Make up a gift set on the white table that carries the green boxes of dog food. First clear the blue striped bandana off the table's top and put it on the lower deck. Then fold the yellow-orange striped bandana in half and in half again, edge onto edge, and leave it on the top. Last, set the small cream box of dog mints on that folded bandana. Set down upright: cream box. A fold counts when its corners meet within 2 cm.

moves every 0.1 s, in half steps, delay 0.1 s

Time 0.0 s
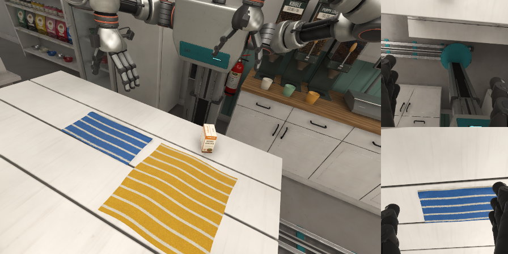C538 R446568390500600500591500457126t500425645i523574647m500574647r477574647e402522459 L544542405500600500409500542126t500576645i523426647m500426647r477426647e624498384

hold
Li500498499r500498499
Li500490495r500490495
Li500486493r500486493
Li500480489r500480489
Li500484491r500484491
Li500487491r500487491
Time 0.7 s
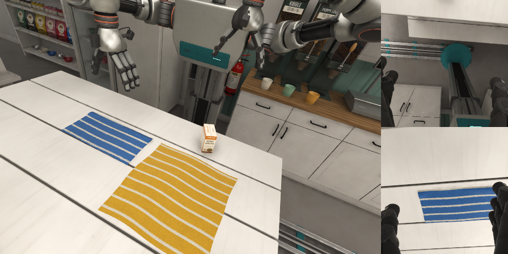C538 R446568390500600500591500457126t500425645i523574647m500574647r477574647e402522459 L544543405500600500409500542126t500576645i523413640m500426647r477413640e624498384

Li500491492r500491492
hold
Li500497498r500497498
Ri500503499r500503499 Li500495496
Ri500511495r500511495 Li500497497r500497497
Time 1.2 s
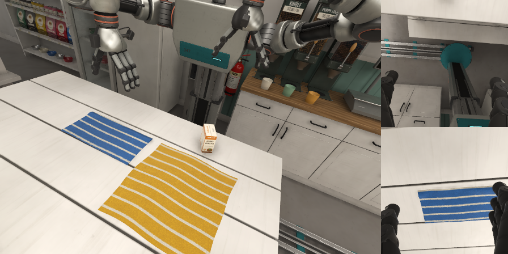C538 R446568390500600500591500457126t500425645i523574647m500574647r477574647e402522459 L544543405500600500409500542126t500576645i523402633m500426647r477402633e624498384

Ri500517491r500517491 Li500497497r500497497
Ri500520489r500520489 Li500498498
Li500497498
Ri500513491r500513491 Lr500499499
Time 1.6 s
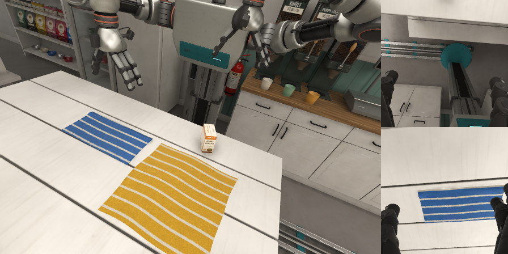C538 R446568390500600500591500457126t500425645i523589640m500574647r477589640e402522459 L544543405500600500409500542126t500576645i523401632m500426647r477399630e624498384

Ri500507494r500507494 Li500497497
hold
Ri500504496r500504496 Li500499499m500501500
R501502497500498500500t500506500m500494500 Lt500494500m500506500
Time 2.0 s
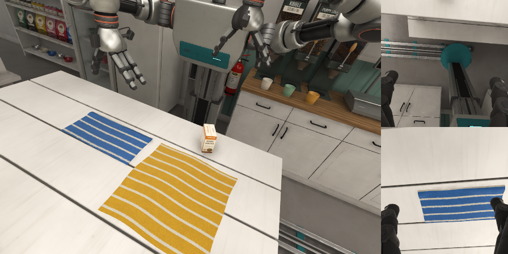C538 R446568390500600500591500457126t500424645i523599633m500574647r477599633e402522459 L544543405500600500409500542126t500576645i523398629m500426647r477398629e624498384

R500504493500496500500t500512500m500489500 Lt500488500m500512500
R501508490500496500500m500489500 Lm500512500
R500510488498494501500t500510499m500490499 Lt500490499m500511499
R498510487498492501500t500508499m500489499 Lt500492500m500511500
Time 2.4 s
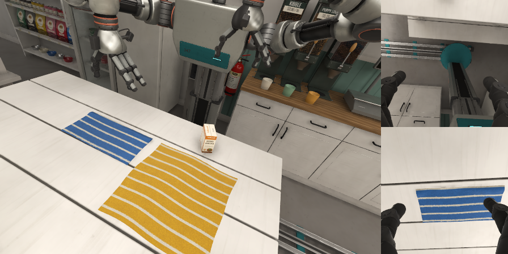C538 R446569388500600499592500461108t500436645i523599633m500561647r477599633e403523458 L544543405500600500409500542107t500564645i523397629m500440647r477398629e624498384

R500512486497492499500t500507500m500489500 Lt500493500m500511500
R501514483497490499500t500506500m500488500 Lt500494500m500512500
R500514481498490501500t500506500m500487500 Lt500494500m500512500
R500516478498488501500t500507500m500488500 Lt500493499m500512500
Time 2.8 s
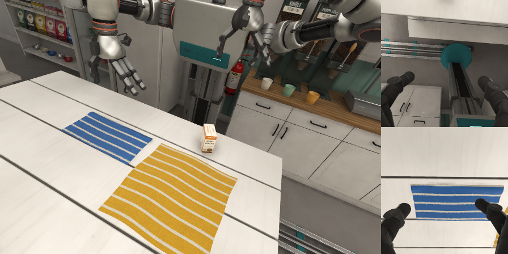C538 R446572384500600498595500468087t500443645i523599633m500548647r477599633e404524456 L544542405500600500409500542086t500557646i523397629m500453647r477398629e624498384

R502518477497488499500t500508500m500488500 Lt500492499m500512500
R501518476497488499500t500509500m500488500 Lt500491500m500512500
R501520476497486502500t500509500m500488500 Lt500491500m500512500
R500522474497484502500t500509500m500495500 Lt500490500m500505500
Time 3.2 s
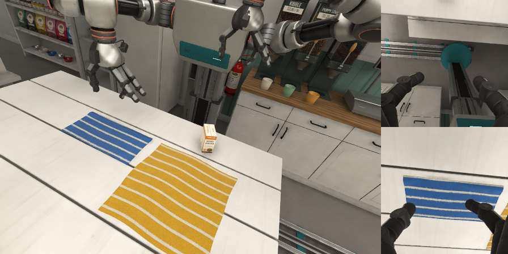C538 R446575379500600497597499476068t500450645i523599633m500536647r477599633e406526454 L544543405500600500409500542067t500550645i523397629m500465647r477398629e624498384

R501520473496484501500t500509500m500495500 Lt500491500m500505500
R501520473497486499500t500509500m500496500 Lt500491500m500503500
R500520474498486501500t500511500 Lt500489500
R499518477497486502500t500511500m500498500 Lt500489500
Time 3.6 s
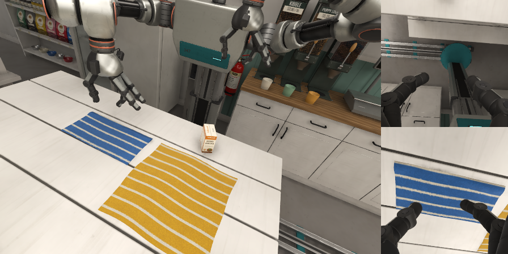C538 R447580373500600495599499488052t500459645i523599633m500529647r477599633e409528450 L544543405500600500409500542051t500540645i523397629m500471647r477398629e624498384

R501516480496488501500t500503499i500504497m500494499r500504497 Lt500494499i500502502m500512497r500502502
R500514481497490499500t500511498i500501499m500482495r500501499 Lt500498500i500500501m500501500r500499500
R500512481497490499500t500504500i500504497m500501500r500504497 Lt500498500m500502500
R502512484498492501500t500508499i500501499m500494499r500501499 Lt500497500m500495501
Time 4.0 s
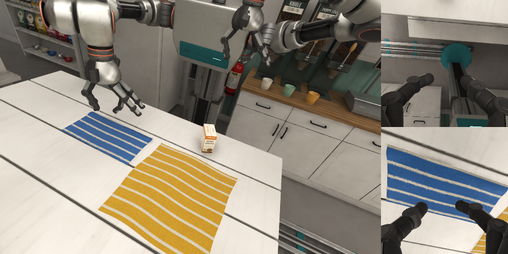C538 R447584368500600493600499498031t500470644i523600631m500518644r477600631e412531448 L544542405500600500409500542039t500533645i523398629m500475646r477397629e624498384

R501512487498492501500t500501500i500502498m500510502r500502498
R500510488498494501500i500501499r500501499 Li500499499
R500508488498494501500i500503497r500503497
R501506490
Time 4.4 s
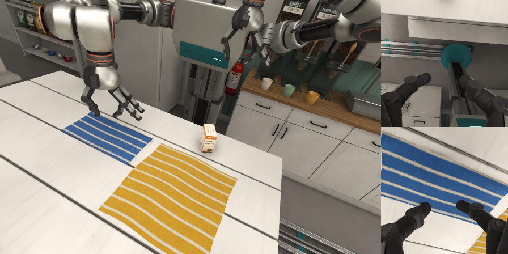C538 R447586365500600492600500503038t500471644i523600631m500527646r477600631e414532446 L544543405500600500409500542040t500530645i523399631m500473646r477399630e624498384

R500506493499496498500 Li500498498
hold
hold
R499504498
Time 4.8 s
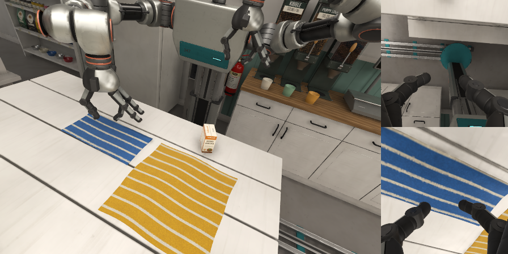C538 R447587364501600491600499505039t500471644i523600631m500528646r477600631e415533446 L544543405500600500409500542040t500530645i523399631m500473646r477399630e624498384

R499520491
R501538483
R499548484
R501548490
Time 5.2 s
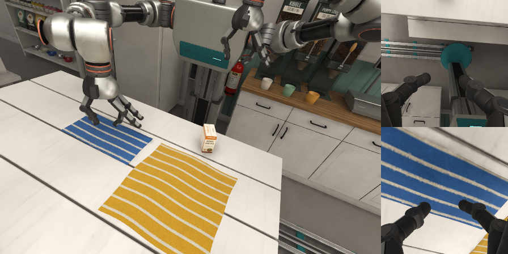C538 R447593362501600492600499505039t500471644i523600631m500528646r477600631e416535444 L544542405500600500409500542040t500530645i523399631m500473646r477399630e624498384

R499540496
R500532500
R500522500
R500518500
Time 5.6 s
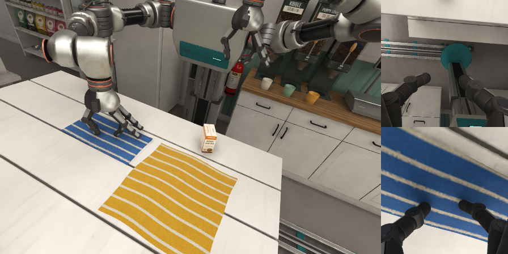C538 R447601361501600492600500505039t500471644i523600631m500528646r477600631e417539444 L544542405500600500409500542040t500530645i523399631m500473646r477399630e624498384

R500514500t500499501
hold
Rm500501501
hold
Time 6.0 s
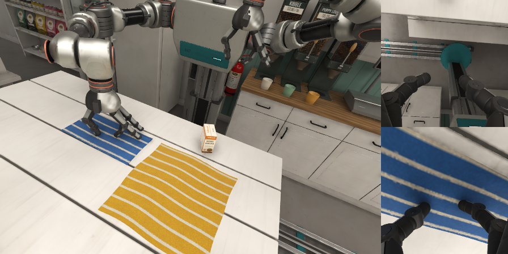C538 R447601361500600491600500505039t500471644i523600631m500527646r477600631e418540444 L544542405500600500409500542040t500530645i523399631m500473646r477399630e624498384

Rt500501501i500502498m500499501r500502498
R497510499t500504501m500496501
R497508499
R499508498t500505500m500496500
R500508500t500506500m500495500
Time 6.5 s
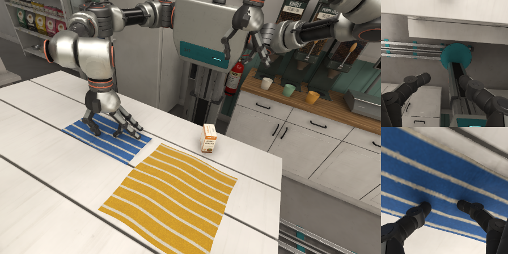C538 R447601361500600491600500505034t500472645i523600632m500524647r477600632e418540444 L544542405500600500409500542040t500530645i523399631m500473646r477399630e624498384

Rm500495500
Rt500506500
Rt500506500m500495500
Rt500506500m500495500
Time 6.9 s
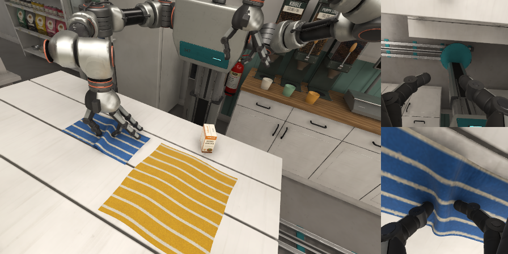C538 R447601361500600491600500505026t500476645i523600632m500520646r477600632e417540444 L544542405500600500409500542040t500530645i523399631m500473646r477399630e624498384

Rt500506500m500495500
Rt500506500m500495500
Rt500506500m500495500
R502508499t500506500m500495500
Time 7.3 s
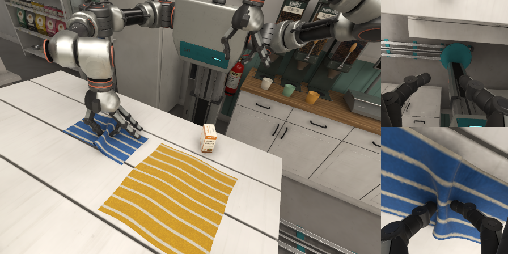C538 R446601361500600491600500505017t500480645i523600632m500515646r477600632e417540444 L544542405500600500409500542040t500530645i523399631m500473646r477399630e624498384

Rt500506500m500495500
Rt500506500m500495500
Rt500506500m500495500
Rt500506500m500495500
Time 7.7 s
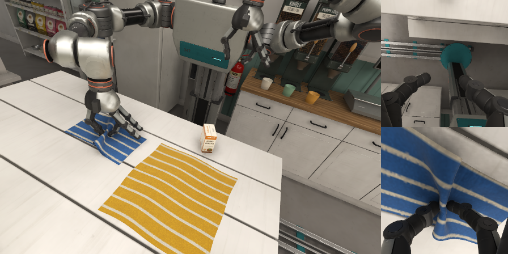C538 R446601361500600491600500505007t500485645i523600632m500510647r477600632e417540444 L544542405500600500409500542040t500530645i523399631m500473646r477399630e624498384

Rt500506500m500495500
Rt500506500m500495500
Rt500506500m500494500
R500506500t500501499m500493499
R502490503t500505498m500493497
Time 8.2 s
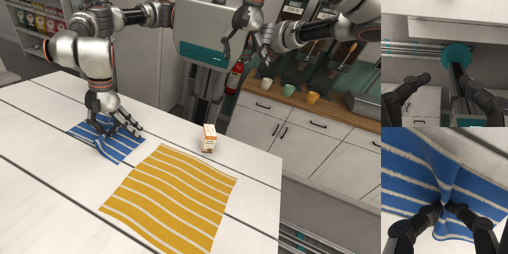C538 R447601361500600491600500505000t500489646i523600632m500507648r477600632e417540444 L544542405500600500409500542040t500530645i523399631m500473646r477399630e624498384

R504468507t500510496i500501499m500488494r500501499
R506446513500498500500t500514495i500497503m500484492r500497503
R509434521500496500500i500494505r500494505
R513424527500494500500i500493505m500483492r500493505
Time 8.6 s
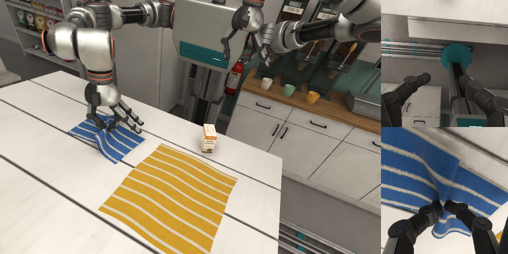C538 R447594362501600491600500505000t500489646i523599633m500506648r477599633e416536445 L544543405500600500409500542040t500530645i523399631m500473646r477399630e624498385

R516416532500492500500i500493505r500493505
R518414534500492500500
R515416533503492501500i500494504r500494504
R516420532503492501500i500494503r500494503
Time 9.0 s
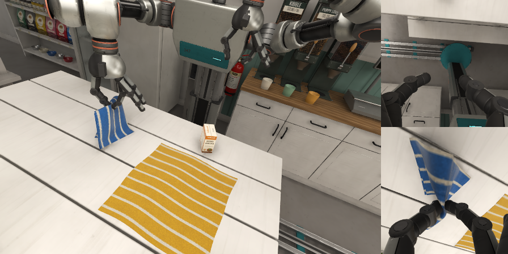C538 R451576369501600490599500511000t500489646i523591638m500507648r477591638e412527448 L544542405500600500409500542040t500530645i523399631m500473646r477399630e624498385

R514424529502492499500i500495503r500495503
R511440524i500496502r500496502
R508460516500496500500i500495502r500495502
R504480507i500496502r500496502
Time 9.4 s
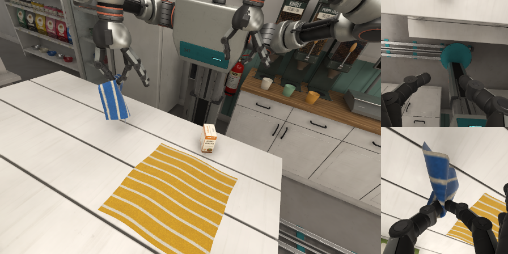C538 R454560376501600491599500516000t500489646i523585642m500507648r477585642e411519450 L544542405500600500409500542040t500530645i523399631m500473646r477399630e624498384

Ri500496502r500496502
Ri500496502r500496502
hold
hold
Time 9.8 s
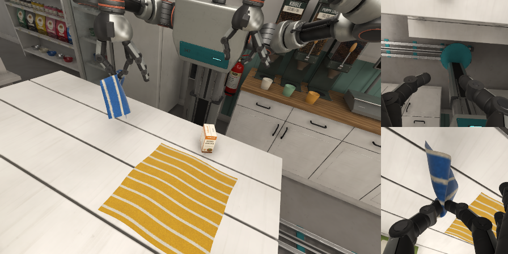C538 R454558377501600491598500517000t500489646i523580644m500507648r477580644e411518451 L544543405500600500409500542040t500530645i523399631m500473646r477399630e624498384

hold
hold
hold
hold
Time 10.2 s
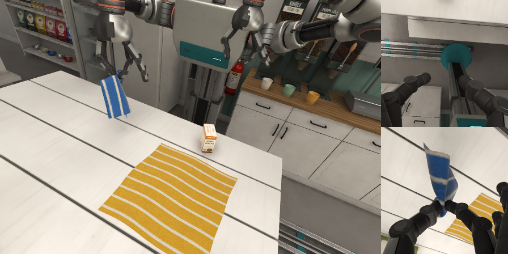C538 R454558377501600491598500517000t500489646i523578645m500507648r477578645e411518451 L544542405500600500409500542040t500530645i523399631m500473646r477399630e624498384

hold
hold
hold
hold
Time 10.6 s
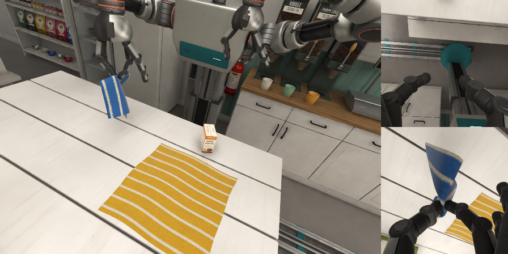C538 R454558377501600491598500517000t500489646i523578645m500507648r477578645e411518451 L544543405500600500409500542040t500530645i523399631m500473646r477399630e624498384

hold
hold
R501500504
R510502527503498501500
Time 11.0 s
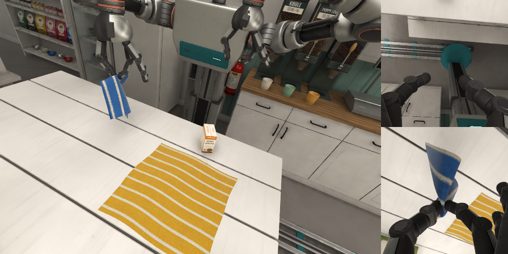C538 R454558377501600491598500517000t500489646i523578645m500507648r477578645e411518451 L544543405500600500409500542040t500530645i523399631m500473646r477399630e624498384

R519504554503494501500
R529504584503490501500
R537504607506486501500
R542506618506486501500
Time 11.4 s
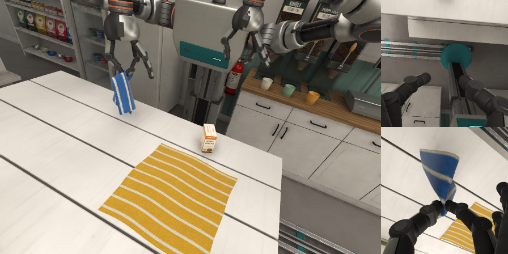C538 R458558388501600492598501521000t500489646i523578645m500507648r477578645e406519455 L544543405500600500409500542040t500530645i523399631m500473646r477399630e624498384

R544508622506486501500
R544508622507484500500e478498529
R543510620509484499500e484498523
R541526617507484500500e487510516
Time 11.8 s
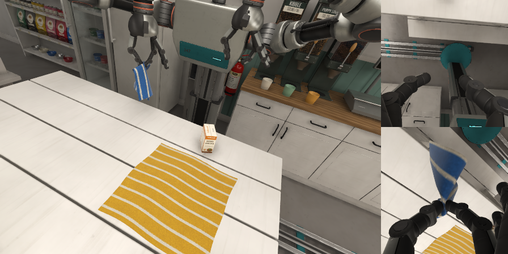C538 R468560418500600496594501534000t500489646i523578645m500507648r477578645e399519464 L544542405500600500409500542040t500530645i523399631m500473646r477399630e624498384

R534550610507484500500e487520513
R517582584503486498500
R502610554498490497500
R492622532497492495500
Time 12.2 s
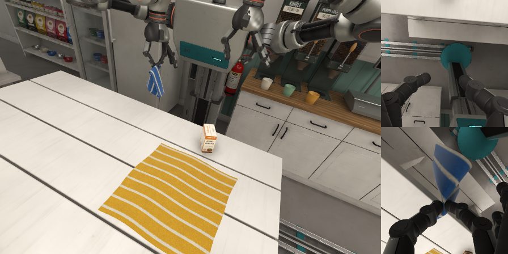C538 R474571438500600497590501543000t500489646i523578645m500507648r477578645e396523467 L544542405500600500409500542040t500530645i523399631m500473646r477399630e624498384

R489626519497494495500
R487628513495494496500
R488628510493494497500e487570535
R491628508491498497500e488566537
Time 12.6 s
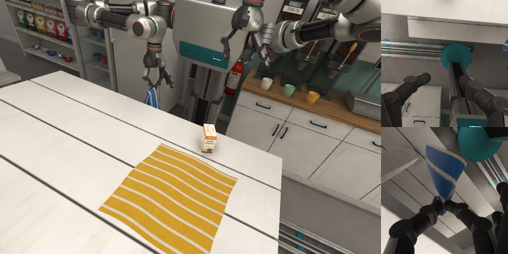C538 R472599443504600494588500548000t500489646i523578645m500507648r477578645e391541473 L544543405500600500409500542040t500530645i523399631m500473646r477399630e624498385

R493626504486504493500e491568544
R494628499483506492500e495572547
R495628496483506492500e500570543
R493628493483506492500e503564541
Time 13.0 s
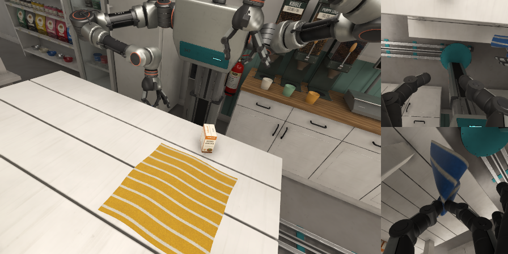C538 R470632443508598484589500546000t500489646i523578645m500507648r477578645e389560484 L544542405500600500409500542040t500530645i523399631m500473646r477399630e624498384

R488626486483508492500e507562541
R484624475483508492500e510558534
R476622463483508492500e515552523
R469614449484508494500e519548511
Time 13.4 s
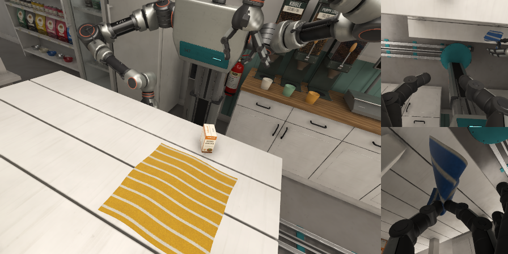C538 R468657440512595473591500542000t500489646i523578645m500507648r477578645e391570490 L544543405500600500409500542040t500530645i523399631m500473646r477399630e624498384

R463608440484508494500e523546502
R467606438484508494500e529548493
R478602440485508495500e538550485
R492586448488506496500e541548478
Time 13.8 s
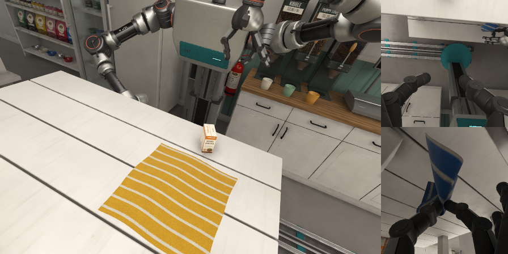C538 R461685427515591461593500536000t500489646i523578645m500507648r477578645e399584489 L544542405500600500409500542040t500530645i523399631m500473646r477399630e624498384

R506572458492504498500e543544474
R515564464e546542472
R497504499500500500500
hold
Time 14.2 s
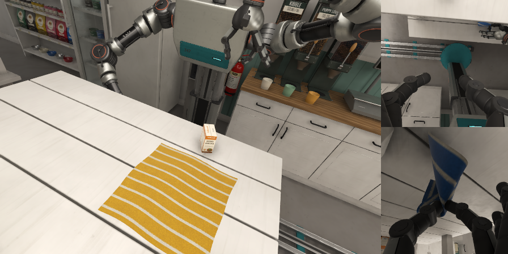C538 R461693422516589457594500535000t500489646i523578645m500507648r477578645e402588488 L544543405500600500409500542040t500530645i523399631m500473646r477399630e624498384

hold
hold
hold
hold
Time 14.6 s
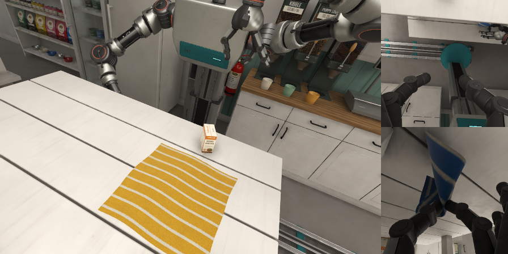C538 R461694422516589457594500535000t500489646i523578645m500507648r477578645e402588488 L544542405500600500409500542040t500530645i523399631m500473646r477399630e624498385

hold
hold
hold
hold
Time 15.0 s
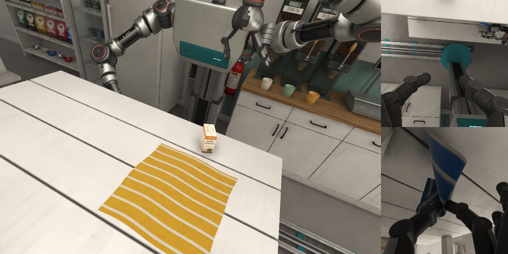C538 R461694422516589457594500535000t500489646i523578645m500507648r477578645e402588488 L544542405500600500409500542040t500530645i523399631m500473646r477399630e624498384

hold
hold
hold
hold
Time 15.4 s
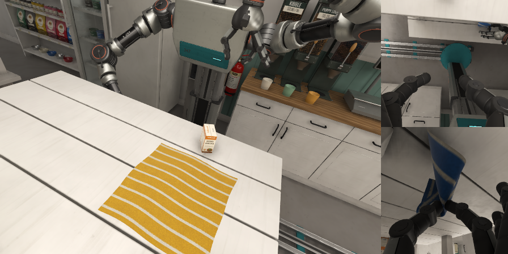C538 R461694422516589457594500535000t500489646i523578645m500507648r477578645e402588488 L544542405500600500409500542040t500530645i523399631m500473646r477399630e624498384

hold
hold
R524510496
R549520494500502500500
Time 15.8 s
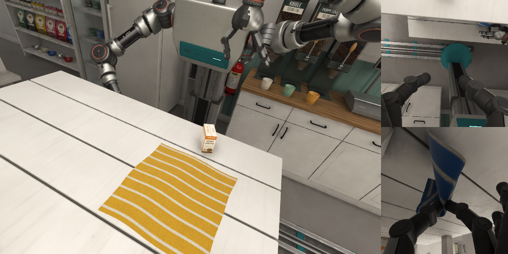C538 R461694422516589457594500535000t500489646i523578645m500507648r477578645e402588488 L544542405500600500409500542040t500530645i523399631m500473646r477399630e624498384

R565530493e544540483
R564536489e550540477
R553540482e550538477
R538542478e548532475
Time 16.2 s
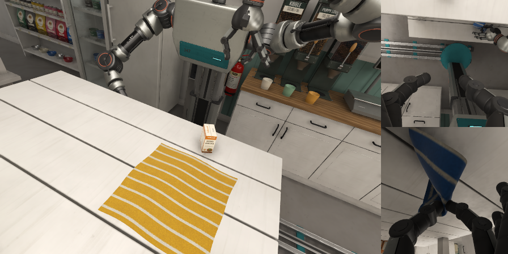C538 R475702420516589457594500534000t500489646i523578645m500507648r477578645e414598483 L544543405500600500409500542040t500530645i523399631m500473646r477399630e624498385

R531544475e549526473
R527546472e551522472
R527546472e553522472
R526544474e553520472
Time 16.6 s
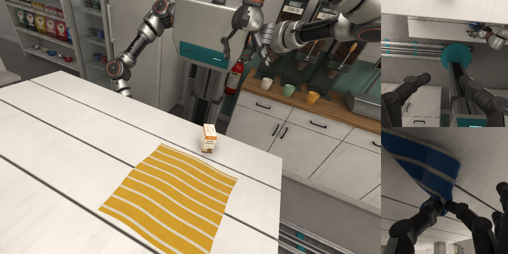C538 R481710415516589457594500534000t500489646i523578645m500507648r477578645e423603478 L544542405500600500409500542040t500530645i523399631m500473646r477399630e624498384

R522540476e552516473
R519532478e546512479
R511518488e528506489
Re508502497
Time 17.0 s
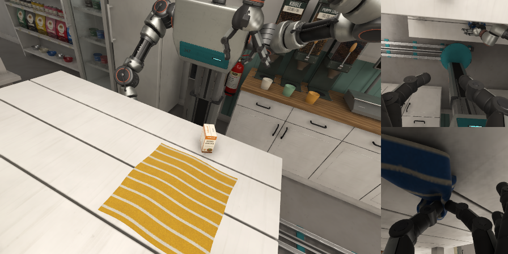C538 R486719409516589457594500534000t500489646i523578645m500507648r477578645e434606472 L544542405500600500409500542040t500530645i523399631m500473646r477399630e624498385

hold
hold
hold
Rt500512495m500483492
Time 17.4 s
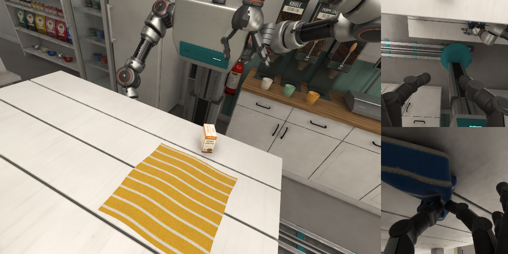C538 R487720409516589457594500534000t500489646i523578645m500507648r477578645e435607472 L544543405500600500409500542040t500530645i523399631m500473646r477399630e624498385

Rt500505496i500506497m500491494r500506497
Rt500493498i500514492m500507498r500514492
Rt500485499i500523485m500517499r500523485
Rt500483500m500520500
Rm500516500
Rt500493500i500506495m500507500r500506495
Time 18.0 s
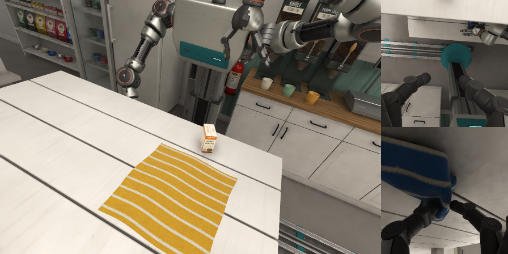C538 R487720409516589457594500534021t500480645i523597634m500519647r477597634e435607472 L544543405500600500409500542040t500530645i523399631m500473646r477399630e624498384

hold
hold
hold
R502476513t500498500m500501500 L499504491500498500500t500498500i500499499m500503500r500499499
R504448528e449488528 L500508481500494500500t500494499i500501501m500508498r500501501
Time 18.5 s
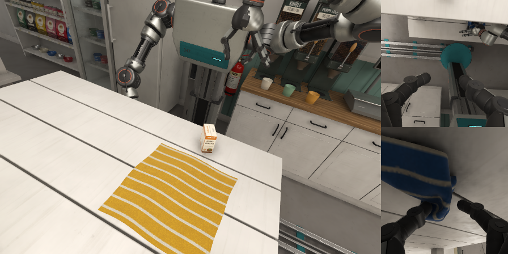C538 R487720409516589457594500534035t500473645i523603629m500526647r477603629e435607472 L544543405500600500409500542040t500530645i523399631m500473646r477399630e624498384

R504424543e433480537 L501508476500492500500t500498500i500498498m500503500r500499499
R508404552e429472537 L500510471500492500500t500500501i500497497m500498500r500498498
R509390554507496503500e432462523 L500512464500490500500t500502500i500497497
R511384553513494506500e441456505 L501514458500488500500i500497497
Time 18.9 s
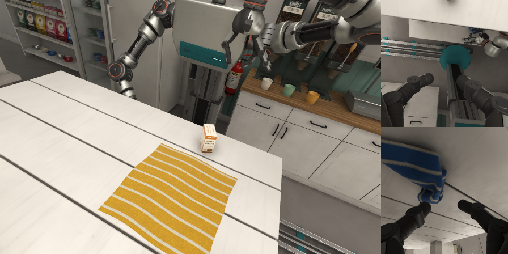C538 R488704418516589457594500534038t500471645i523603629m500527647r477603629e422603480 L544545400500600500407500538033t500527645i523400631m500476646r477399631e625500384

R512382552515492505500e452452496 L501518451500486500500r500497497
R512382547515492505500e459450489 L501520447498484501500
R509380542516490506500e467450479 L500518445497484499500
R510376537517488508500e475448469 L499518448499484498500
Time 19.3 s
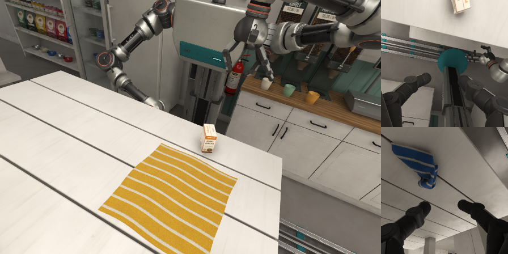C538 R490674431514593467592500540038t500471645i523603629m500527647r477603629e408590478 L545549388500600500403500526038t500529645i523400632m500473646r477399631e627504383

R508374526515484509500e483442459 L499520448500484500500
R505372516515478509500e487434451 L500520445498484501500
R505370508515476509500e493430445 L502520444498484501500
R505370504515476509500e499426441 L500520445500484500500
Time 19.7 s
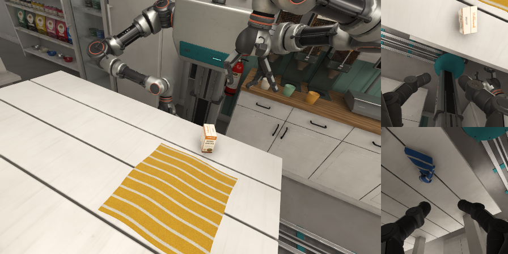C538 R491650436512597478586501550038t500471645i523603629m500527647r477603629e405579472 L545553377500600500401500515038t500529645i523400632m500473646r477399631e627506383

R504370499515476509500e505424442 L501518447500484500500
R503370498515476509500e511424445 L499518448497484499500
R502370496513474508500e510418450 L499520448497484499500
R499370491511472510500 L501520447498484501500
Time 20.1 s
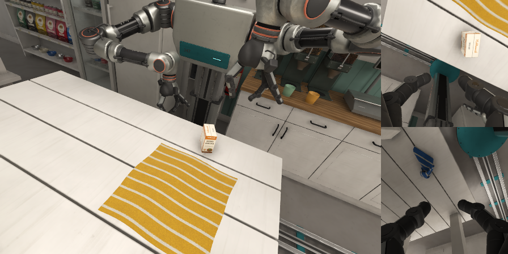C538 R492621437508599490576501565038t500471645i523603629m500527647r477603629e406563460 L545557365500600501400500503038t500529645i523400632m500473646r477399631e626508381

R496370486508470509500 L500518445498484501500
R495372477507466507500 L500518445498484501500
R494378461507464507500 L501520447500484500500
R495386446507460507500e523406473 L501520447500484500500e492508496
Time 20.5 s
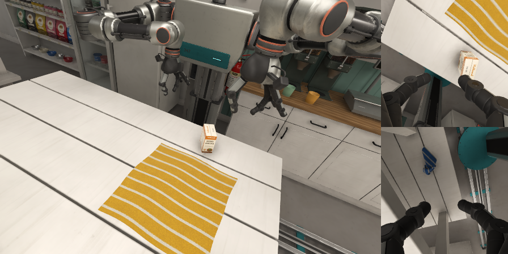C538 R491592434503600497558501581038t500471645i523603629m500527647r477603629e408545452 L545561353500600500400500490038t500529645i523400632m500473646r477399631e623511380

R497412418504452507500e527412475 L500520445497484499500
R502440394502444506500e538442470 L500520445497484499500
R504466378501442504500e546472465 L498520446498484501500
R505484370499444503500e556482461 L498524449500484500500
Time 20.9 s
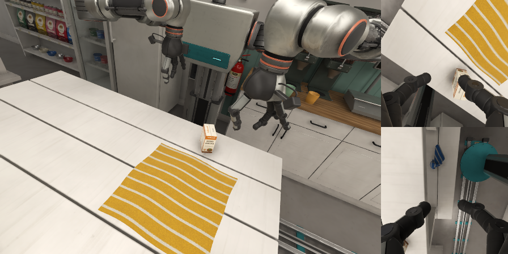C538 R490573418498600500525500597038t500471645i523603629m500527647r477603629e414528446 L545566341500600500402500478038t500529645i523400632m500473646r477399631e619512378

R506492367498446504500e559486462 L495532453500486500500
R506494367497446502500 L493538459498488501500
R507492369497446502500 L493544471
R507494369495446503500 L492546481
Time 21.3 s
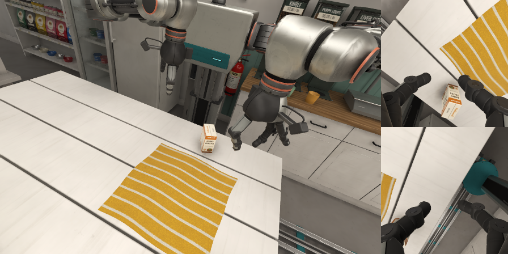C538 R491570389496600500483499599038t500471645i523603629m500527647r477603629e428525438 L544572330500600501405500468038t500529645i523400632m500473646r477399631e614516375

R509508372495448503500 L490542488
R511526378496454505500 L490536492
R513554400495472503500 L491532494
R517576427 L494528494
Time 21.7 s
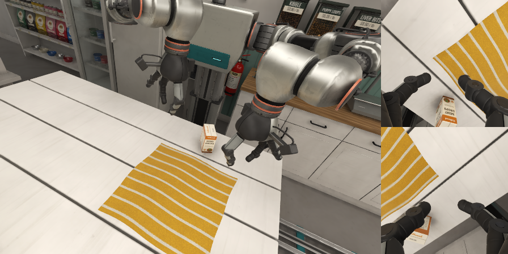C538 R493572361494600498447499585038t500471645i523603629m500527647r477603629e449524429 L542582327500600500406500467038t500529645i523400632m500473646r477399631e611520374

R514572452 L493520497
R509552470 L494512499
R505528485 L498506501
hold
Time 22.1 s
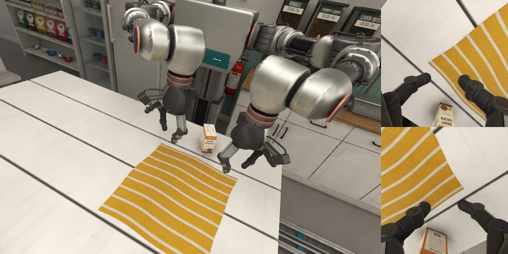C538 R496586350494600497444499583038t500471645i523603629m500527647r477603629e463531426 L541587326500600500406500467038t500529645i523400632m500473646r477399631e609522373

L500500500
R500500500500500500500
hold
hold
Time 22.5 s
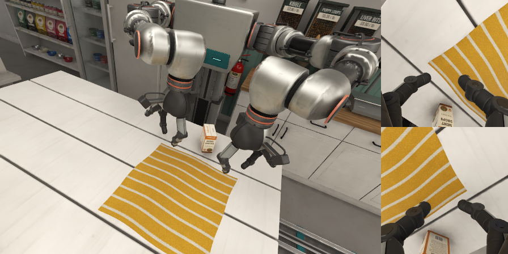C538 R496587349494600496444500583038t500471645i523603629m500527647r477603629e464531426 L541587326500600500406500467038t500529645i523400632m500473646r477399631e609523373

R497524502 L495524503
R493548507 L490548507
R494552506 L491552504
R497544502 L496542501
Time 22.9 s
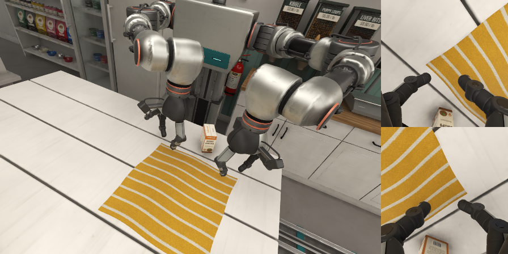C538 R495593350494600496444500583038t500471645i523603629m500527647r477603629e461536426 L540594327500600500406500467038t500529645i523400632m500473646r477399631e608526372

R498532501 L500532500
R500522500 L503524501
R501512502 L501512502
hold
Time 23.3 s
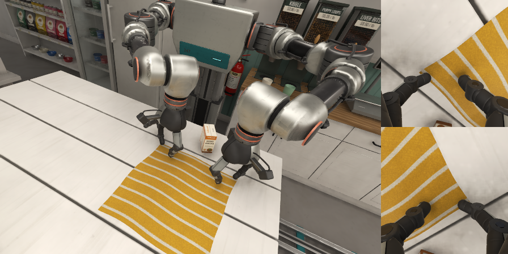C538 R495600350494600496444500583038t500471645i523603629m500527647r477603629e461538426 L540600327500600500406500467038t500529645i523400632m500473646r477399631e608529372

hold
hold
hold
hold
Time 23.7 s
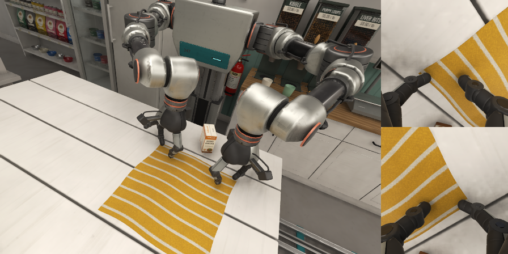C538 R495600350494600496444500583038t500471645i523603629m500527647r477603629e461539427 L539600327500600500406500467038t500529645i523400632m500473646r477399631e608529372

R500502500 L502504499
R500506500 L500506500
R500506500 L500506500
hold
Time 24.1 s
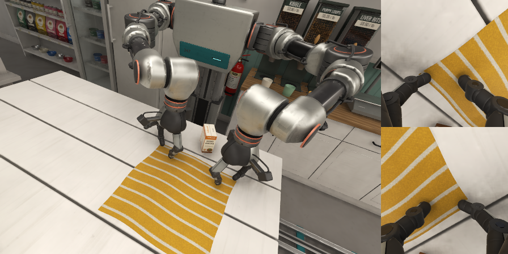C538 R495601350494600496444500583038t500471645i523603629m500527647r477603629e461539427 L539601327499600500406499467038t500529645i523400632m500473646r477399631e608529372

L500500500
Lm500500501
hold
R499504498 L500504500
R499508498 L500508500
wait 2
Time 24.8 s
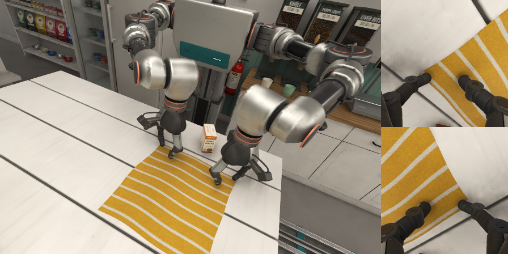C538 R495601350494600496444500583038t500471645i523603629m500527647r477603629e461539426 L540601327500600500406500467037t500529645i523400632m500474646r477399631e608529372

L499508498
Rm500501500 Lm500498501
Rt500503500m500498500 Lt500498500i500497498m500502500r500498498
R502506496t500505500m500495500 L496508498500500500500t500496500m500504500
R503506493 L495506496
R503506493t500505500 L493506497t500496500
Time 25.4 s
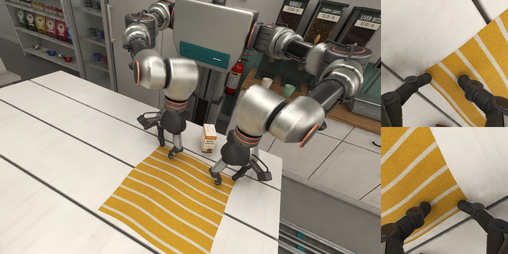C538 R495601350494600496444500583036t500472645i523603629m500525646r477603629e461539426 L539601327500600500406500467036t500528645i523399630m500474646r477400631e607529372

R503506493t500505500m500496500 L493506497t500496500m500504500
R503506493t500505500m500496500 L493506497t500496501m500504501
R503504493t500505500m500496500 L493506497t500496501
R503504493t500505500m500496500 L493506497t500496501m500504501
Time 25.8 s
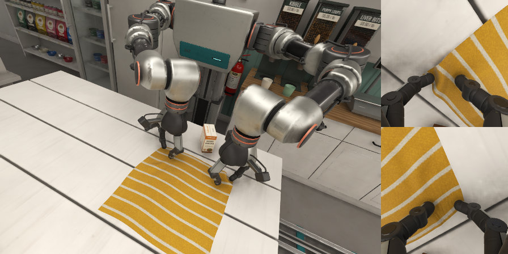C538 R496601349494600496444500583026t500477645i523603629m500521646r477603629e464539426 L538601326500600500406500467027t500523644i523398629m500479646r477400632e606529372

R503506493t500505500m500496500 L492506496t500495500m500504500
R503506493t500505500m500496500 L492508496t500495500m500505500
R503504493t500505500m500496500 L493508497t500495500m500505500
R503504493m500496500 L493506497t500496500
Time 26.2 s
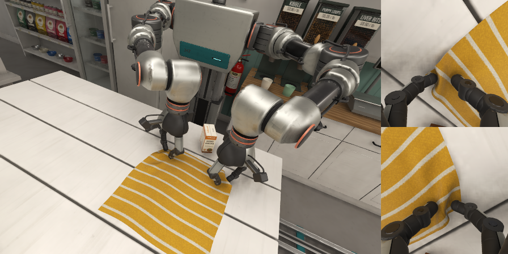C538 R497601348494600496444500583017t500482645i523603629m500516646r477603629e467539426 L537601326500600500406500467017t500518645i523398629m500483646r477400632e605530372

R503506493t500505500m500496500 L495506496t500496500m500504500
R503504493t500504500m500496500 L495506496t500496500m500504500
R504504495t500504500m500496500 L493506497t500496500m500504500
Rt500504500m500496500 Lt500496501m500504501
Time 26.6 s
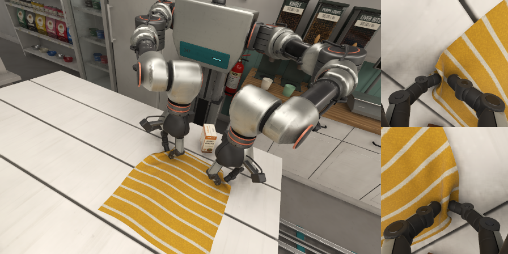C538 R497601347494600496444500583008t500487645i523603629m500512646r477603629e470539426 L536601326500600500406500467007t500513644i523398629m500488646r477400632e603530371

Rt500504500m500496500 Lt500497501m500504501
Rt500504500m500496500 Lt500496501m500504501
R499502498t500504500m500496500 L502504499t500495500m500505500
R500484500t500504500m500495500 L503486501t500494500m500506500e500484500
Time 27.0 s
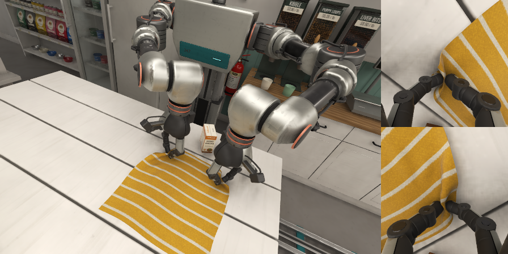C538 R498601347494600496444500583000t500490645i523603629m500508646r477603629e471539426 L535601325500600500406500467000t500509645i523398629m500492647r477400632e603530371

R499462503t500505500m500494500 L503466501t500499499m500507499
R499454506t500506499m500493499 L504456502t500496498m500505498
R500462507t500502499m500496498 L503460505t500492496i500502502m500511495r500499499
R502476503t500507497i500498501m500490495r500498501 L502476503t500487495i500506505m500515493r500502501
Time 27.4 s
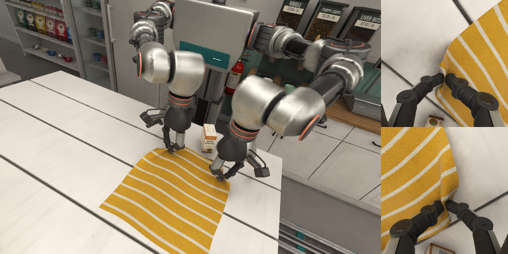C538 R497594347494600496444500583000t500491646i523603629m500508649r477603629e468534426 L536594326500600500406500467000t500510646i523398629m500493648r477400632e604525372

Rt500510496i500494505m500484493r500494505 Lt500487495m500517492r500505504
Rt500512495i500494505m500482492r500494505 Li500506505r500506505
Ri500494505r500494505 Li500506505r500505504
Ri500494505r500494505 Li500506505r500503502
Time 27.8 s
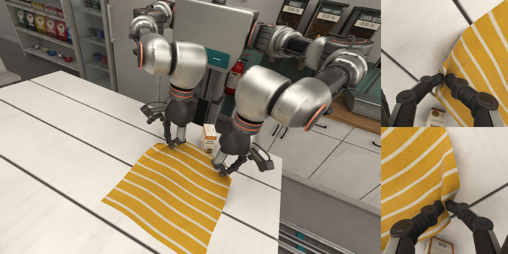C538 R498592347494600496444500583000t500491646i523599632m500508648r477599632e468534426 L536592326500600500406500467000t500509646i523403634m500493648r477407637e605524372

R499500503i500493505r500493505 Li500507505r500503502
Ri500493504r500493504 L499498503
Ri500493504r500493504 L499500503r500502501
Ri500493504r500493504 Li500503502r500502501
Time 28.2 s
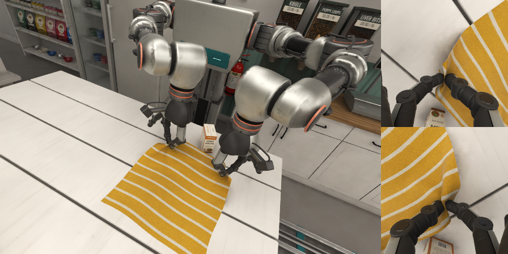C538 R498592348494600496444500583000t500491646i523591638m500508648r477591638e468534426 L536592326500600500406500467000t500509646i523410639m500493648r477410639e605524372

Ri500493504r500493504 Li500504502r500503502
Ri500493504r500493504 L500500500r500504502
Ri500493504r500493504
Li500503502r500502501
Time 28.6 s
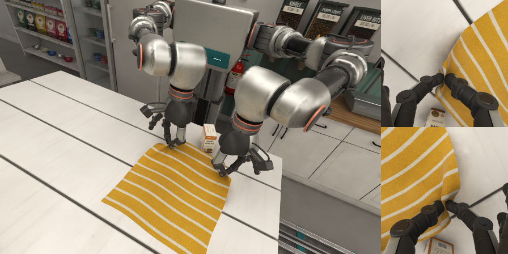C538 R498592347494600496444500583000t500491646i523583642m500508648r477583642e468534426 L536592326500600500406500467000t500509646i523415642m500493648r477413641e605524372

Ri500496502r500496502 Li500504502r500503501
Lr500503501
R500498500 L500498500i500501501
R496476501499500498500 L498476504498500501500i500502500r500504502
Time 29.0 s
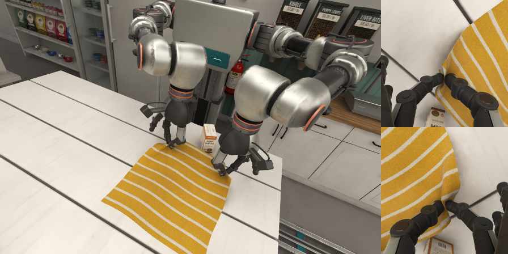C538 R498592347494600496444500583000t500491646i523578645m500508648r477578645e468534426 L536592326500600500406500467000t500509646i523418644m500493648r477418643e605524372

R491446501 L497446509497498502500i500501500r500504502
R482420505499498496500 L492420517494498502500i500500499
R475404509498498494500 L485404522492498503500i500502501
R459404517 L467404526
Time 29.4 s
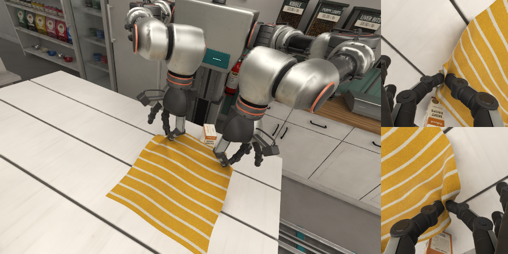C538 R496581348496600495443501582000t500491646i523578645m500508648r477578645e464528426 L535582328499600497406498466000t500509646i523420644m500493648r477422645e606519373

R445412526499504498500 L448412530498496501500
R435418528500504500500 L436418530498494501500
R430422532500504500500 L430420532500494500500
R427434538 L427432538e437458510
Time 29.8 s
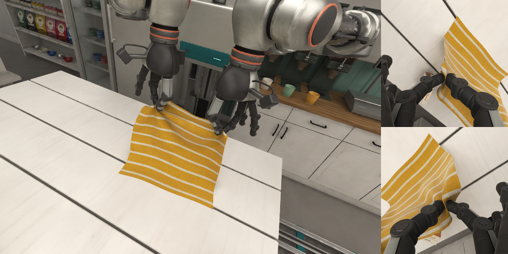C538 R485561353497600494444503583000t500491646i523578645m500508648r477578645e451518430 L525561334497600494407495463000t500509646i523422645m500493648r477422645e601510374

R423446546 L423446546500498500500
R414458552 L414458552
R411468554 L409468555503500501500
R411474558504502499500 L411474558
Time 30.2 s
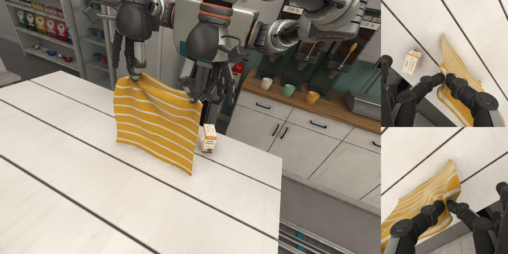C538 R467548362497600493445504584000t500491646i523578645m500508648r477578645e433512438 L507548344497600494408495462000t500509646i523422645m500493648r477422645e585502376

R417478564e423482558 L417478564502500499500
R437486579506500498500e424474569 L439486578505500497500
R460492596509500496500e430474572 L460494596508500497500
R488496601e439478571 L488498601506500498500
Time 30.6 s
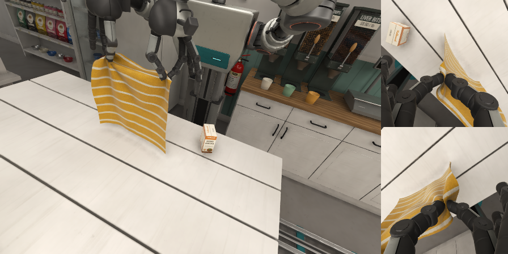C538 R449544377497600496446502584000t500491646i523578645m500508648r477578645e415508451 L489544358499600497408498461000t500509646i523422645m500493648r477422645e570499380

R512500598505500497500e448488563 L510498599504500499500
R529504591 L528502590
R536508577 L536510577e535486499
R520526535 L521528536
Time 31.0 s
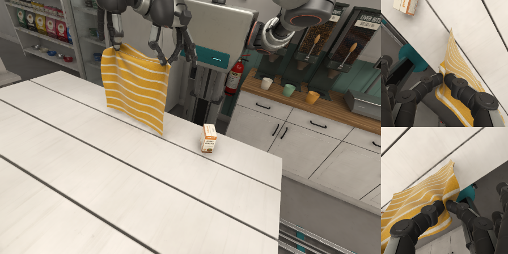C538 R449543399499600498446501584000t500491646i523578645m500508648r477578645e402505465 L489543380500600499408499461000t500509646i523422645m500493648r477422645e572496381

R497546488 L498544487
R478552452 L477550450
R468544433 L468544433
R465534425 L465534425
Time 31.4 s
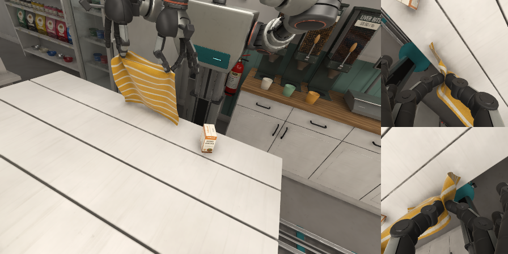C538 R450551400500600499446500584000t500491646i523578645m500508648r477578645e401510465 L490551381500600500408500461000t500509646i523422645m500493648r477422645e573499379

R467528424 L466528427
R466526427 L466526427
R466528427 L465528425
R467538428493500504500 L464540428492500503500
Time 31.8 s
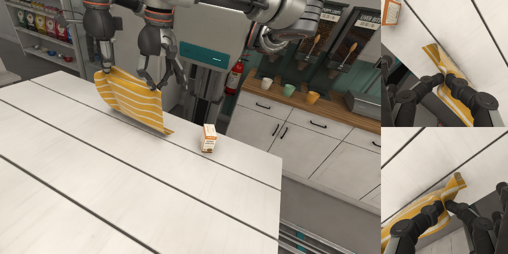C538 R441559381500600500446500584000t500491646i523578645m500508648r477578645e408515454 L481559363500600501408500461000t500509646i523422645m500493648r477422645e561508379

R467550431486500507500 L468552433486500507500
R470556436482500509500 L471556438482500509500
R473556441482500509500 L472556442482500509500
R477560446479500509500 L474558445481500510500
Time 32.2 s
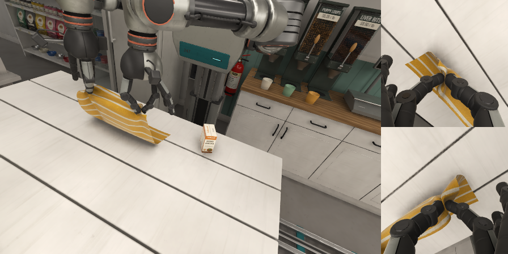C538 R435569368496600493446504584000t500491646i523578645m500508648r477578645e411519450 L475569349497600493408494461000t500509646i523422645m500493648r477422645e556513380

R478560452479500509500 L477558450479500509500
R493546486492500503500 L493546486492500503500
R515530526508500497500 L512530526506500498500
R526520550514500493500 L526522550514500493500
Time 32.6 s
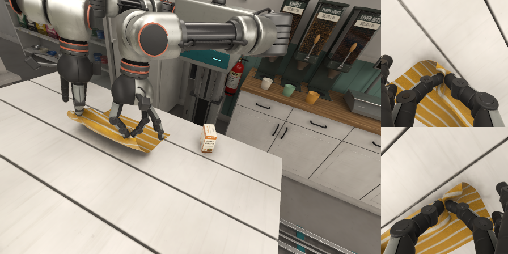C538 R431581359492598483446510584000t500491646i523578645m500508648r477578645e412525449 L471581341492598483408487462000t500509646i523422645m500493648r477422645e553520379

R529518555516500492500 L530520557518500491500
R525520548518498491500e491506508 L526520550518500491500
R518522538516500492500 L518520538516500492500
R509516521511500495500 L509514521511500495500
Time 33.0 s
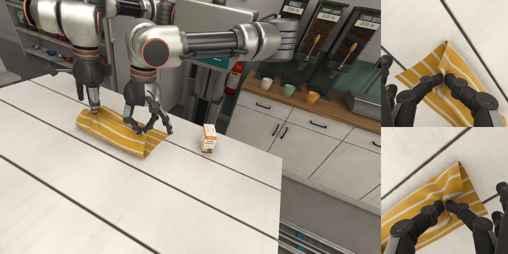C538 R437586371497600495446503584000t500491646i523578645m500508648r477578645e409527451 L477586352498600495408496461000t500509646i523422645m500493648r477422645e557522377

L502506506
hold
hold
R501498502
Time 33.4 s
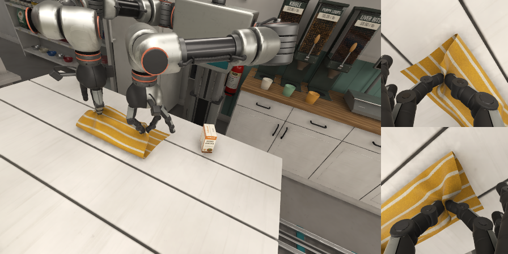C538 R438588373499600500446500584000t500491646i523578645m500508648r477578645e409528451 L478588355500600500408500461000t500509646i523422645m500493648r477422645e558523377

hold
L499502498
L501502497
hold
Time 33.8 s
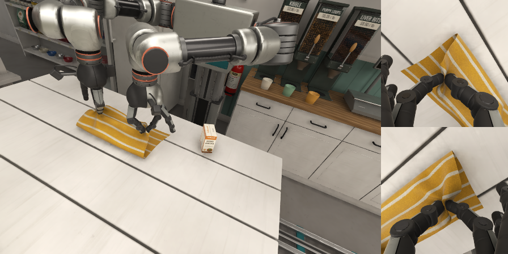C538 R438587374499600500446500584000t500491646i523578645m500508648r477578645e409528451 L478588355500600500408500461000t500509646i523422645m500493648r477422645e558523377

L500500500
hold
hold
hold
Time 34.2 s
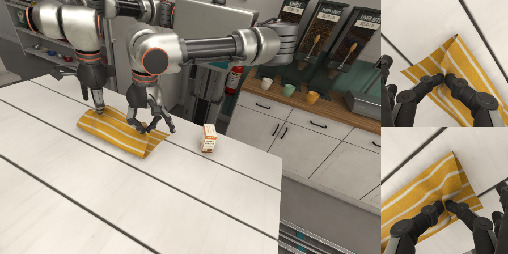C538 R438587374499600500446500584000t500491646i523578645m500508648r477578645e409528451 L478588355500600500408500461000t500509646i523422645m500493648r477422645e557523377

R509508513507500496500 L508508512508500497500
R518518531513500494500 L515516526513500494500
R521522539516500492500 L518520531516500492500e503512498
R521520539518500491500 L518522531518500491500e502514499
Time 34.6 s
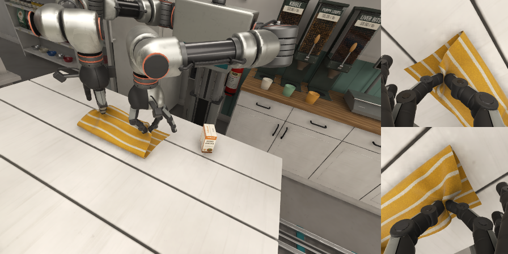C538 R440589377502600505446497584000t500491646i523578645m500508648r477578645e408529451 L479590358502600505408504461000t500509646i523422645m500493648r477422645e558524377

R519524536514500493500 L517526530514500493500e505518497
R515528531509500496500 L514528525509500496500e507516496
R511526521502500499500 L510524519502500499500
R506520513497500502500 L506522513497500502500
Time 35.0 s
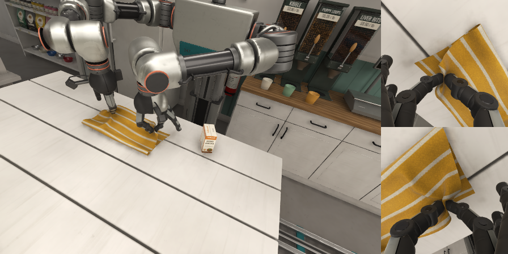C538 R444595385507599515445491583000t500491646i523578645m500508648r477578645e407533453 L483595365507599515408512462000t500509646i523422645m500493648r477422645e559528376

R502514506495500503500 L503516508495500503500
R501510502492500503500 L501510502492500503500
R500510500491500504500 L501508497491500504500
R499508498491500504500 L499508498492500505500
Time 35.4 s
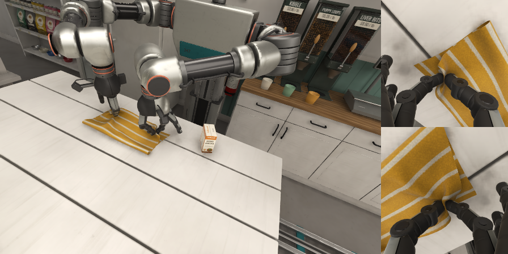C538 R445599387504599510446494584000t500491646i523578645m500508648r477578645e404534455 L484599366505599510408508462000t500509646i523422645m500493648r477422645e562528375

R499508498491500504500 L499508498492500505500
R500508500491500504500 L500508500491500504500
R500508500492500505500 L500508500491500504500
R499508498493500504500 L500506500493500504500
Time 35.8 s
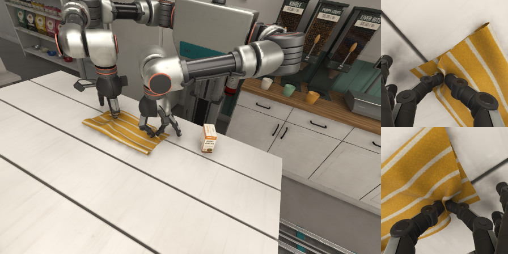C538 R445600387502600504446498584000t500491646i523578645m500508648r477578645e403534457 L484601366502600504408503461000t500509646i523422645m500493648r477422645e563527375

R499504498496500501500 L499506498495500503500
hold
hold
R497506499t500511495 L501508497m500517492
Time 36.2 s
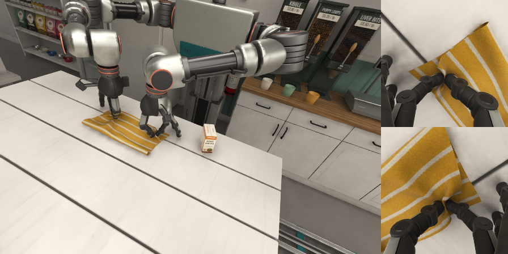C538 R445601387500600500446500584000t500491646i523578645m500508648r477578645e402534457 L484601366499600500408499461000t500509646i523422645m500493648r477422645e565526374

R496506501t500504497i500507497m500491495r500507497 L503508498t500495497i500494497m500509495r500493497
R494506502t500491499i500514492m500507498r500514492 L506506498t500509499i500483490m500493498r500486492
R493504504501500502500t500482499i500523485m500518499r500523485 L509506499t500519499i500482489m500482499r500477485
R493504507t500480499m500521499 L509506499t500521499m500479500
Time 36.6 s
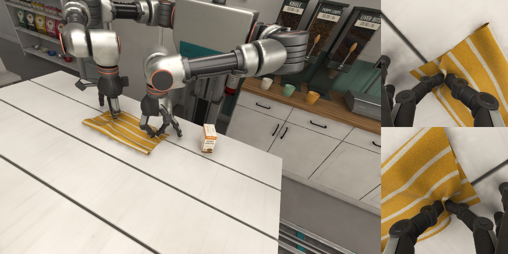C538 R444601387500600500446500584000t500490645i523583643m500507647r477583643e402534458 L484601366499600500408499461000t500510646i523417643m500493647r477417643e565526374

R494502506t500480499i500513490m500516500r500513490 L510504501t500521499i500488491r500487490
R494502506t500484499m500510500 L508504502t500517499m500487500
R493502504t500488499m500506500 L507504500i500494495m500490500
R493502504t500498500 L509502499t500504500m500490501
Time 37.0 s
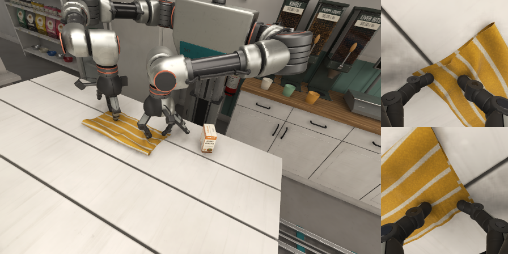C538 R443601389499600500446500584038t500470644i523601630m500526646r477601630e401534459 L486601367499600500408499461035t500530644i523400631m500477646r477399630e567526374

R494500506t500504500m500496499 L510502501t500498500m500502500
R496500508t500514498i500496504m500484496r500496504 L510502501t500488499i500502501m500516497r500504503
R494502506t500522495i500494505m500470490r500494505 L508502502t500479495i500504503m500529490r500506505
R496502505t500524493i500494505m500468487r500494505 L506502501t500474492i500506505m500534485r500506505
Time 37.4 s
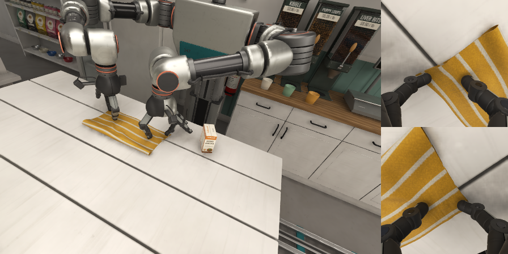C538 R441601390499600500446500584036t500470644i523602630m500523645r477602630e399534461 L488601367500600500408500461038t500532644i523399631m500476645r477398630e569526373

R498500504t500496502i500503498m500513504r500503498 L504502499t500482495i500506505m500521492r500506505
Lt500508504i500497497m500479509r500495496
R500498500 L500496500t500516505m500469510
R500492500 L500474500t500517505i500494495m500467509
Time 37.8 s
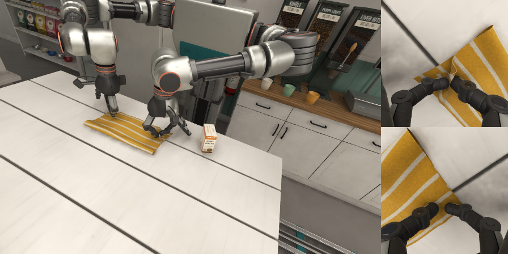C538 R441601391499600500446500584025t500477643i523601630m500519645r477601630e399534461 L489602367500600500408500461008t500518642i523406636m500492642r477402633e570526373

R500484500t500495501m500506501 L500446500t500509502i500492494m500486503
R500476500m500502500 L501418502m500498500
R500470500t500499500m500501500 L501402504500496500500t500499499
R499464496 L498422508500476500500m500503499
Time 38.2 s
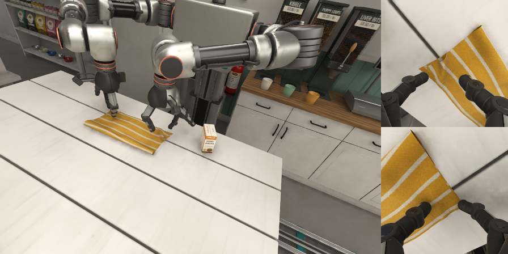C538 R441598390500600500446500584038t500472645i523602629m500527647r477602629e399532462 L489591367499600500408499461042t500530645i523398630m500470647r477398629e571520373

R497462488500498500500 L496452512500456500500t500499500
R495464474500492500500 L497476514501446502500i500498498
R495468463502484499500 L497488514502442503500e505480504
R493472457502482499500 L497494514501442502500
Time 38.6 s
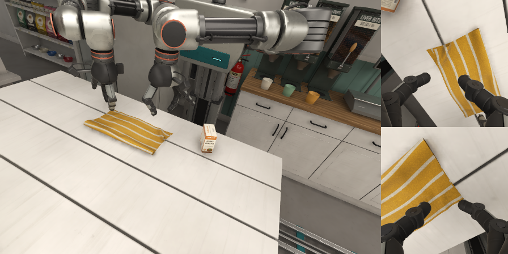C538 R440590388500600500443500582038t500471645i523602629m500527646r477602629e400529460 L488578370499600499423499436038t500529645i523399631m500472646r477398629e572513375

R494472454501482497500 L498494516499442503500
R494472454501482497500 L498496518499440503500
R492474455502482499500 L497494517501442502500
R492474455502482499500 L495494515501442504500
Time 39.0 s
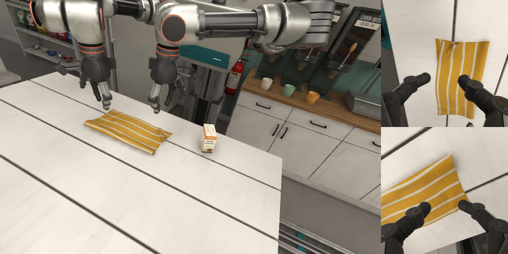C538 R439583378502600502432500574038t500471645i523602629m500527646r477602629e406527453 L488577373497600498459497409038t500529645i523399631m500473646r477398629e572509376

R494474451500482500500 L497494517501442504500
R499474451500482500500 L498494516501442502500
R508476454502480499500 L497494517501442502500
R522484461502478499500 L493494519499442503500
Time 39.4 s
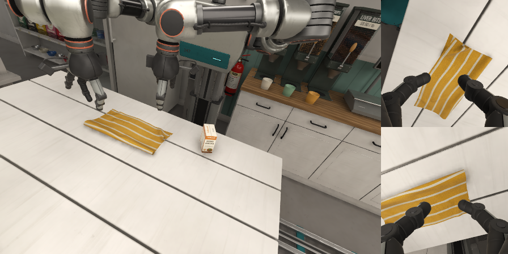C538 R438578367502600504423499563038t500471645i523602629m500527646r477602629e416525445 L487575376496600497503497400038t500529645i523399631m500473646r477398629e572506377

R536492471500480500500 L490494518499442503500e488478510
R543498481500484500500 L479496519501442504500e478478514
R544504490500488500500 L467498519501442504500
R540508495500490500500 L455500520501442502500
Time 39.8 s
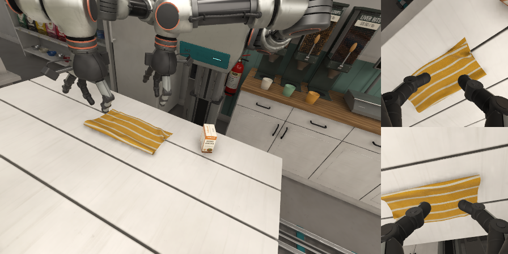C538 R445575361503600505414499551038t500471645i523602629m500527646r477602629e426524438 L484574380495600495546498411038t500529645i523399631m500473646r477398629e568502379

R535508499500492500500 L449502521501442502500
R528506499499494498500 L453504519499446503500
R525504498501494497500 L458502516499452503500
R521502498502494499500 L468500514499462503500
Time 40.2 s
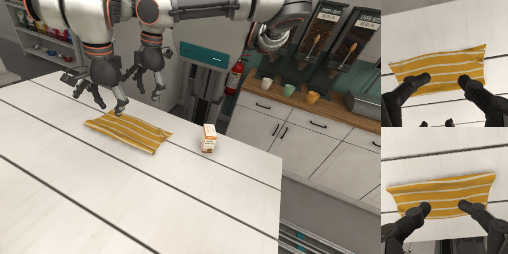C538 R453577360502600505411500545038t500471645i523602629m500527646r477602629e430525437 L474575385496600493580499440038t500529645i523399631m500473646r477398629e557500384

R516502499500496500500 L479500509499474503500
R509502499 L491500504
L497500502501498502500
hold
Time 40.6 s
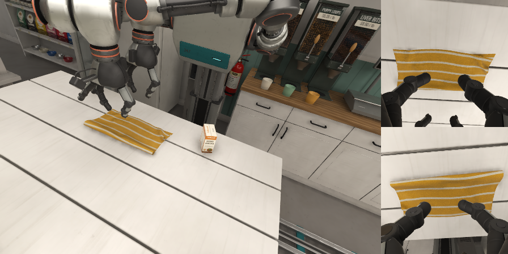C538 R456577360503600506409500542038t500471645i523602629m500527646r477602629e431525436 L469575387497600492591500458038t500529645i523399631m500473646r477398629e552500386

L500500500500500500500
R500504500 L499504498
R502522499 L497524492
R502544496 L497548485
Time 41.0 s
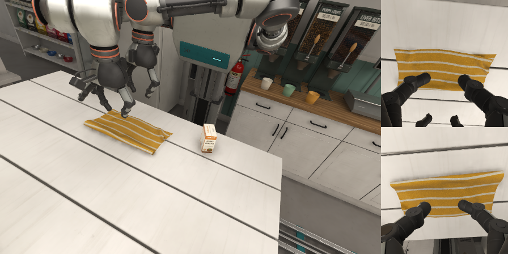C538 R456578360503600506409500542038t500471645i523602629m500527646r477602629e431525436 L468575387496600492591500458038t500529645i523399631m500473646r477398629e552500386

R504562495 L495570477
R503570493 L491580472
R502564496 L494572480
R500552500 L498556489
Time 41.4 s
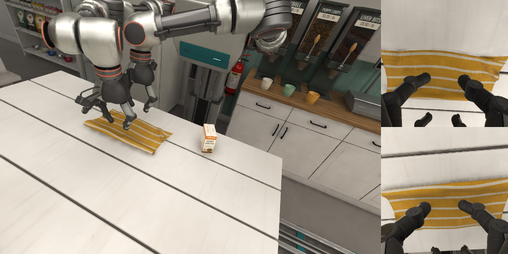C538 R457592359503600506409500542038t500471645i523602629m500527646r477602629e432534435 L467591381497600493591500458038t500529645i523399631m500473646r477398629e549511384

R499538503 L499542498
R501526502 L499534503
R500522500 L501526502
R499520498 L502522499
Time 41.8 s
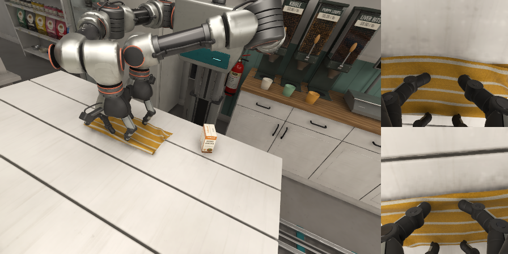C538 R457599359503600506409500542038t500471645i523602629m500527646r477602629e432537435 L467599381497600492591500458038t500529645i523399631m500473646r477398629e547515383

L501512497
R500506500
hold
Lm500501501
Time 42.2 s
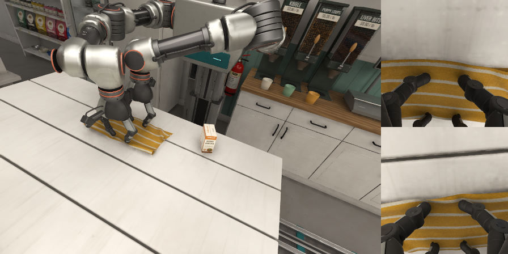C538 R457601359503600506409500542038t500472645i523602629m500527646r477602629e432538435 L467601381496600492591500458038t500528645i523399631m500473646r477398629e547516383

Rt500502501m500498501 Lt500497500i500498498m500502501
Rt500504500m500496500 Lt500495500m500504501
hold
R499506498t500505500m500495500 Lt500495500m500505500
Rt500505500 Lt500495500m500505500
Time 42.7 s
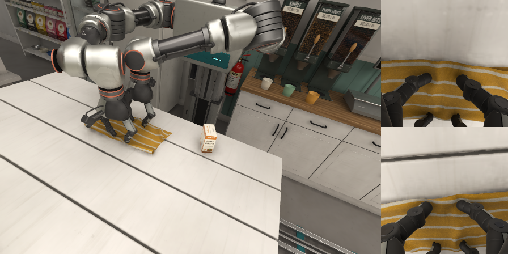C538 R457601359503600506409500542033t500474645i523602629m500524646r477602629e432538435 L467601381496600492591500458033t500525645i523400631m500475647r477398629e547516383

Rm500496500 Lt500495500m500505500
Rt500505500m500496500 L499508498t500495500m500505500
Rt500505500m500496500 Lt500495500m500504500
Rm500496500 Lt500495500m500504500
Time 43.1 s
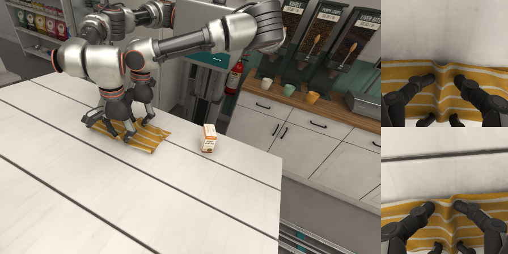C538 R458601359503600505409500542023t500478645i523602629m500519646r477602629e432538435 L467601381496600492591500458023t500522645i523400631m500480646r477398629e547516383

Rt500505500m500496500 Lt500495500m500504500
Rt500505500m500496500 Lt500495500m500504501
Rm500496500 Lt500495500m500504501
Rt500504500m500496500 Lt500495500m500504500
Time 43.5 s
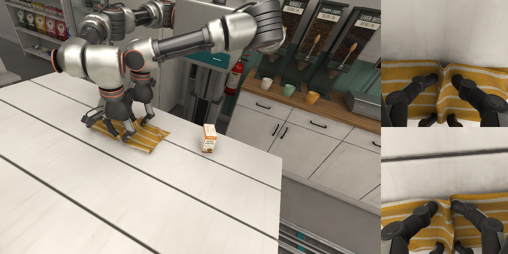C538 R458601359503600505409500542016t500482645i523602629m500516646r477602629e432538435 L467601381497600492591500458017t500518645i523400631m500484646r477398629e547516383

Rt500504500m500496500 Lt500495500m500505500
Rt500504500m500496500 Lt500495500m500505500
Rt500504500m500496500 Lt500495500
Rt500504500m500496500 Lt500495500m500504500
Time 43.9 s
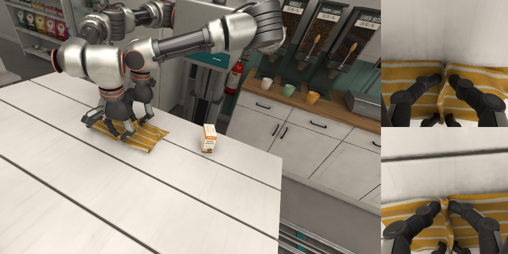C538 R458601359503600505409500542008t500486645i523602629m500511646r477602629e432538435 L467601381496600492591500458007t500514645i523400631m500489646r477398629e547516383

Rt500504500m500496500 Lt500495500m500504500
Rt500504500m500496500 Lt500495500m500504500
Rt500504500m500496500 Lt500495500m500504500
Rt500504500m500496500 Lt500495500m500505500
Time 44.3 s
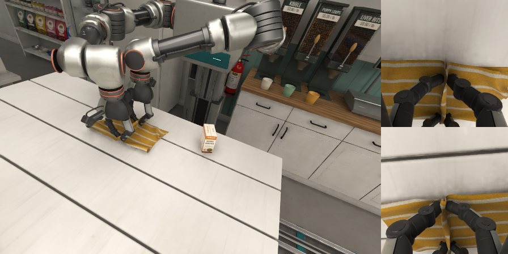C538 R457601359503600505409500542001t500489645i523602629m500508647r477602629e432538435 L467601381497600492591500458001t500511645i523400631m500492647r477398629e547516383

Rt500505500m500495500 Lt500496500
Rt500501500m500494500 Lt500497499m500503499
Rt500503499m500495498 Lt500493497i500499499m500508496r500502501
Rt500508497i500497503m500490495r500497503 Lt500489496i500502502m500513494r500506505
Rt500511495i500494505m500485492r500494505 Lt500488495i500506505m500516493r500506505
Rt500511495 Li500507506r500506505
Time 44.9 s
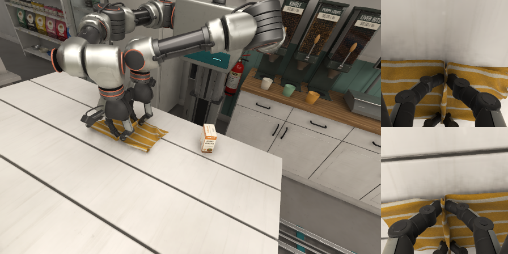C538 R457601359503600506409500542000t500490646i523602630m500507647r477602630e432538435 L467601381496600492591500458000t500511646i523401633m500493647r477401632e547516383

Ri500494505r500494505 Li500507505r500506505
Ri500494505r500494505 Li500506504r500507505
Ri500493505r500493505 Li500505503r500507504
Li500506504r500507504
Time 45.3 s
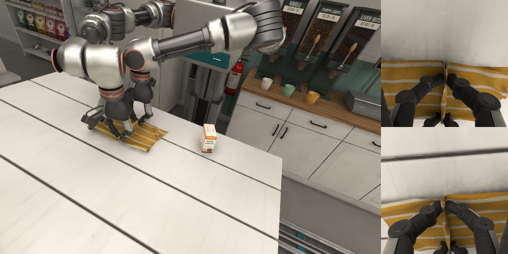C538 R457601359503600506409500542000t500490645i523595636m500507647r477595636e432538435 L467601381496600492591500458000t500511646i523409639m500493647r477408638e547516383

Ri500496503r500495503 Li500506504r500507504
Ri500495503r500495503 Li500506503r500507504
Ri500495503r500494504 Li500502501r500507504
Ri500498501r500494503 Li500501500r500507503
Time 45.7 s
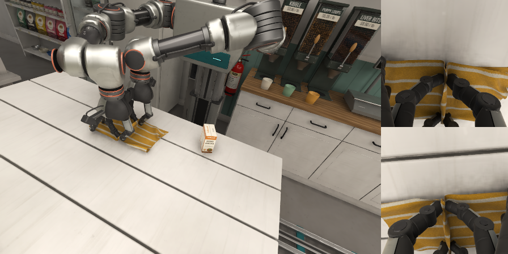C538 R457601359503600506409500542000t500490645i523587641m500507647r477587641e432538435 L467601381496600492591500458000t500511646i523417643m500493647r477417643e547516383

Ri500497501 Li500503501
Ri500497501r500498501
Ri500496502r500497501 Li500504502r500501501
Ri500495502r500496502 Li500504502
Ri500495502r500497501
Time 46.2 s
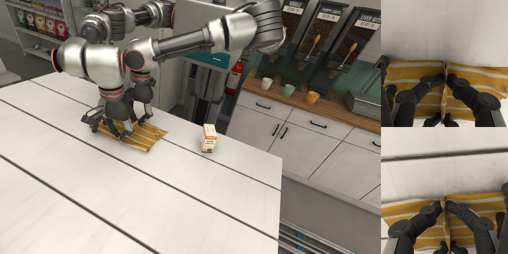C538 R457601359503600506409500542000t500490645i523582643m500507647r477581644e432538435 L467601381496600492591500458000t500511646i523420644m500493647r477422645e547516383

Rr500497501
Li500501500
Ri500499501
hold
R498504497 L497506499
R498486497 L497488499
R497464499 L499466498
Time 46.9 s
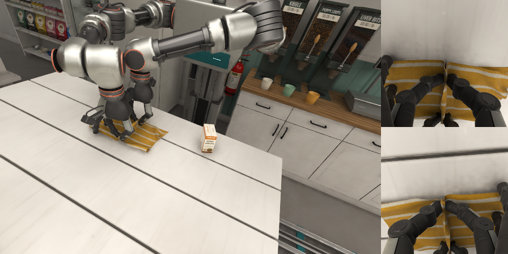C538 R457601359503600506409500542000t500490645i523578645m500507647r477578645e432538435 L467601381496600492591500458000t500511646i523423645m500493647r477422645e547515383

R498454501 L500456500
R501458502 L501460502
R503476501 L501476502
L500492500
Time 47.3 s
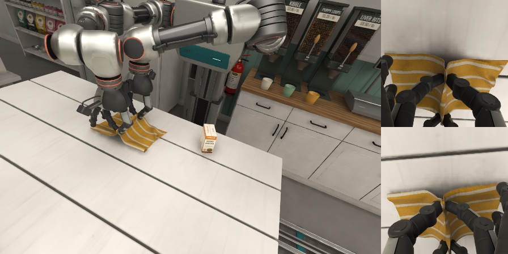C538 R457593359503600506409500542000t500490645i523578645m500507647r477578645e432533435 L467593381496600492591500458000t500511646i523423645m500493647r477422645e549511383

hold
hold
hold
hold
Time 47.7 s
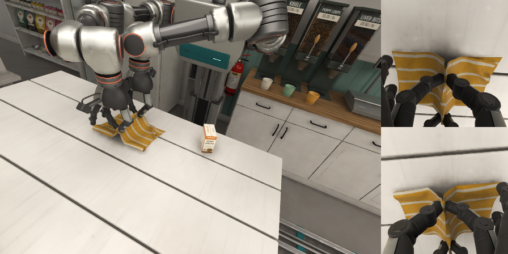C538 R457592358503600506409500542000t500490645i523578645m500507647r477578645e432533435 L467592381496600492591500458000t500511646i523423645m500493647r477422645e549511384

R502498503 L502500503
R499500503 L502500503
hold
hold
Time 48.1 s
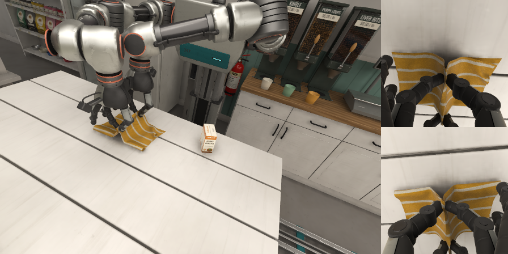C538 R457592359503600506409500542000t500490645i523578645m500507647r477578645e431533435 L467592381496600492591500458000t500511646i523423645m500493647r477422645e549510384

hold
hold
R504474499498500497500 L504474499498500497500
R508446497496500493500 L508448497497500492500
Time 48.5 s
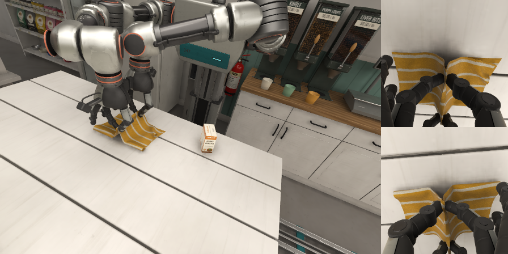C538 R457590359504600505409501542000t500490645i523578645m500507647r477578645e431532435 L468590381497600492591499458000t500511646i523423645m500493647r477422645e549509384

R509428496495500489500 L509430496495500489500
R513424494494500487500 L513424494494500487500
R521438491493500486500 L521436491492500484500m500515493
R529456486492500481500 L529458486490500481500
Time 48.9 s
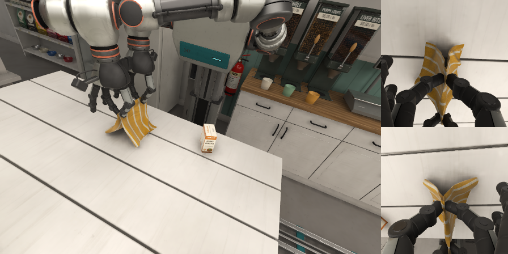C538 R460576358512599501410510542000t500490645i523578645m500507647r477578645e430527436 L470576380505599488590490458000t500511646i523423645m500493647r477422645e549502387

R534474482491500479500 L534474482491500479500
R535484480490500481500 L536484481491500479500
R533490481490500481500 L534490482490500481500
R527496487491500479500 L526496488490500481500
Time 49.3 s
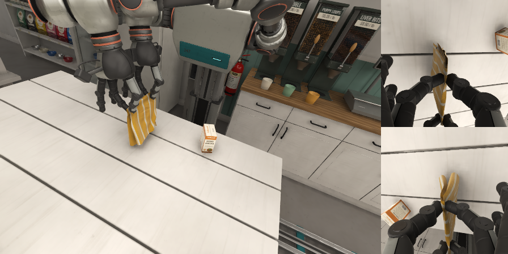C538 R468570354526596495412526541000t500490645i523578645m500507647r477577645e431527436 L478570376520596481587474459000t500511646i523423645m500493647r477422645e548497390

R508512497492500484500 L506512498493500486500
R486528507495500492500 L486528507496500491500
R468532514 L468532514498500494500
R459530517501500497500 L460528519
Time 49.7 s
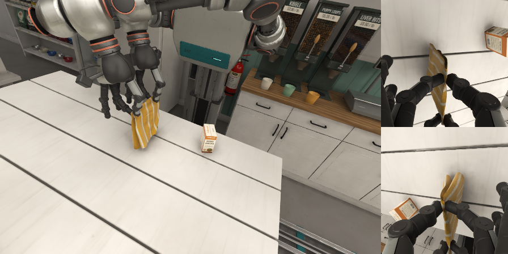C538 R469573354535593490415536539000t500490645i523578645m500507647r477577645e427531438 L479574376529593477584464460000t500511646i523423645m500493647r477422645e543498392

R454524521 L455524522
R452520525501500502500 L452520525499500503500
R450518526 L450518526501500504500
R450518526501500502500 L450518526
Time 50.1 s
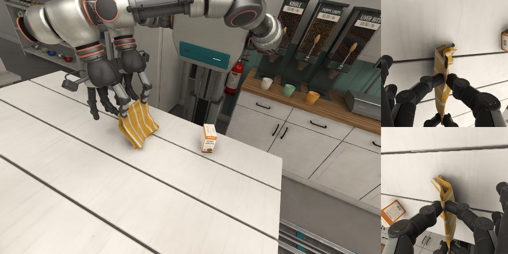C538 R457579359535593491415536539000t500490645i523578645m500507647r477577645e416536444 L467579381529593477585464461000t500511646i523423645m500493647r477422645e531505398

R450520523502500503500 L450522523502500503500
R450522523503500505500 L450522523502500506500
R452524522505500508500 L453524524504500509500
R455526522506500513500 L455526522506500513500e481538508
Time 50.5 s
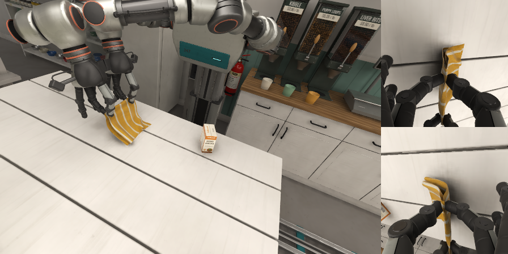C538 R447583364532594492414533540000t500490645i523578645m500507647r477577645e411537448 L457583386526594479586467460000t500511646i523423645m500493647r477422645e524511403

R457528521505500516500 L457530521507500514500e487534506
R458530520508500516500 L458532520507500517500e486528504
R457530519508500516500 L458530520507500517500
R459530517509500518500 L460530519508502519500
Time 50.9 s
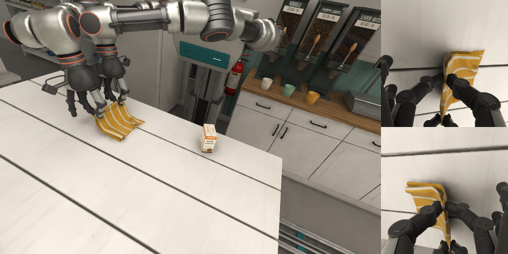C538 R435591369520598498411519542000t500490645i523578645m500507647r477577645e408537452 L445591391514598484589481459000t500511646i523423645m500493647r477422645e519520405

R462530518509500518500 L462530518509502518500
R463528517508500519500 L463528517509500518500
R468526516508500516500 L468526516508500519500
R473522513507500514500e501490497 L473522513505500516500
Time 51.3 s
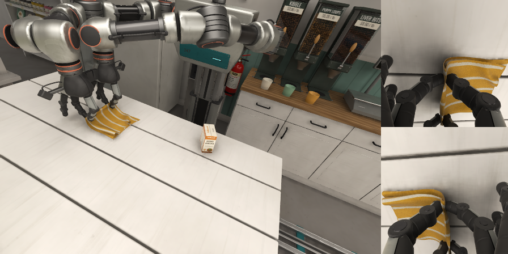C538 R427597373507600504410504542000t500490645i523578645m500507647r477577645e407537452 L437597395500600490591496458000t500510646i523423645m500493647r477422645e519525405

R484512508 L484514508504500509500
L495504503502500503500
R500500500
hold
hold
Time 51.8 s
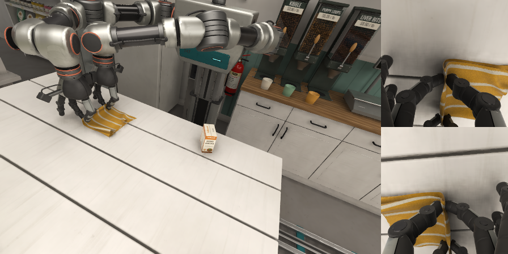C538 R425599374503600506409500542000t500490645i523578645m500507647r477577645e407536452 L435599396496600492591500458000t500510646i523423645m500493647r477422645e519527404

hold
L501500497
R501502497
hold
R499500498
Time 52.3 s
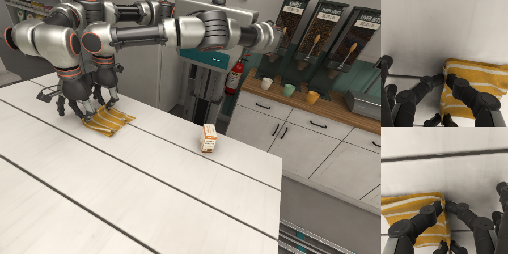C538 R425599374503600506409500542000t500490645i523578645m500507647r477577645e407536452 L435599396496600492591500458000t500510646i523423645m500493647r477422645e519527404

hold
R500500500
hold
Rt500508496i500502499m500488494r500503499 Lt500492496i500497499m500512494r500498499
Rt500496499i500512494m500502498r500511494 Lt500504499i500489494m500498498r500488494
Rt500483500i500516491m500518500r500516491 Lt500517499i500484491m500482499r500484491
Rt500478500i500521486m500523500r500518489 Lt500521500i500482489m500476500r500479486
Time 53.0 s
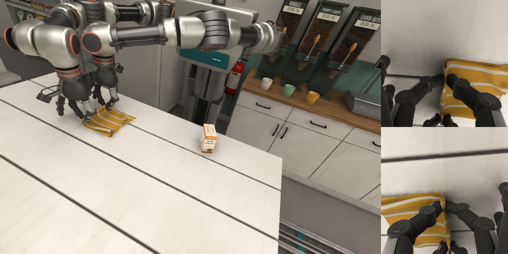C538 R425599374503600506409500542001t500489645i523584643m500508646r477583643e407536452 L435599396496600492591500458001t500511645i523417643m500493646r477416643e519527404

Rt500480500i500515489m500522501r500516489 Lt500520500i500484489m500478501r500485489
Rt500488500i500508493m500512500r500511492 Lt500512500i500489492r500491493
Ri500505496 Lm500495500r500495496
Lm500499500
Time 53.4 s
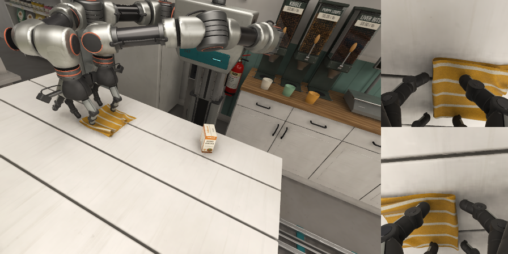C538 R425599374503600506409500542043t500469645i523600632m500530647r477601630e407536452 L435599396496600492591500458043t500531645i523399630m500470647r477399631e519527404

hold
Rr500501499
Li500499499
hold
Ri500502498r500502498
hold
R502490499 L503490501
R505470497 L509472503
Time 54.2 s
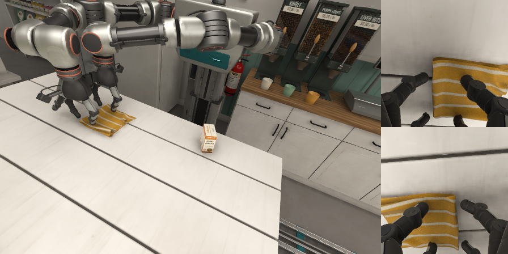C538 R425599374503600506409500542045t500468645i523601631m500531647r477601631e407536452 L435599396496600492591500458045t500532645i523399630m500469647r477399630e519527404

R517452493 L520454501
R532438486501500502500 L534440494
R542436480 L543436486
R547440476 L546440479
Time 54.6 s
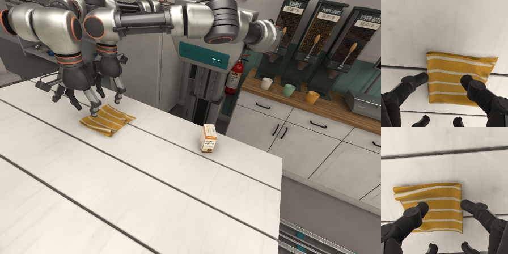C538 R429587372503600506409500542045t500468645i523601631m500531647r477601631e410531450 L440588396496600492591500458045t500532645i523399630m500469647r477399630e524519400

R540454481 L542450480
R529466486 L531464485
R516480492 L514480493
R503490498 L503492498
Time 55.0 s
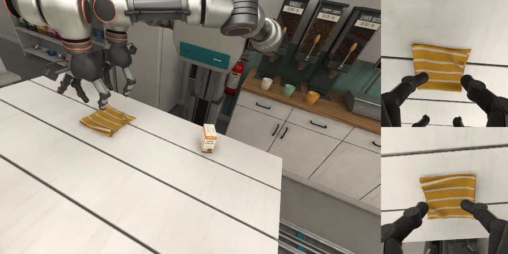C538 R438578368502600506409500542045t500468645i523601631m500531647r477601631e416526445 L449578392496600492591500458045t500532645i523399630m500469647r477399630e533511394

hold
hold
hold
R491498501 L526490495t500505500m500495500
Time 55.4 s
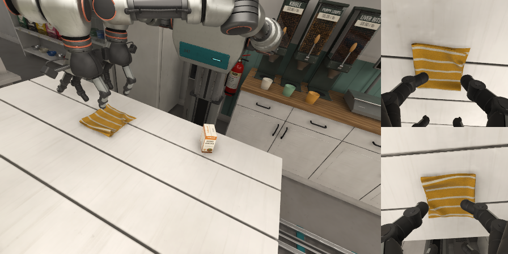C538 R438577368503600506409500542045t500468645i523601631m500531647r477601631e417525445 L449578392496600492591500458045t500532645i523399630m500469647r477399630e533510394

R481492503 L551480490500502500500t500510500m500490500
R472488504 L569478486500512500500m500490500
R466486506 L578480480499526498500
R459482515 L569488478501542497500
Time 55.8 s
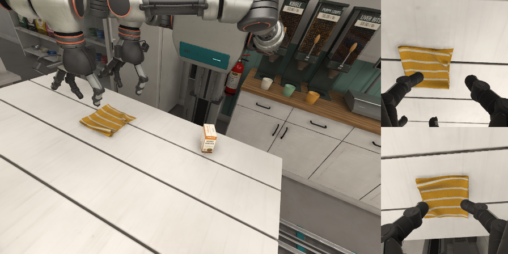C538 R433575368503600506409500542045t500468645i523601631m500531647r477601631e415524446 L460574390495600492588500452061t500540645i523399630m500461647r477399630e543505389

R456480524 L557498477501554497500
R464480540 L550502477499558496500
R476482554 L547502476499558496500e548500478
R485482560 L548502478499558496500
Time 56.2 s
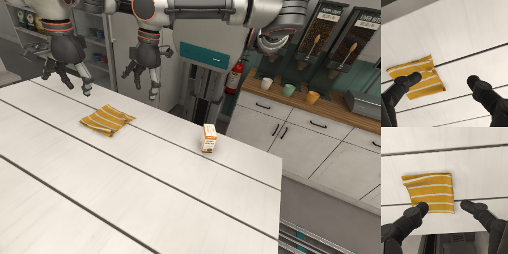C538 R424571377502600506409500542045t500468645i523601631m500531647r477601631e406522455 L475573384494600494556498417065t500542645i523399630m500459647r477399630e560504381

R491482563 L551502479499558496500
R494484564 L551504476499560496500
R491484563 L550504474501560497500
R490484562 L550502477501558497500
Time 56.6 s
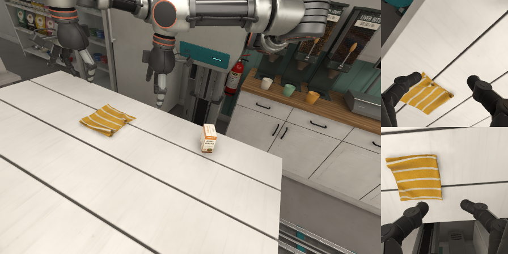C538 R422567391502600505409500542045t500468645i523601631m500531647r477601631e396520467 L486574379494600496513497401065t500542645i523399630m500459647r477399630e572507376

R490484562 L548502478498558497500
R491484563 L548502478498560497500
R492484565 L551502479499560496500
R493484562 L550502477499558496500
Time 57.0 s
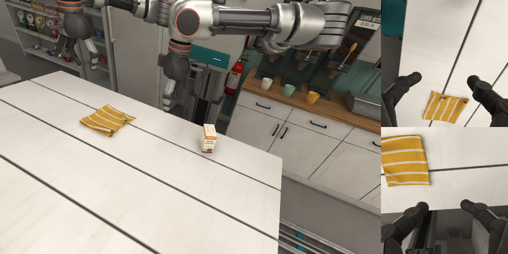C538 R420564403502600505409500542045t500468645i523601631m500531647r477601631e391520476 L496574375494600498473496404065t500542645i523399630m500459647r477399630e580509374

R493484562 L550502477499558496500
R491484563 L550502477501558497500
R491484563 L550502477501560497500
R492484560 L548504478498560497500
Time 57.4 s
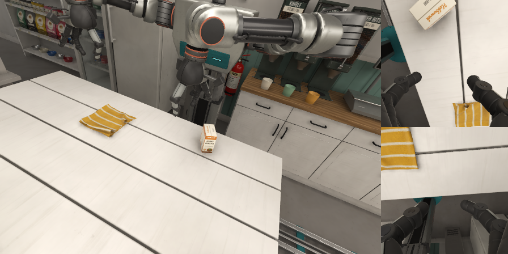C538 R418560418502600505409500542045t500468645i523601631m500531647r477601631e386520488 L507575370496600500434497425065t500542645i523399630m500459647r477399630e591512373

R492486560 L548502478498558497500e542504501
R493486555 L550502477499558496500e543502503
R493488548 L550502477501558497500e540506503
R495490539 L546502479501556497500
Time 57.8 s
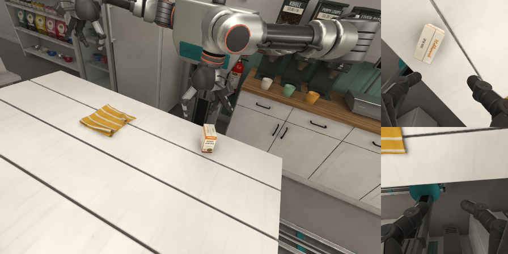C538 R416557430502600505409500542045t500468645i523601631m500531647r477601631e382520499 L518575365498600500407498462065t500542645i523399630m500459647r477399630e601514373

R496492534 L542502480499550498500
R497494524 L531502485499538498500
R497496517 L521502491499526498500
R497498509 L509500496499512498500
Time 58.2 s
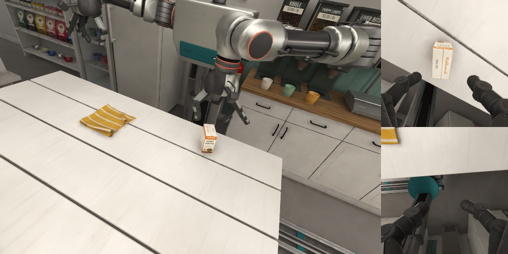C538 R415555437502600506409500542045t500468645i523601631m500531647r477601631e381520506 L527575361499600500400499495065t500542645i523399630m500459647r477399630e608516374

hold
R500500500 L499500498
hold
hold
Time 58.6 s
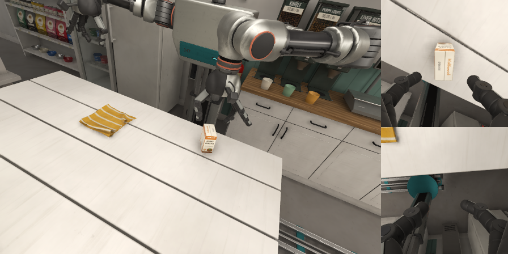C538 R415555438503600506409500542045t500468645i523601631m500531647r477601631e381520507 L527576361500600500400500498065t500542645i523399630m500459647r477399630e609516374

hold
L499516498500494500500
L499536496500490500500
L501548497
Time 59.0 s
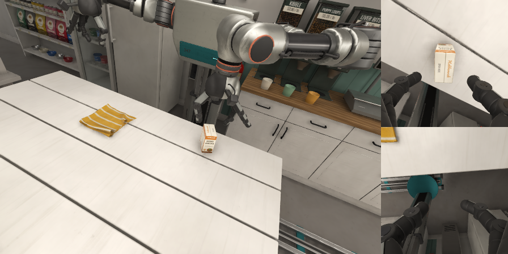C538 R415555438503600506409500542045t500468645i523601631m500531647r477601631e381520507 L527578361500600500400500495065t500542645i523399630m500459647r477399630e609517374

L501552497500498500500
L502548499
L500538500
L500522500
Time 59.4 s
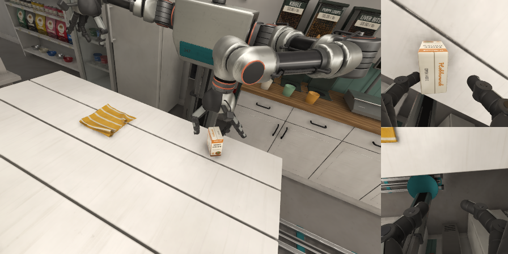C538 R415555438503600506409500542045t500468645i523601631m500531647r477601631e381520507 L527590360500600500400500494065t500542645i523399630m500459647r477399630e609523373

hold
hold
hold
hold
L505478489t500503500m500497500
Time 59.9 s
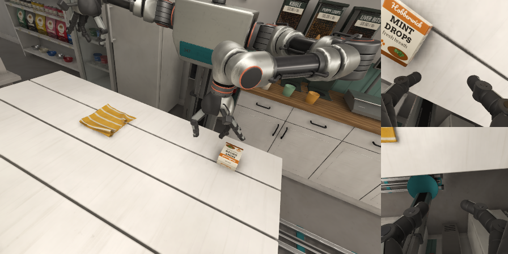C538 R415555438503600506409500542045t500468645i523601631m500531647r477601631e381520507 L527591360500600500400500494065t500542645i523399630m500459647r477399630e609523373

L511458476503502501500t500509500m500492500
L520466461515516497500t500513500m500488500
L528486448526532492500
L530500440533542492500
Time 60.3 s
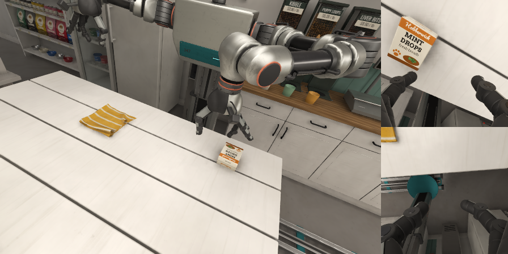C538 R415555438503600506409500542045t500468645i523601631m500531647r477601631e381520507 L532584353503599510400502506085t500552645i523399630m500449647r477399630e609523373

L529506435533544492500
L527508439532542494500
L525506447529536493500
L521504462522528493500
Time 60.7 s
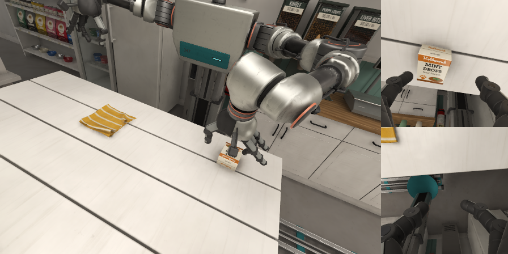C538 R415555438502600506409500542045t500468645i523601631m500531647r477601631e381520507 L539585340514593533407501537090t500555645i523399630m500447647r477399630e597527371

L513502477514520496500
L507500488506510498500
L502500496
hold
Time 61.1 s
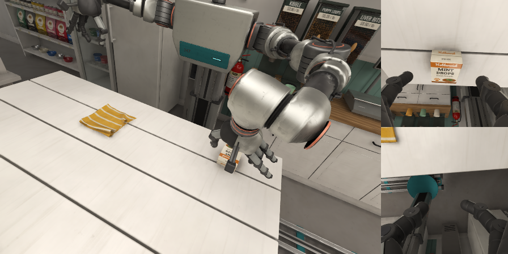C538 R415555438503600506409500542045t500468645i523601631m500531647r477601631e381520507 L541585336518591538411499545090t500555645i523399630m500447647r477399630e591528370

hold
L502522511
L504544521
L508550523
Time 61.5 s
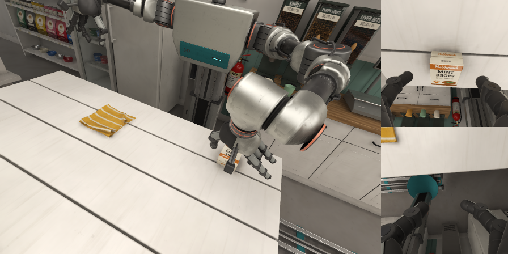C538 R415555438503600506409500542045t500468645i523601631m500531647r477601631e381520507 L541590339519591538411500545090t500555645i523399630m500447647r477399630e593531370

Re500500500 L511546521e522512500
L510542519
L508536516
L504522509
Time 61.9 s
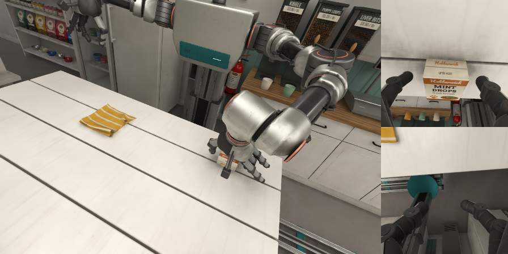C538 R415555438503600506409500542045t500468645i523601631m500531647r477601631e381520507 L543599343519591538411500545090t500555645i523399630m500447647r477399630e598534371

hold
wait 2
Lt500493500m500504500
hold
Lm500504500
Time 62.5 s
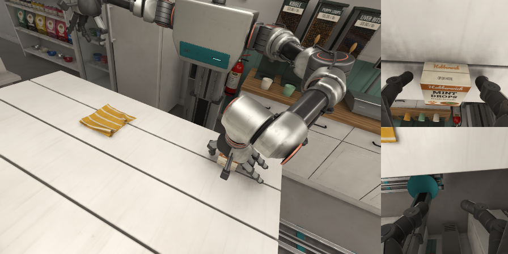C538 R415555438503600506409500542045t500468645i523601631m500531647r477601631e381520507 L543600344519591538411500545086t500553645i523399630m500448647r477399630e598534371

Lt500498500m500504500
Lm500504500
Lt500499500m500504500
Lt500498500m500504500
Lt500497500m500505500
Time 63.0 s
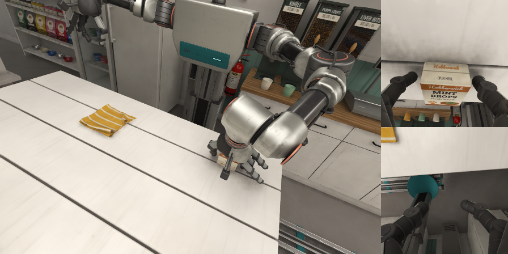C538 R415555438503600506409500542045t500468645i523601631m500531647r477601631e381520507 L543600343519591538411500545077t500549645i523399630m500454647r477399630e598534371

Lt500497500m500505500
Lt500497500m500505500
Lt500497500m500505500
Lt500497500m500505500
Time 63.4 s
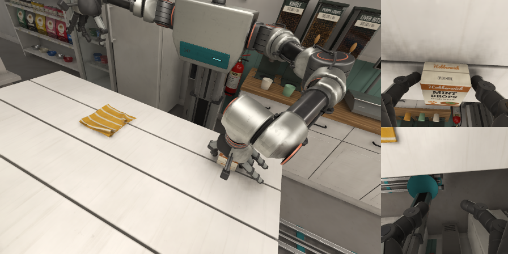C538 R415555438503600506409500542045t500468645i523601631m500531647r477601631e381520507 L543600343519591538411499545069t500546645i523399630m500459647r477399630e598534371

Lm500505500
Lt500496500m500505500
Lt500496500m500505500
Lt500496500m500505500
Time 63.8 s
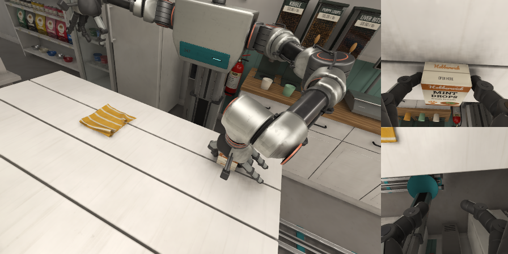C538 R415555438503600506409500542045t500468645i523601631m500531647r477601631e381520507 L543600343519591538411500545061t500543645i523399630m500464647r477399630e598534371

Lt500495500m500505500
Lt500500499m500502500
Lt500496499i500500499m500506498r500500499
Lt500495499i500503503m500509498r500504503
Li500506505r500506505
Lt500494500i500506504m500509499r500505504
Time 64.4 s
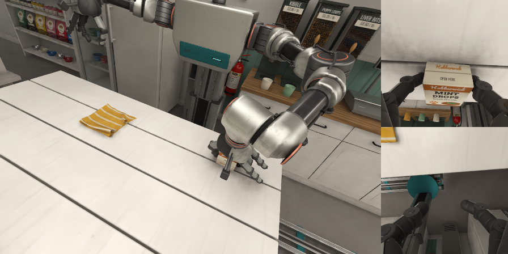C538 R415555438503600506409500542045t500468645i523601631m500531647r477601631e381520507 L543600343519591538411500545056t500541645i523401632m500468646r477401633e598534371

Li500505504r500503502
Li500505503
Li500506504
L500486500497500499500t500494499i500504503r500499499
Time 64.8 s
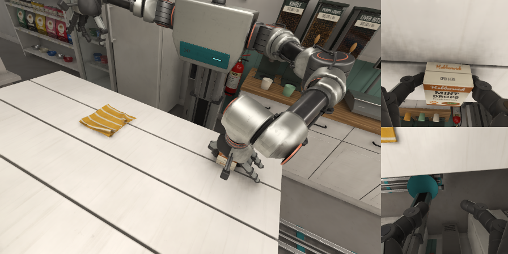C538 R415555438503600506409500542045t500468645i523601631m500531647r477601631e381520507 L543600343519591538411500545055t500541645i523407637m500468647r477410639e598534371

L498462501494500502500i500505503
L493442504492498505500
L488434508490498507500i500501500
L475442514484500508500i500501500m500509498
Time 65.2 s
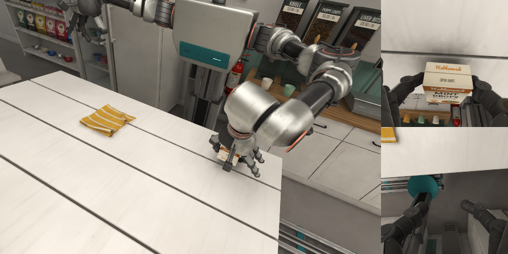C538 R415555438503600506409500542045t500468645i523601631m500531647r477601631e381520507 L542593344517593534411500545055t500541645i523413641m500468647r477413641e601530371

L460458519476500511500i500502501
L446468523471498514500i500504502
L437476527470498517500
L433480529469500518500
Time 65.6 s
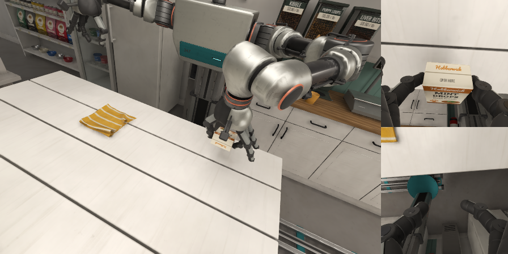C538 R415555438503600506409500542045t500468645i523601631m500531647r477601631e381520507 L532582348507599514410500544055t500541645i523416642m500468647r477413642e604522372

L433480529468500516500
L436480530468498516500e485472503
L436480530468498516500e481470503
L433482529468500516500e473472503
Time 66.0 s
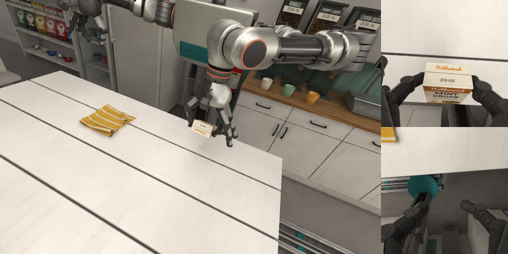C538 R415555438503600506409500542045t500468645i523601631m500531647r477601631e381520507 L517578354495599489410501543055t500541645i523417643m500468647r477413642e601516373

L432484531469500518500
L428490533469498518500
L419494534468498516500
L412500537468500516500
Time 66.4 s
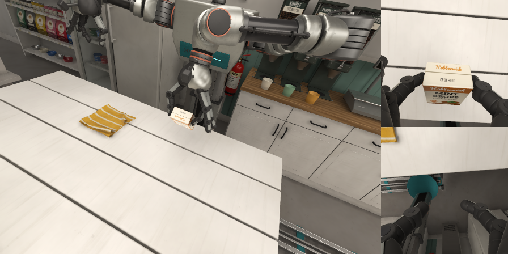C538 R415555438503600506409500542045t500468645i523601631m500531647r477601631e381520507 L503575359484593467410500543055t500541645i523417643m500468647r477413642e594513373

L408506539468500516500
L407508540467500515500
L405508541467500515500
L405508541468500516500
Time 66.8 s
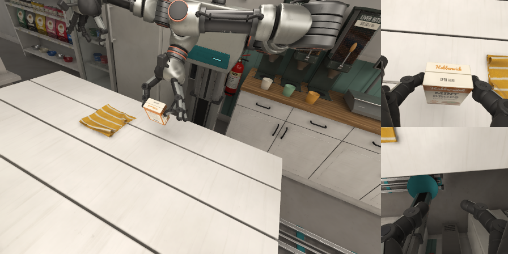C538 R415555438503600506409500542045t500468645i523601631m500531647r477601631e381520507 L480576368474578443409501542055t500541645i523417643m500468647r477413642e568509377

L407510540466500518500e388500540
L407510540466500518500
L405510538467500515500
L413516535470500513500
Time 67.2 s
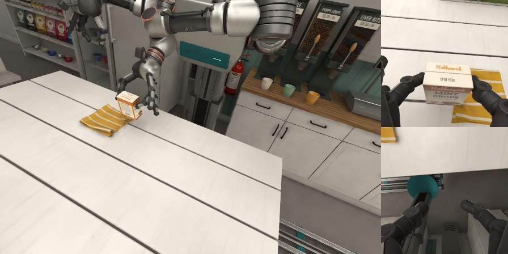C538 R415555438502600506409500542045t500468645i523601631m500531647r477601631e381520507 L458577376465557426410500543055t500541645i523417643m500468647r477413642e543511386

L429520530476500511500
L451528520486500507500
L470536513
L484532505498500501500
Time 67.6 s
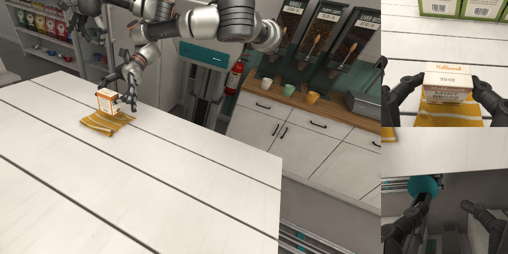C538 R415555438503600506409500542045t500468645i523601631m500531647r477601631e381520507 L443582382462543418410500543055t500541645i523417643m500468647r477413642e530518395

hold
hold
hold
hold
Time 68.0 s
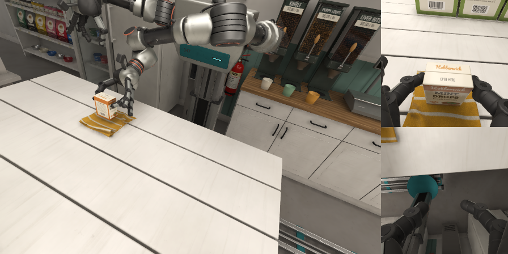C538 R415555438503600506409500542045t500468645i523601631m500531647r477601631e381520507 L442585382461542418410500543055t500541645i523417643m500468647r477413642e529520395

L500512500
L500524500
L500522500
L500516500
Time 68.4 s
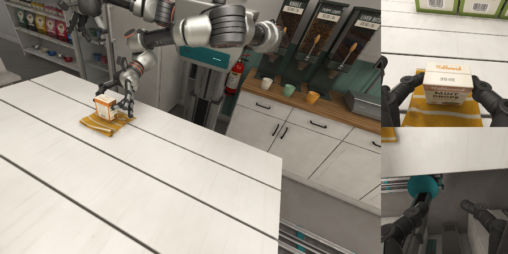C538 R415555438503600506409500542045t500468645i523601631m500531647r477601631e381520507 L442588382461542418410500543055t500541645i523417643m500468647r477413642e528522395

L500512500
L500510500
L501508502
hold
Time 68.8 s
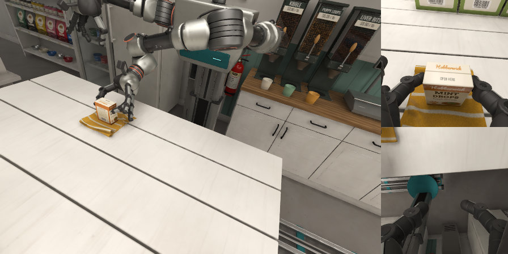C538 R415555438503600506409500542045t500468645i523601631m500531647r477601631e381520507 L442591382461542418410500543055t500541645i523417643m500468647r477413642e527523396

L500504500
hold
Lt500496500m500507499r500496498
Lt500499500m500503500r500499499
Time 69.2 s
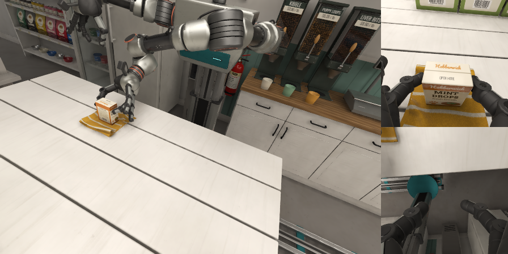C538 R415555438502600506409500542045t500468645i523601631m500531647r477601631e381520507 L442591382461542418410500543055t500540645i523417643m500467647r477413642e528524395

Lt500501500m500499500r500501500
Lt500502500m500499500r500501501
Lt500502500m500498500
Lt500503500m500498500
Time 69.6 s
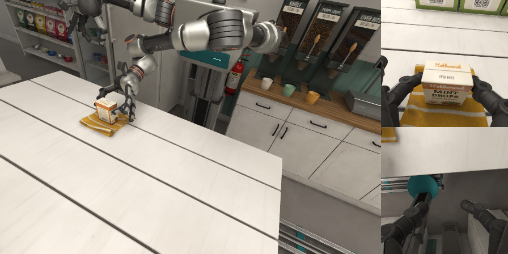C538 R415555438503600506409500542045t500468645i523601631m500531647r477601631e381520507 L442591382461542418410500543059t500542645i523417643m500465647r477413641e527524395

Lt500506500i500495497m500492500r500497498
Lt500511500i500488493m500487500r500491494
Lt500515500i500487491m500483500r500488491
Lt500513500i500487491m500485499r500489491
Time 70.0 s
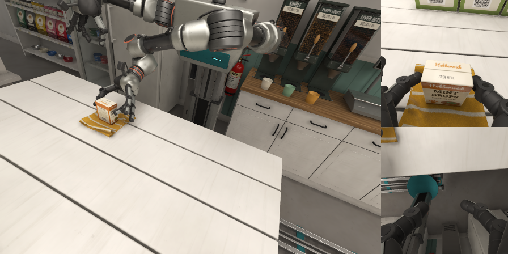C538 R415555438503600506409500542045t500468645i523601631m500531647r477601631e381520507 L442591382461542418410500543069t500546645i523413640m500459647r477410640e527524395

Lt500507500i500491493
Li500493495m500495500r500495496
Lm500498500
Lr500498498
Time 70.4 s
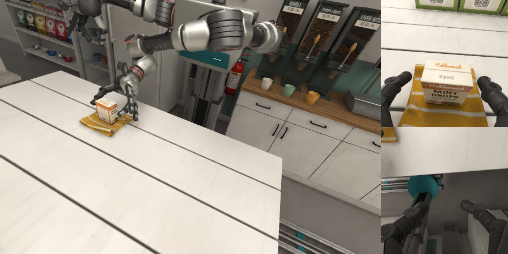C538 R415555438503600506409500542045t500468645i523601631m500531647r477601631e381520507 L442591382461542418410500543095t500557645i523398630m500445647r477399630e527524395

Li500499499
hold
Lr500499499
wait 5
L501496502
L507480514
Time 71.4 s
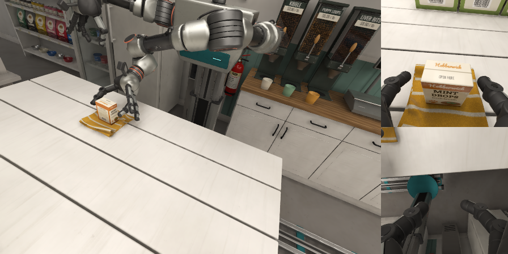C538 R415555438503600506409500542045t500468645i523601631m500531647r477601631e381520507 L442591382461542418410500543095t500557645i523399631m500444647r477397629e527524395

L515462531
L521450539
L527444542
L542442535
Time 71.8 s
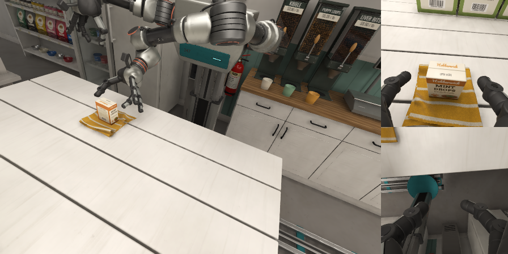C538 R415555438503600506409500542045t500468645i523601631m500531647r477601631e381520507 L445584388461543418410500543095t500557645i523399631m500444647r477397629e529518396

L559446524
L577450512
L590454506
L597454501
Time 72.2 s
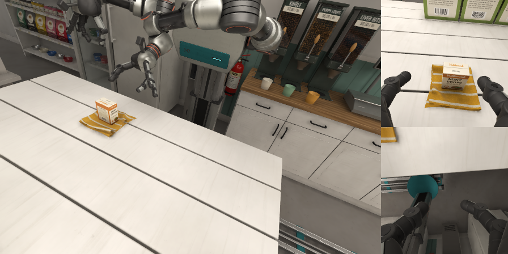C538 R415555438503600506409500542045t500468645i523601631m500531647r477601631e381520507 L457572394461542418410500543095t500557645i523399631m500444647r477397629e536508393

L597454501
L593456503
L586458503e560442497
L568468501e547436513
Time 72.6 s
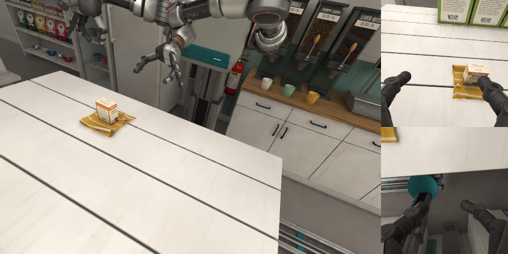C538 R415555438503600506409500542045t500468645i523601631m500531647r477601631e381520507 L481561395461542418410500543095t500557645i523399631m500444647r477397629e554494388

L548478500e534456509
L524488501
hold
hold
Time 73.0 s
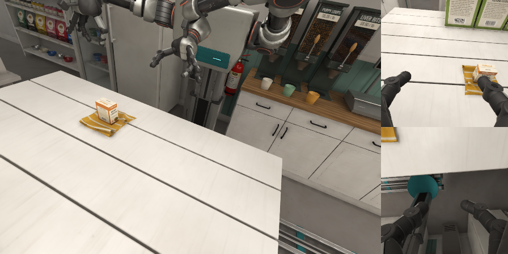C538 R415555438503600506409500542045t500468645i523601631m500531647r477601631e381520507 L490556396461542418410500543095t500557645i523399631m500444647r477397629e558488389

L499500498
hold
hold
hold
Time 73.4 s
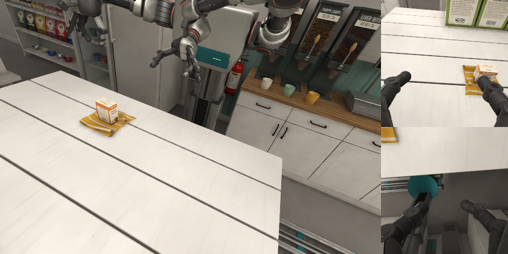C538 R415555438503600506409500542045t500468645i523601631m500531647r477601631e381520507 L490556396461542418410500543095t500557645i523399631m500444647r477397629e558488389

hold
hold
hold
hold
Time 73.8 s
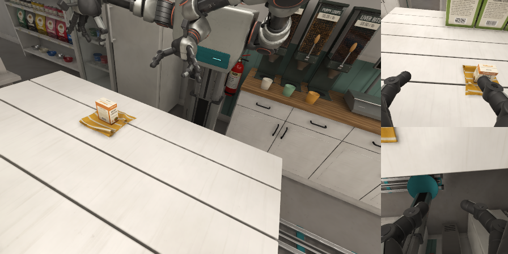C538 R415555438503600506409500542045t500468645i523601631m500531647r477601631e381520507 L490556396461542418410500543095t500557645i523399631m500444647r477397629e558488389

hold
hold
hold
hold
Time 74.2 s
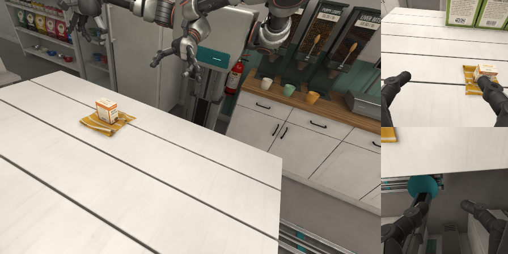C538 R415555438503600506409500542045t500468645i523601631m500531647r477601631e381520507 L490556396461542418410500543095t500557645i523399631m500444647r477397629e558488389

hold
hold
hold
hold
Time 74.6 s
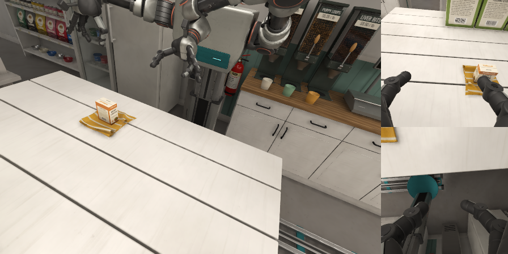C538 R415555438503600506409500542045t500468645i523601631m500531647r477601631e381520507 L490556396461542418410500543095t500557645i523399631m500444647r477397629e558488389

done
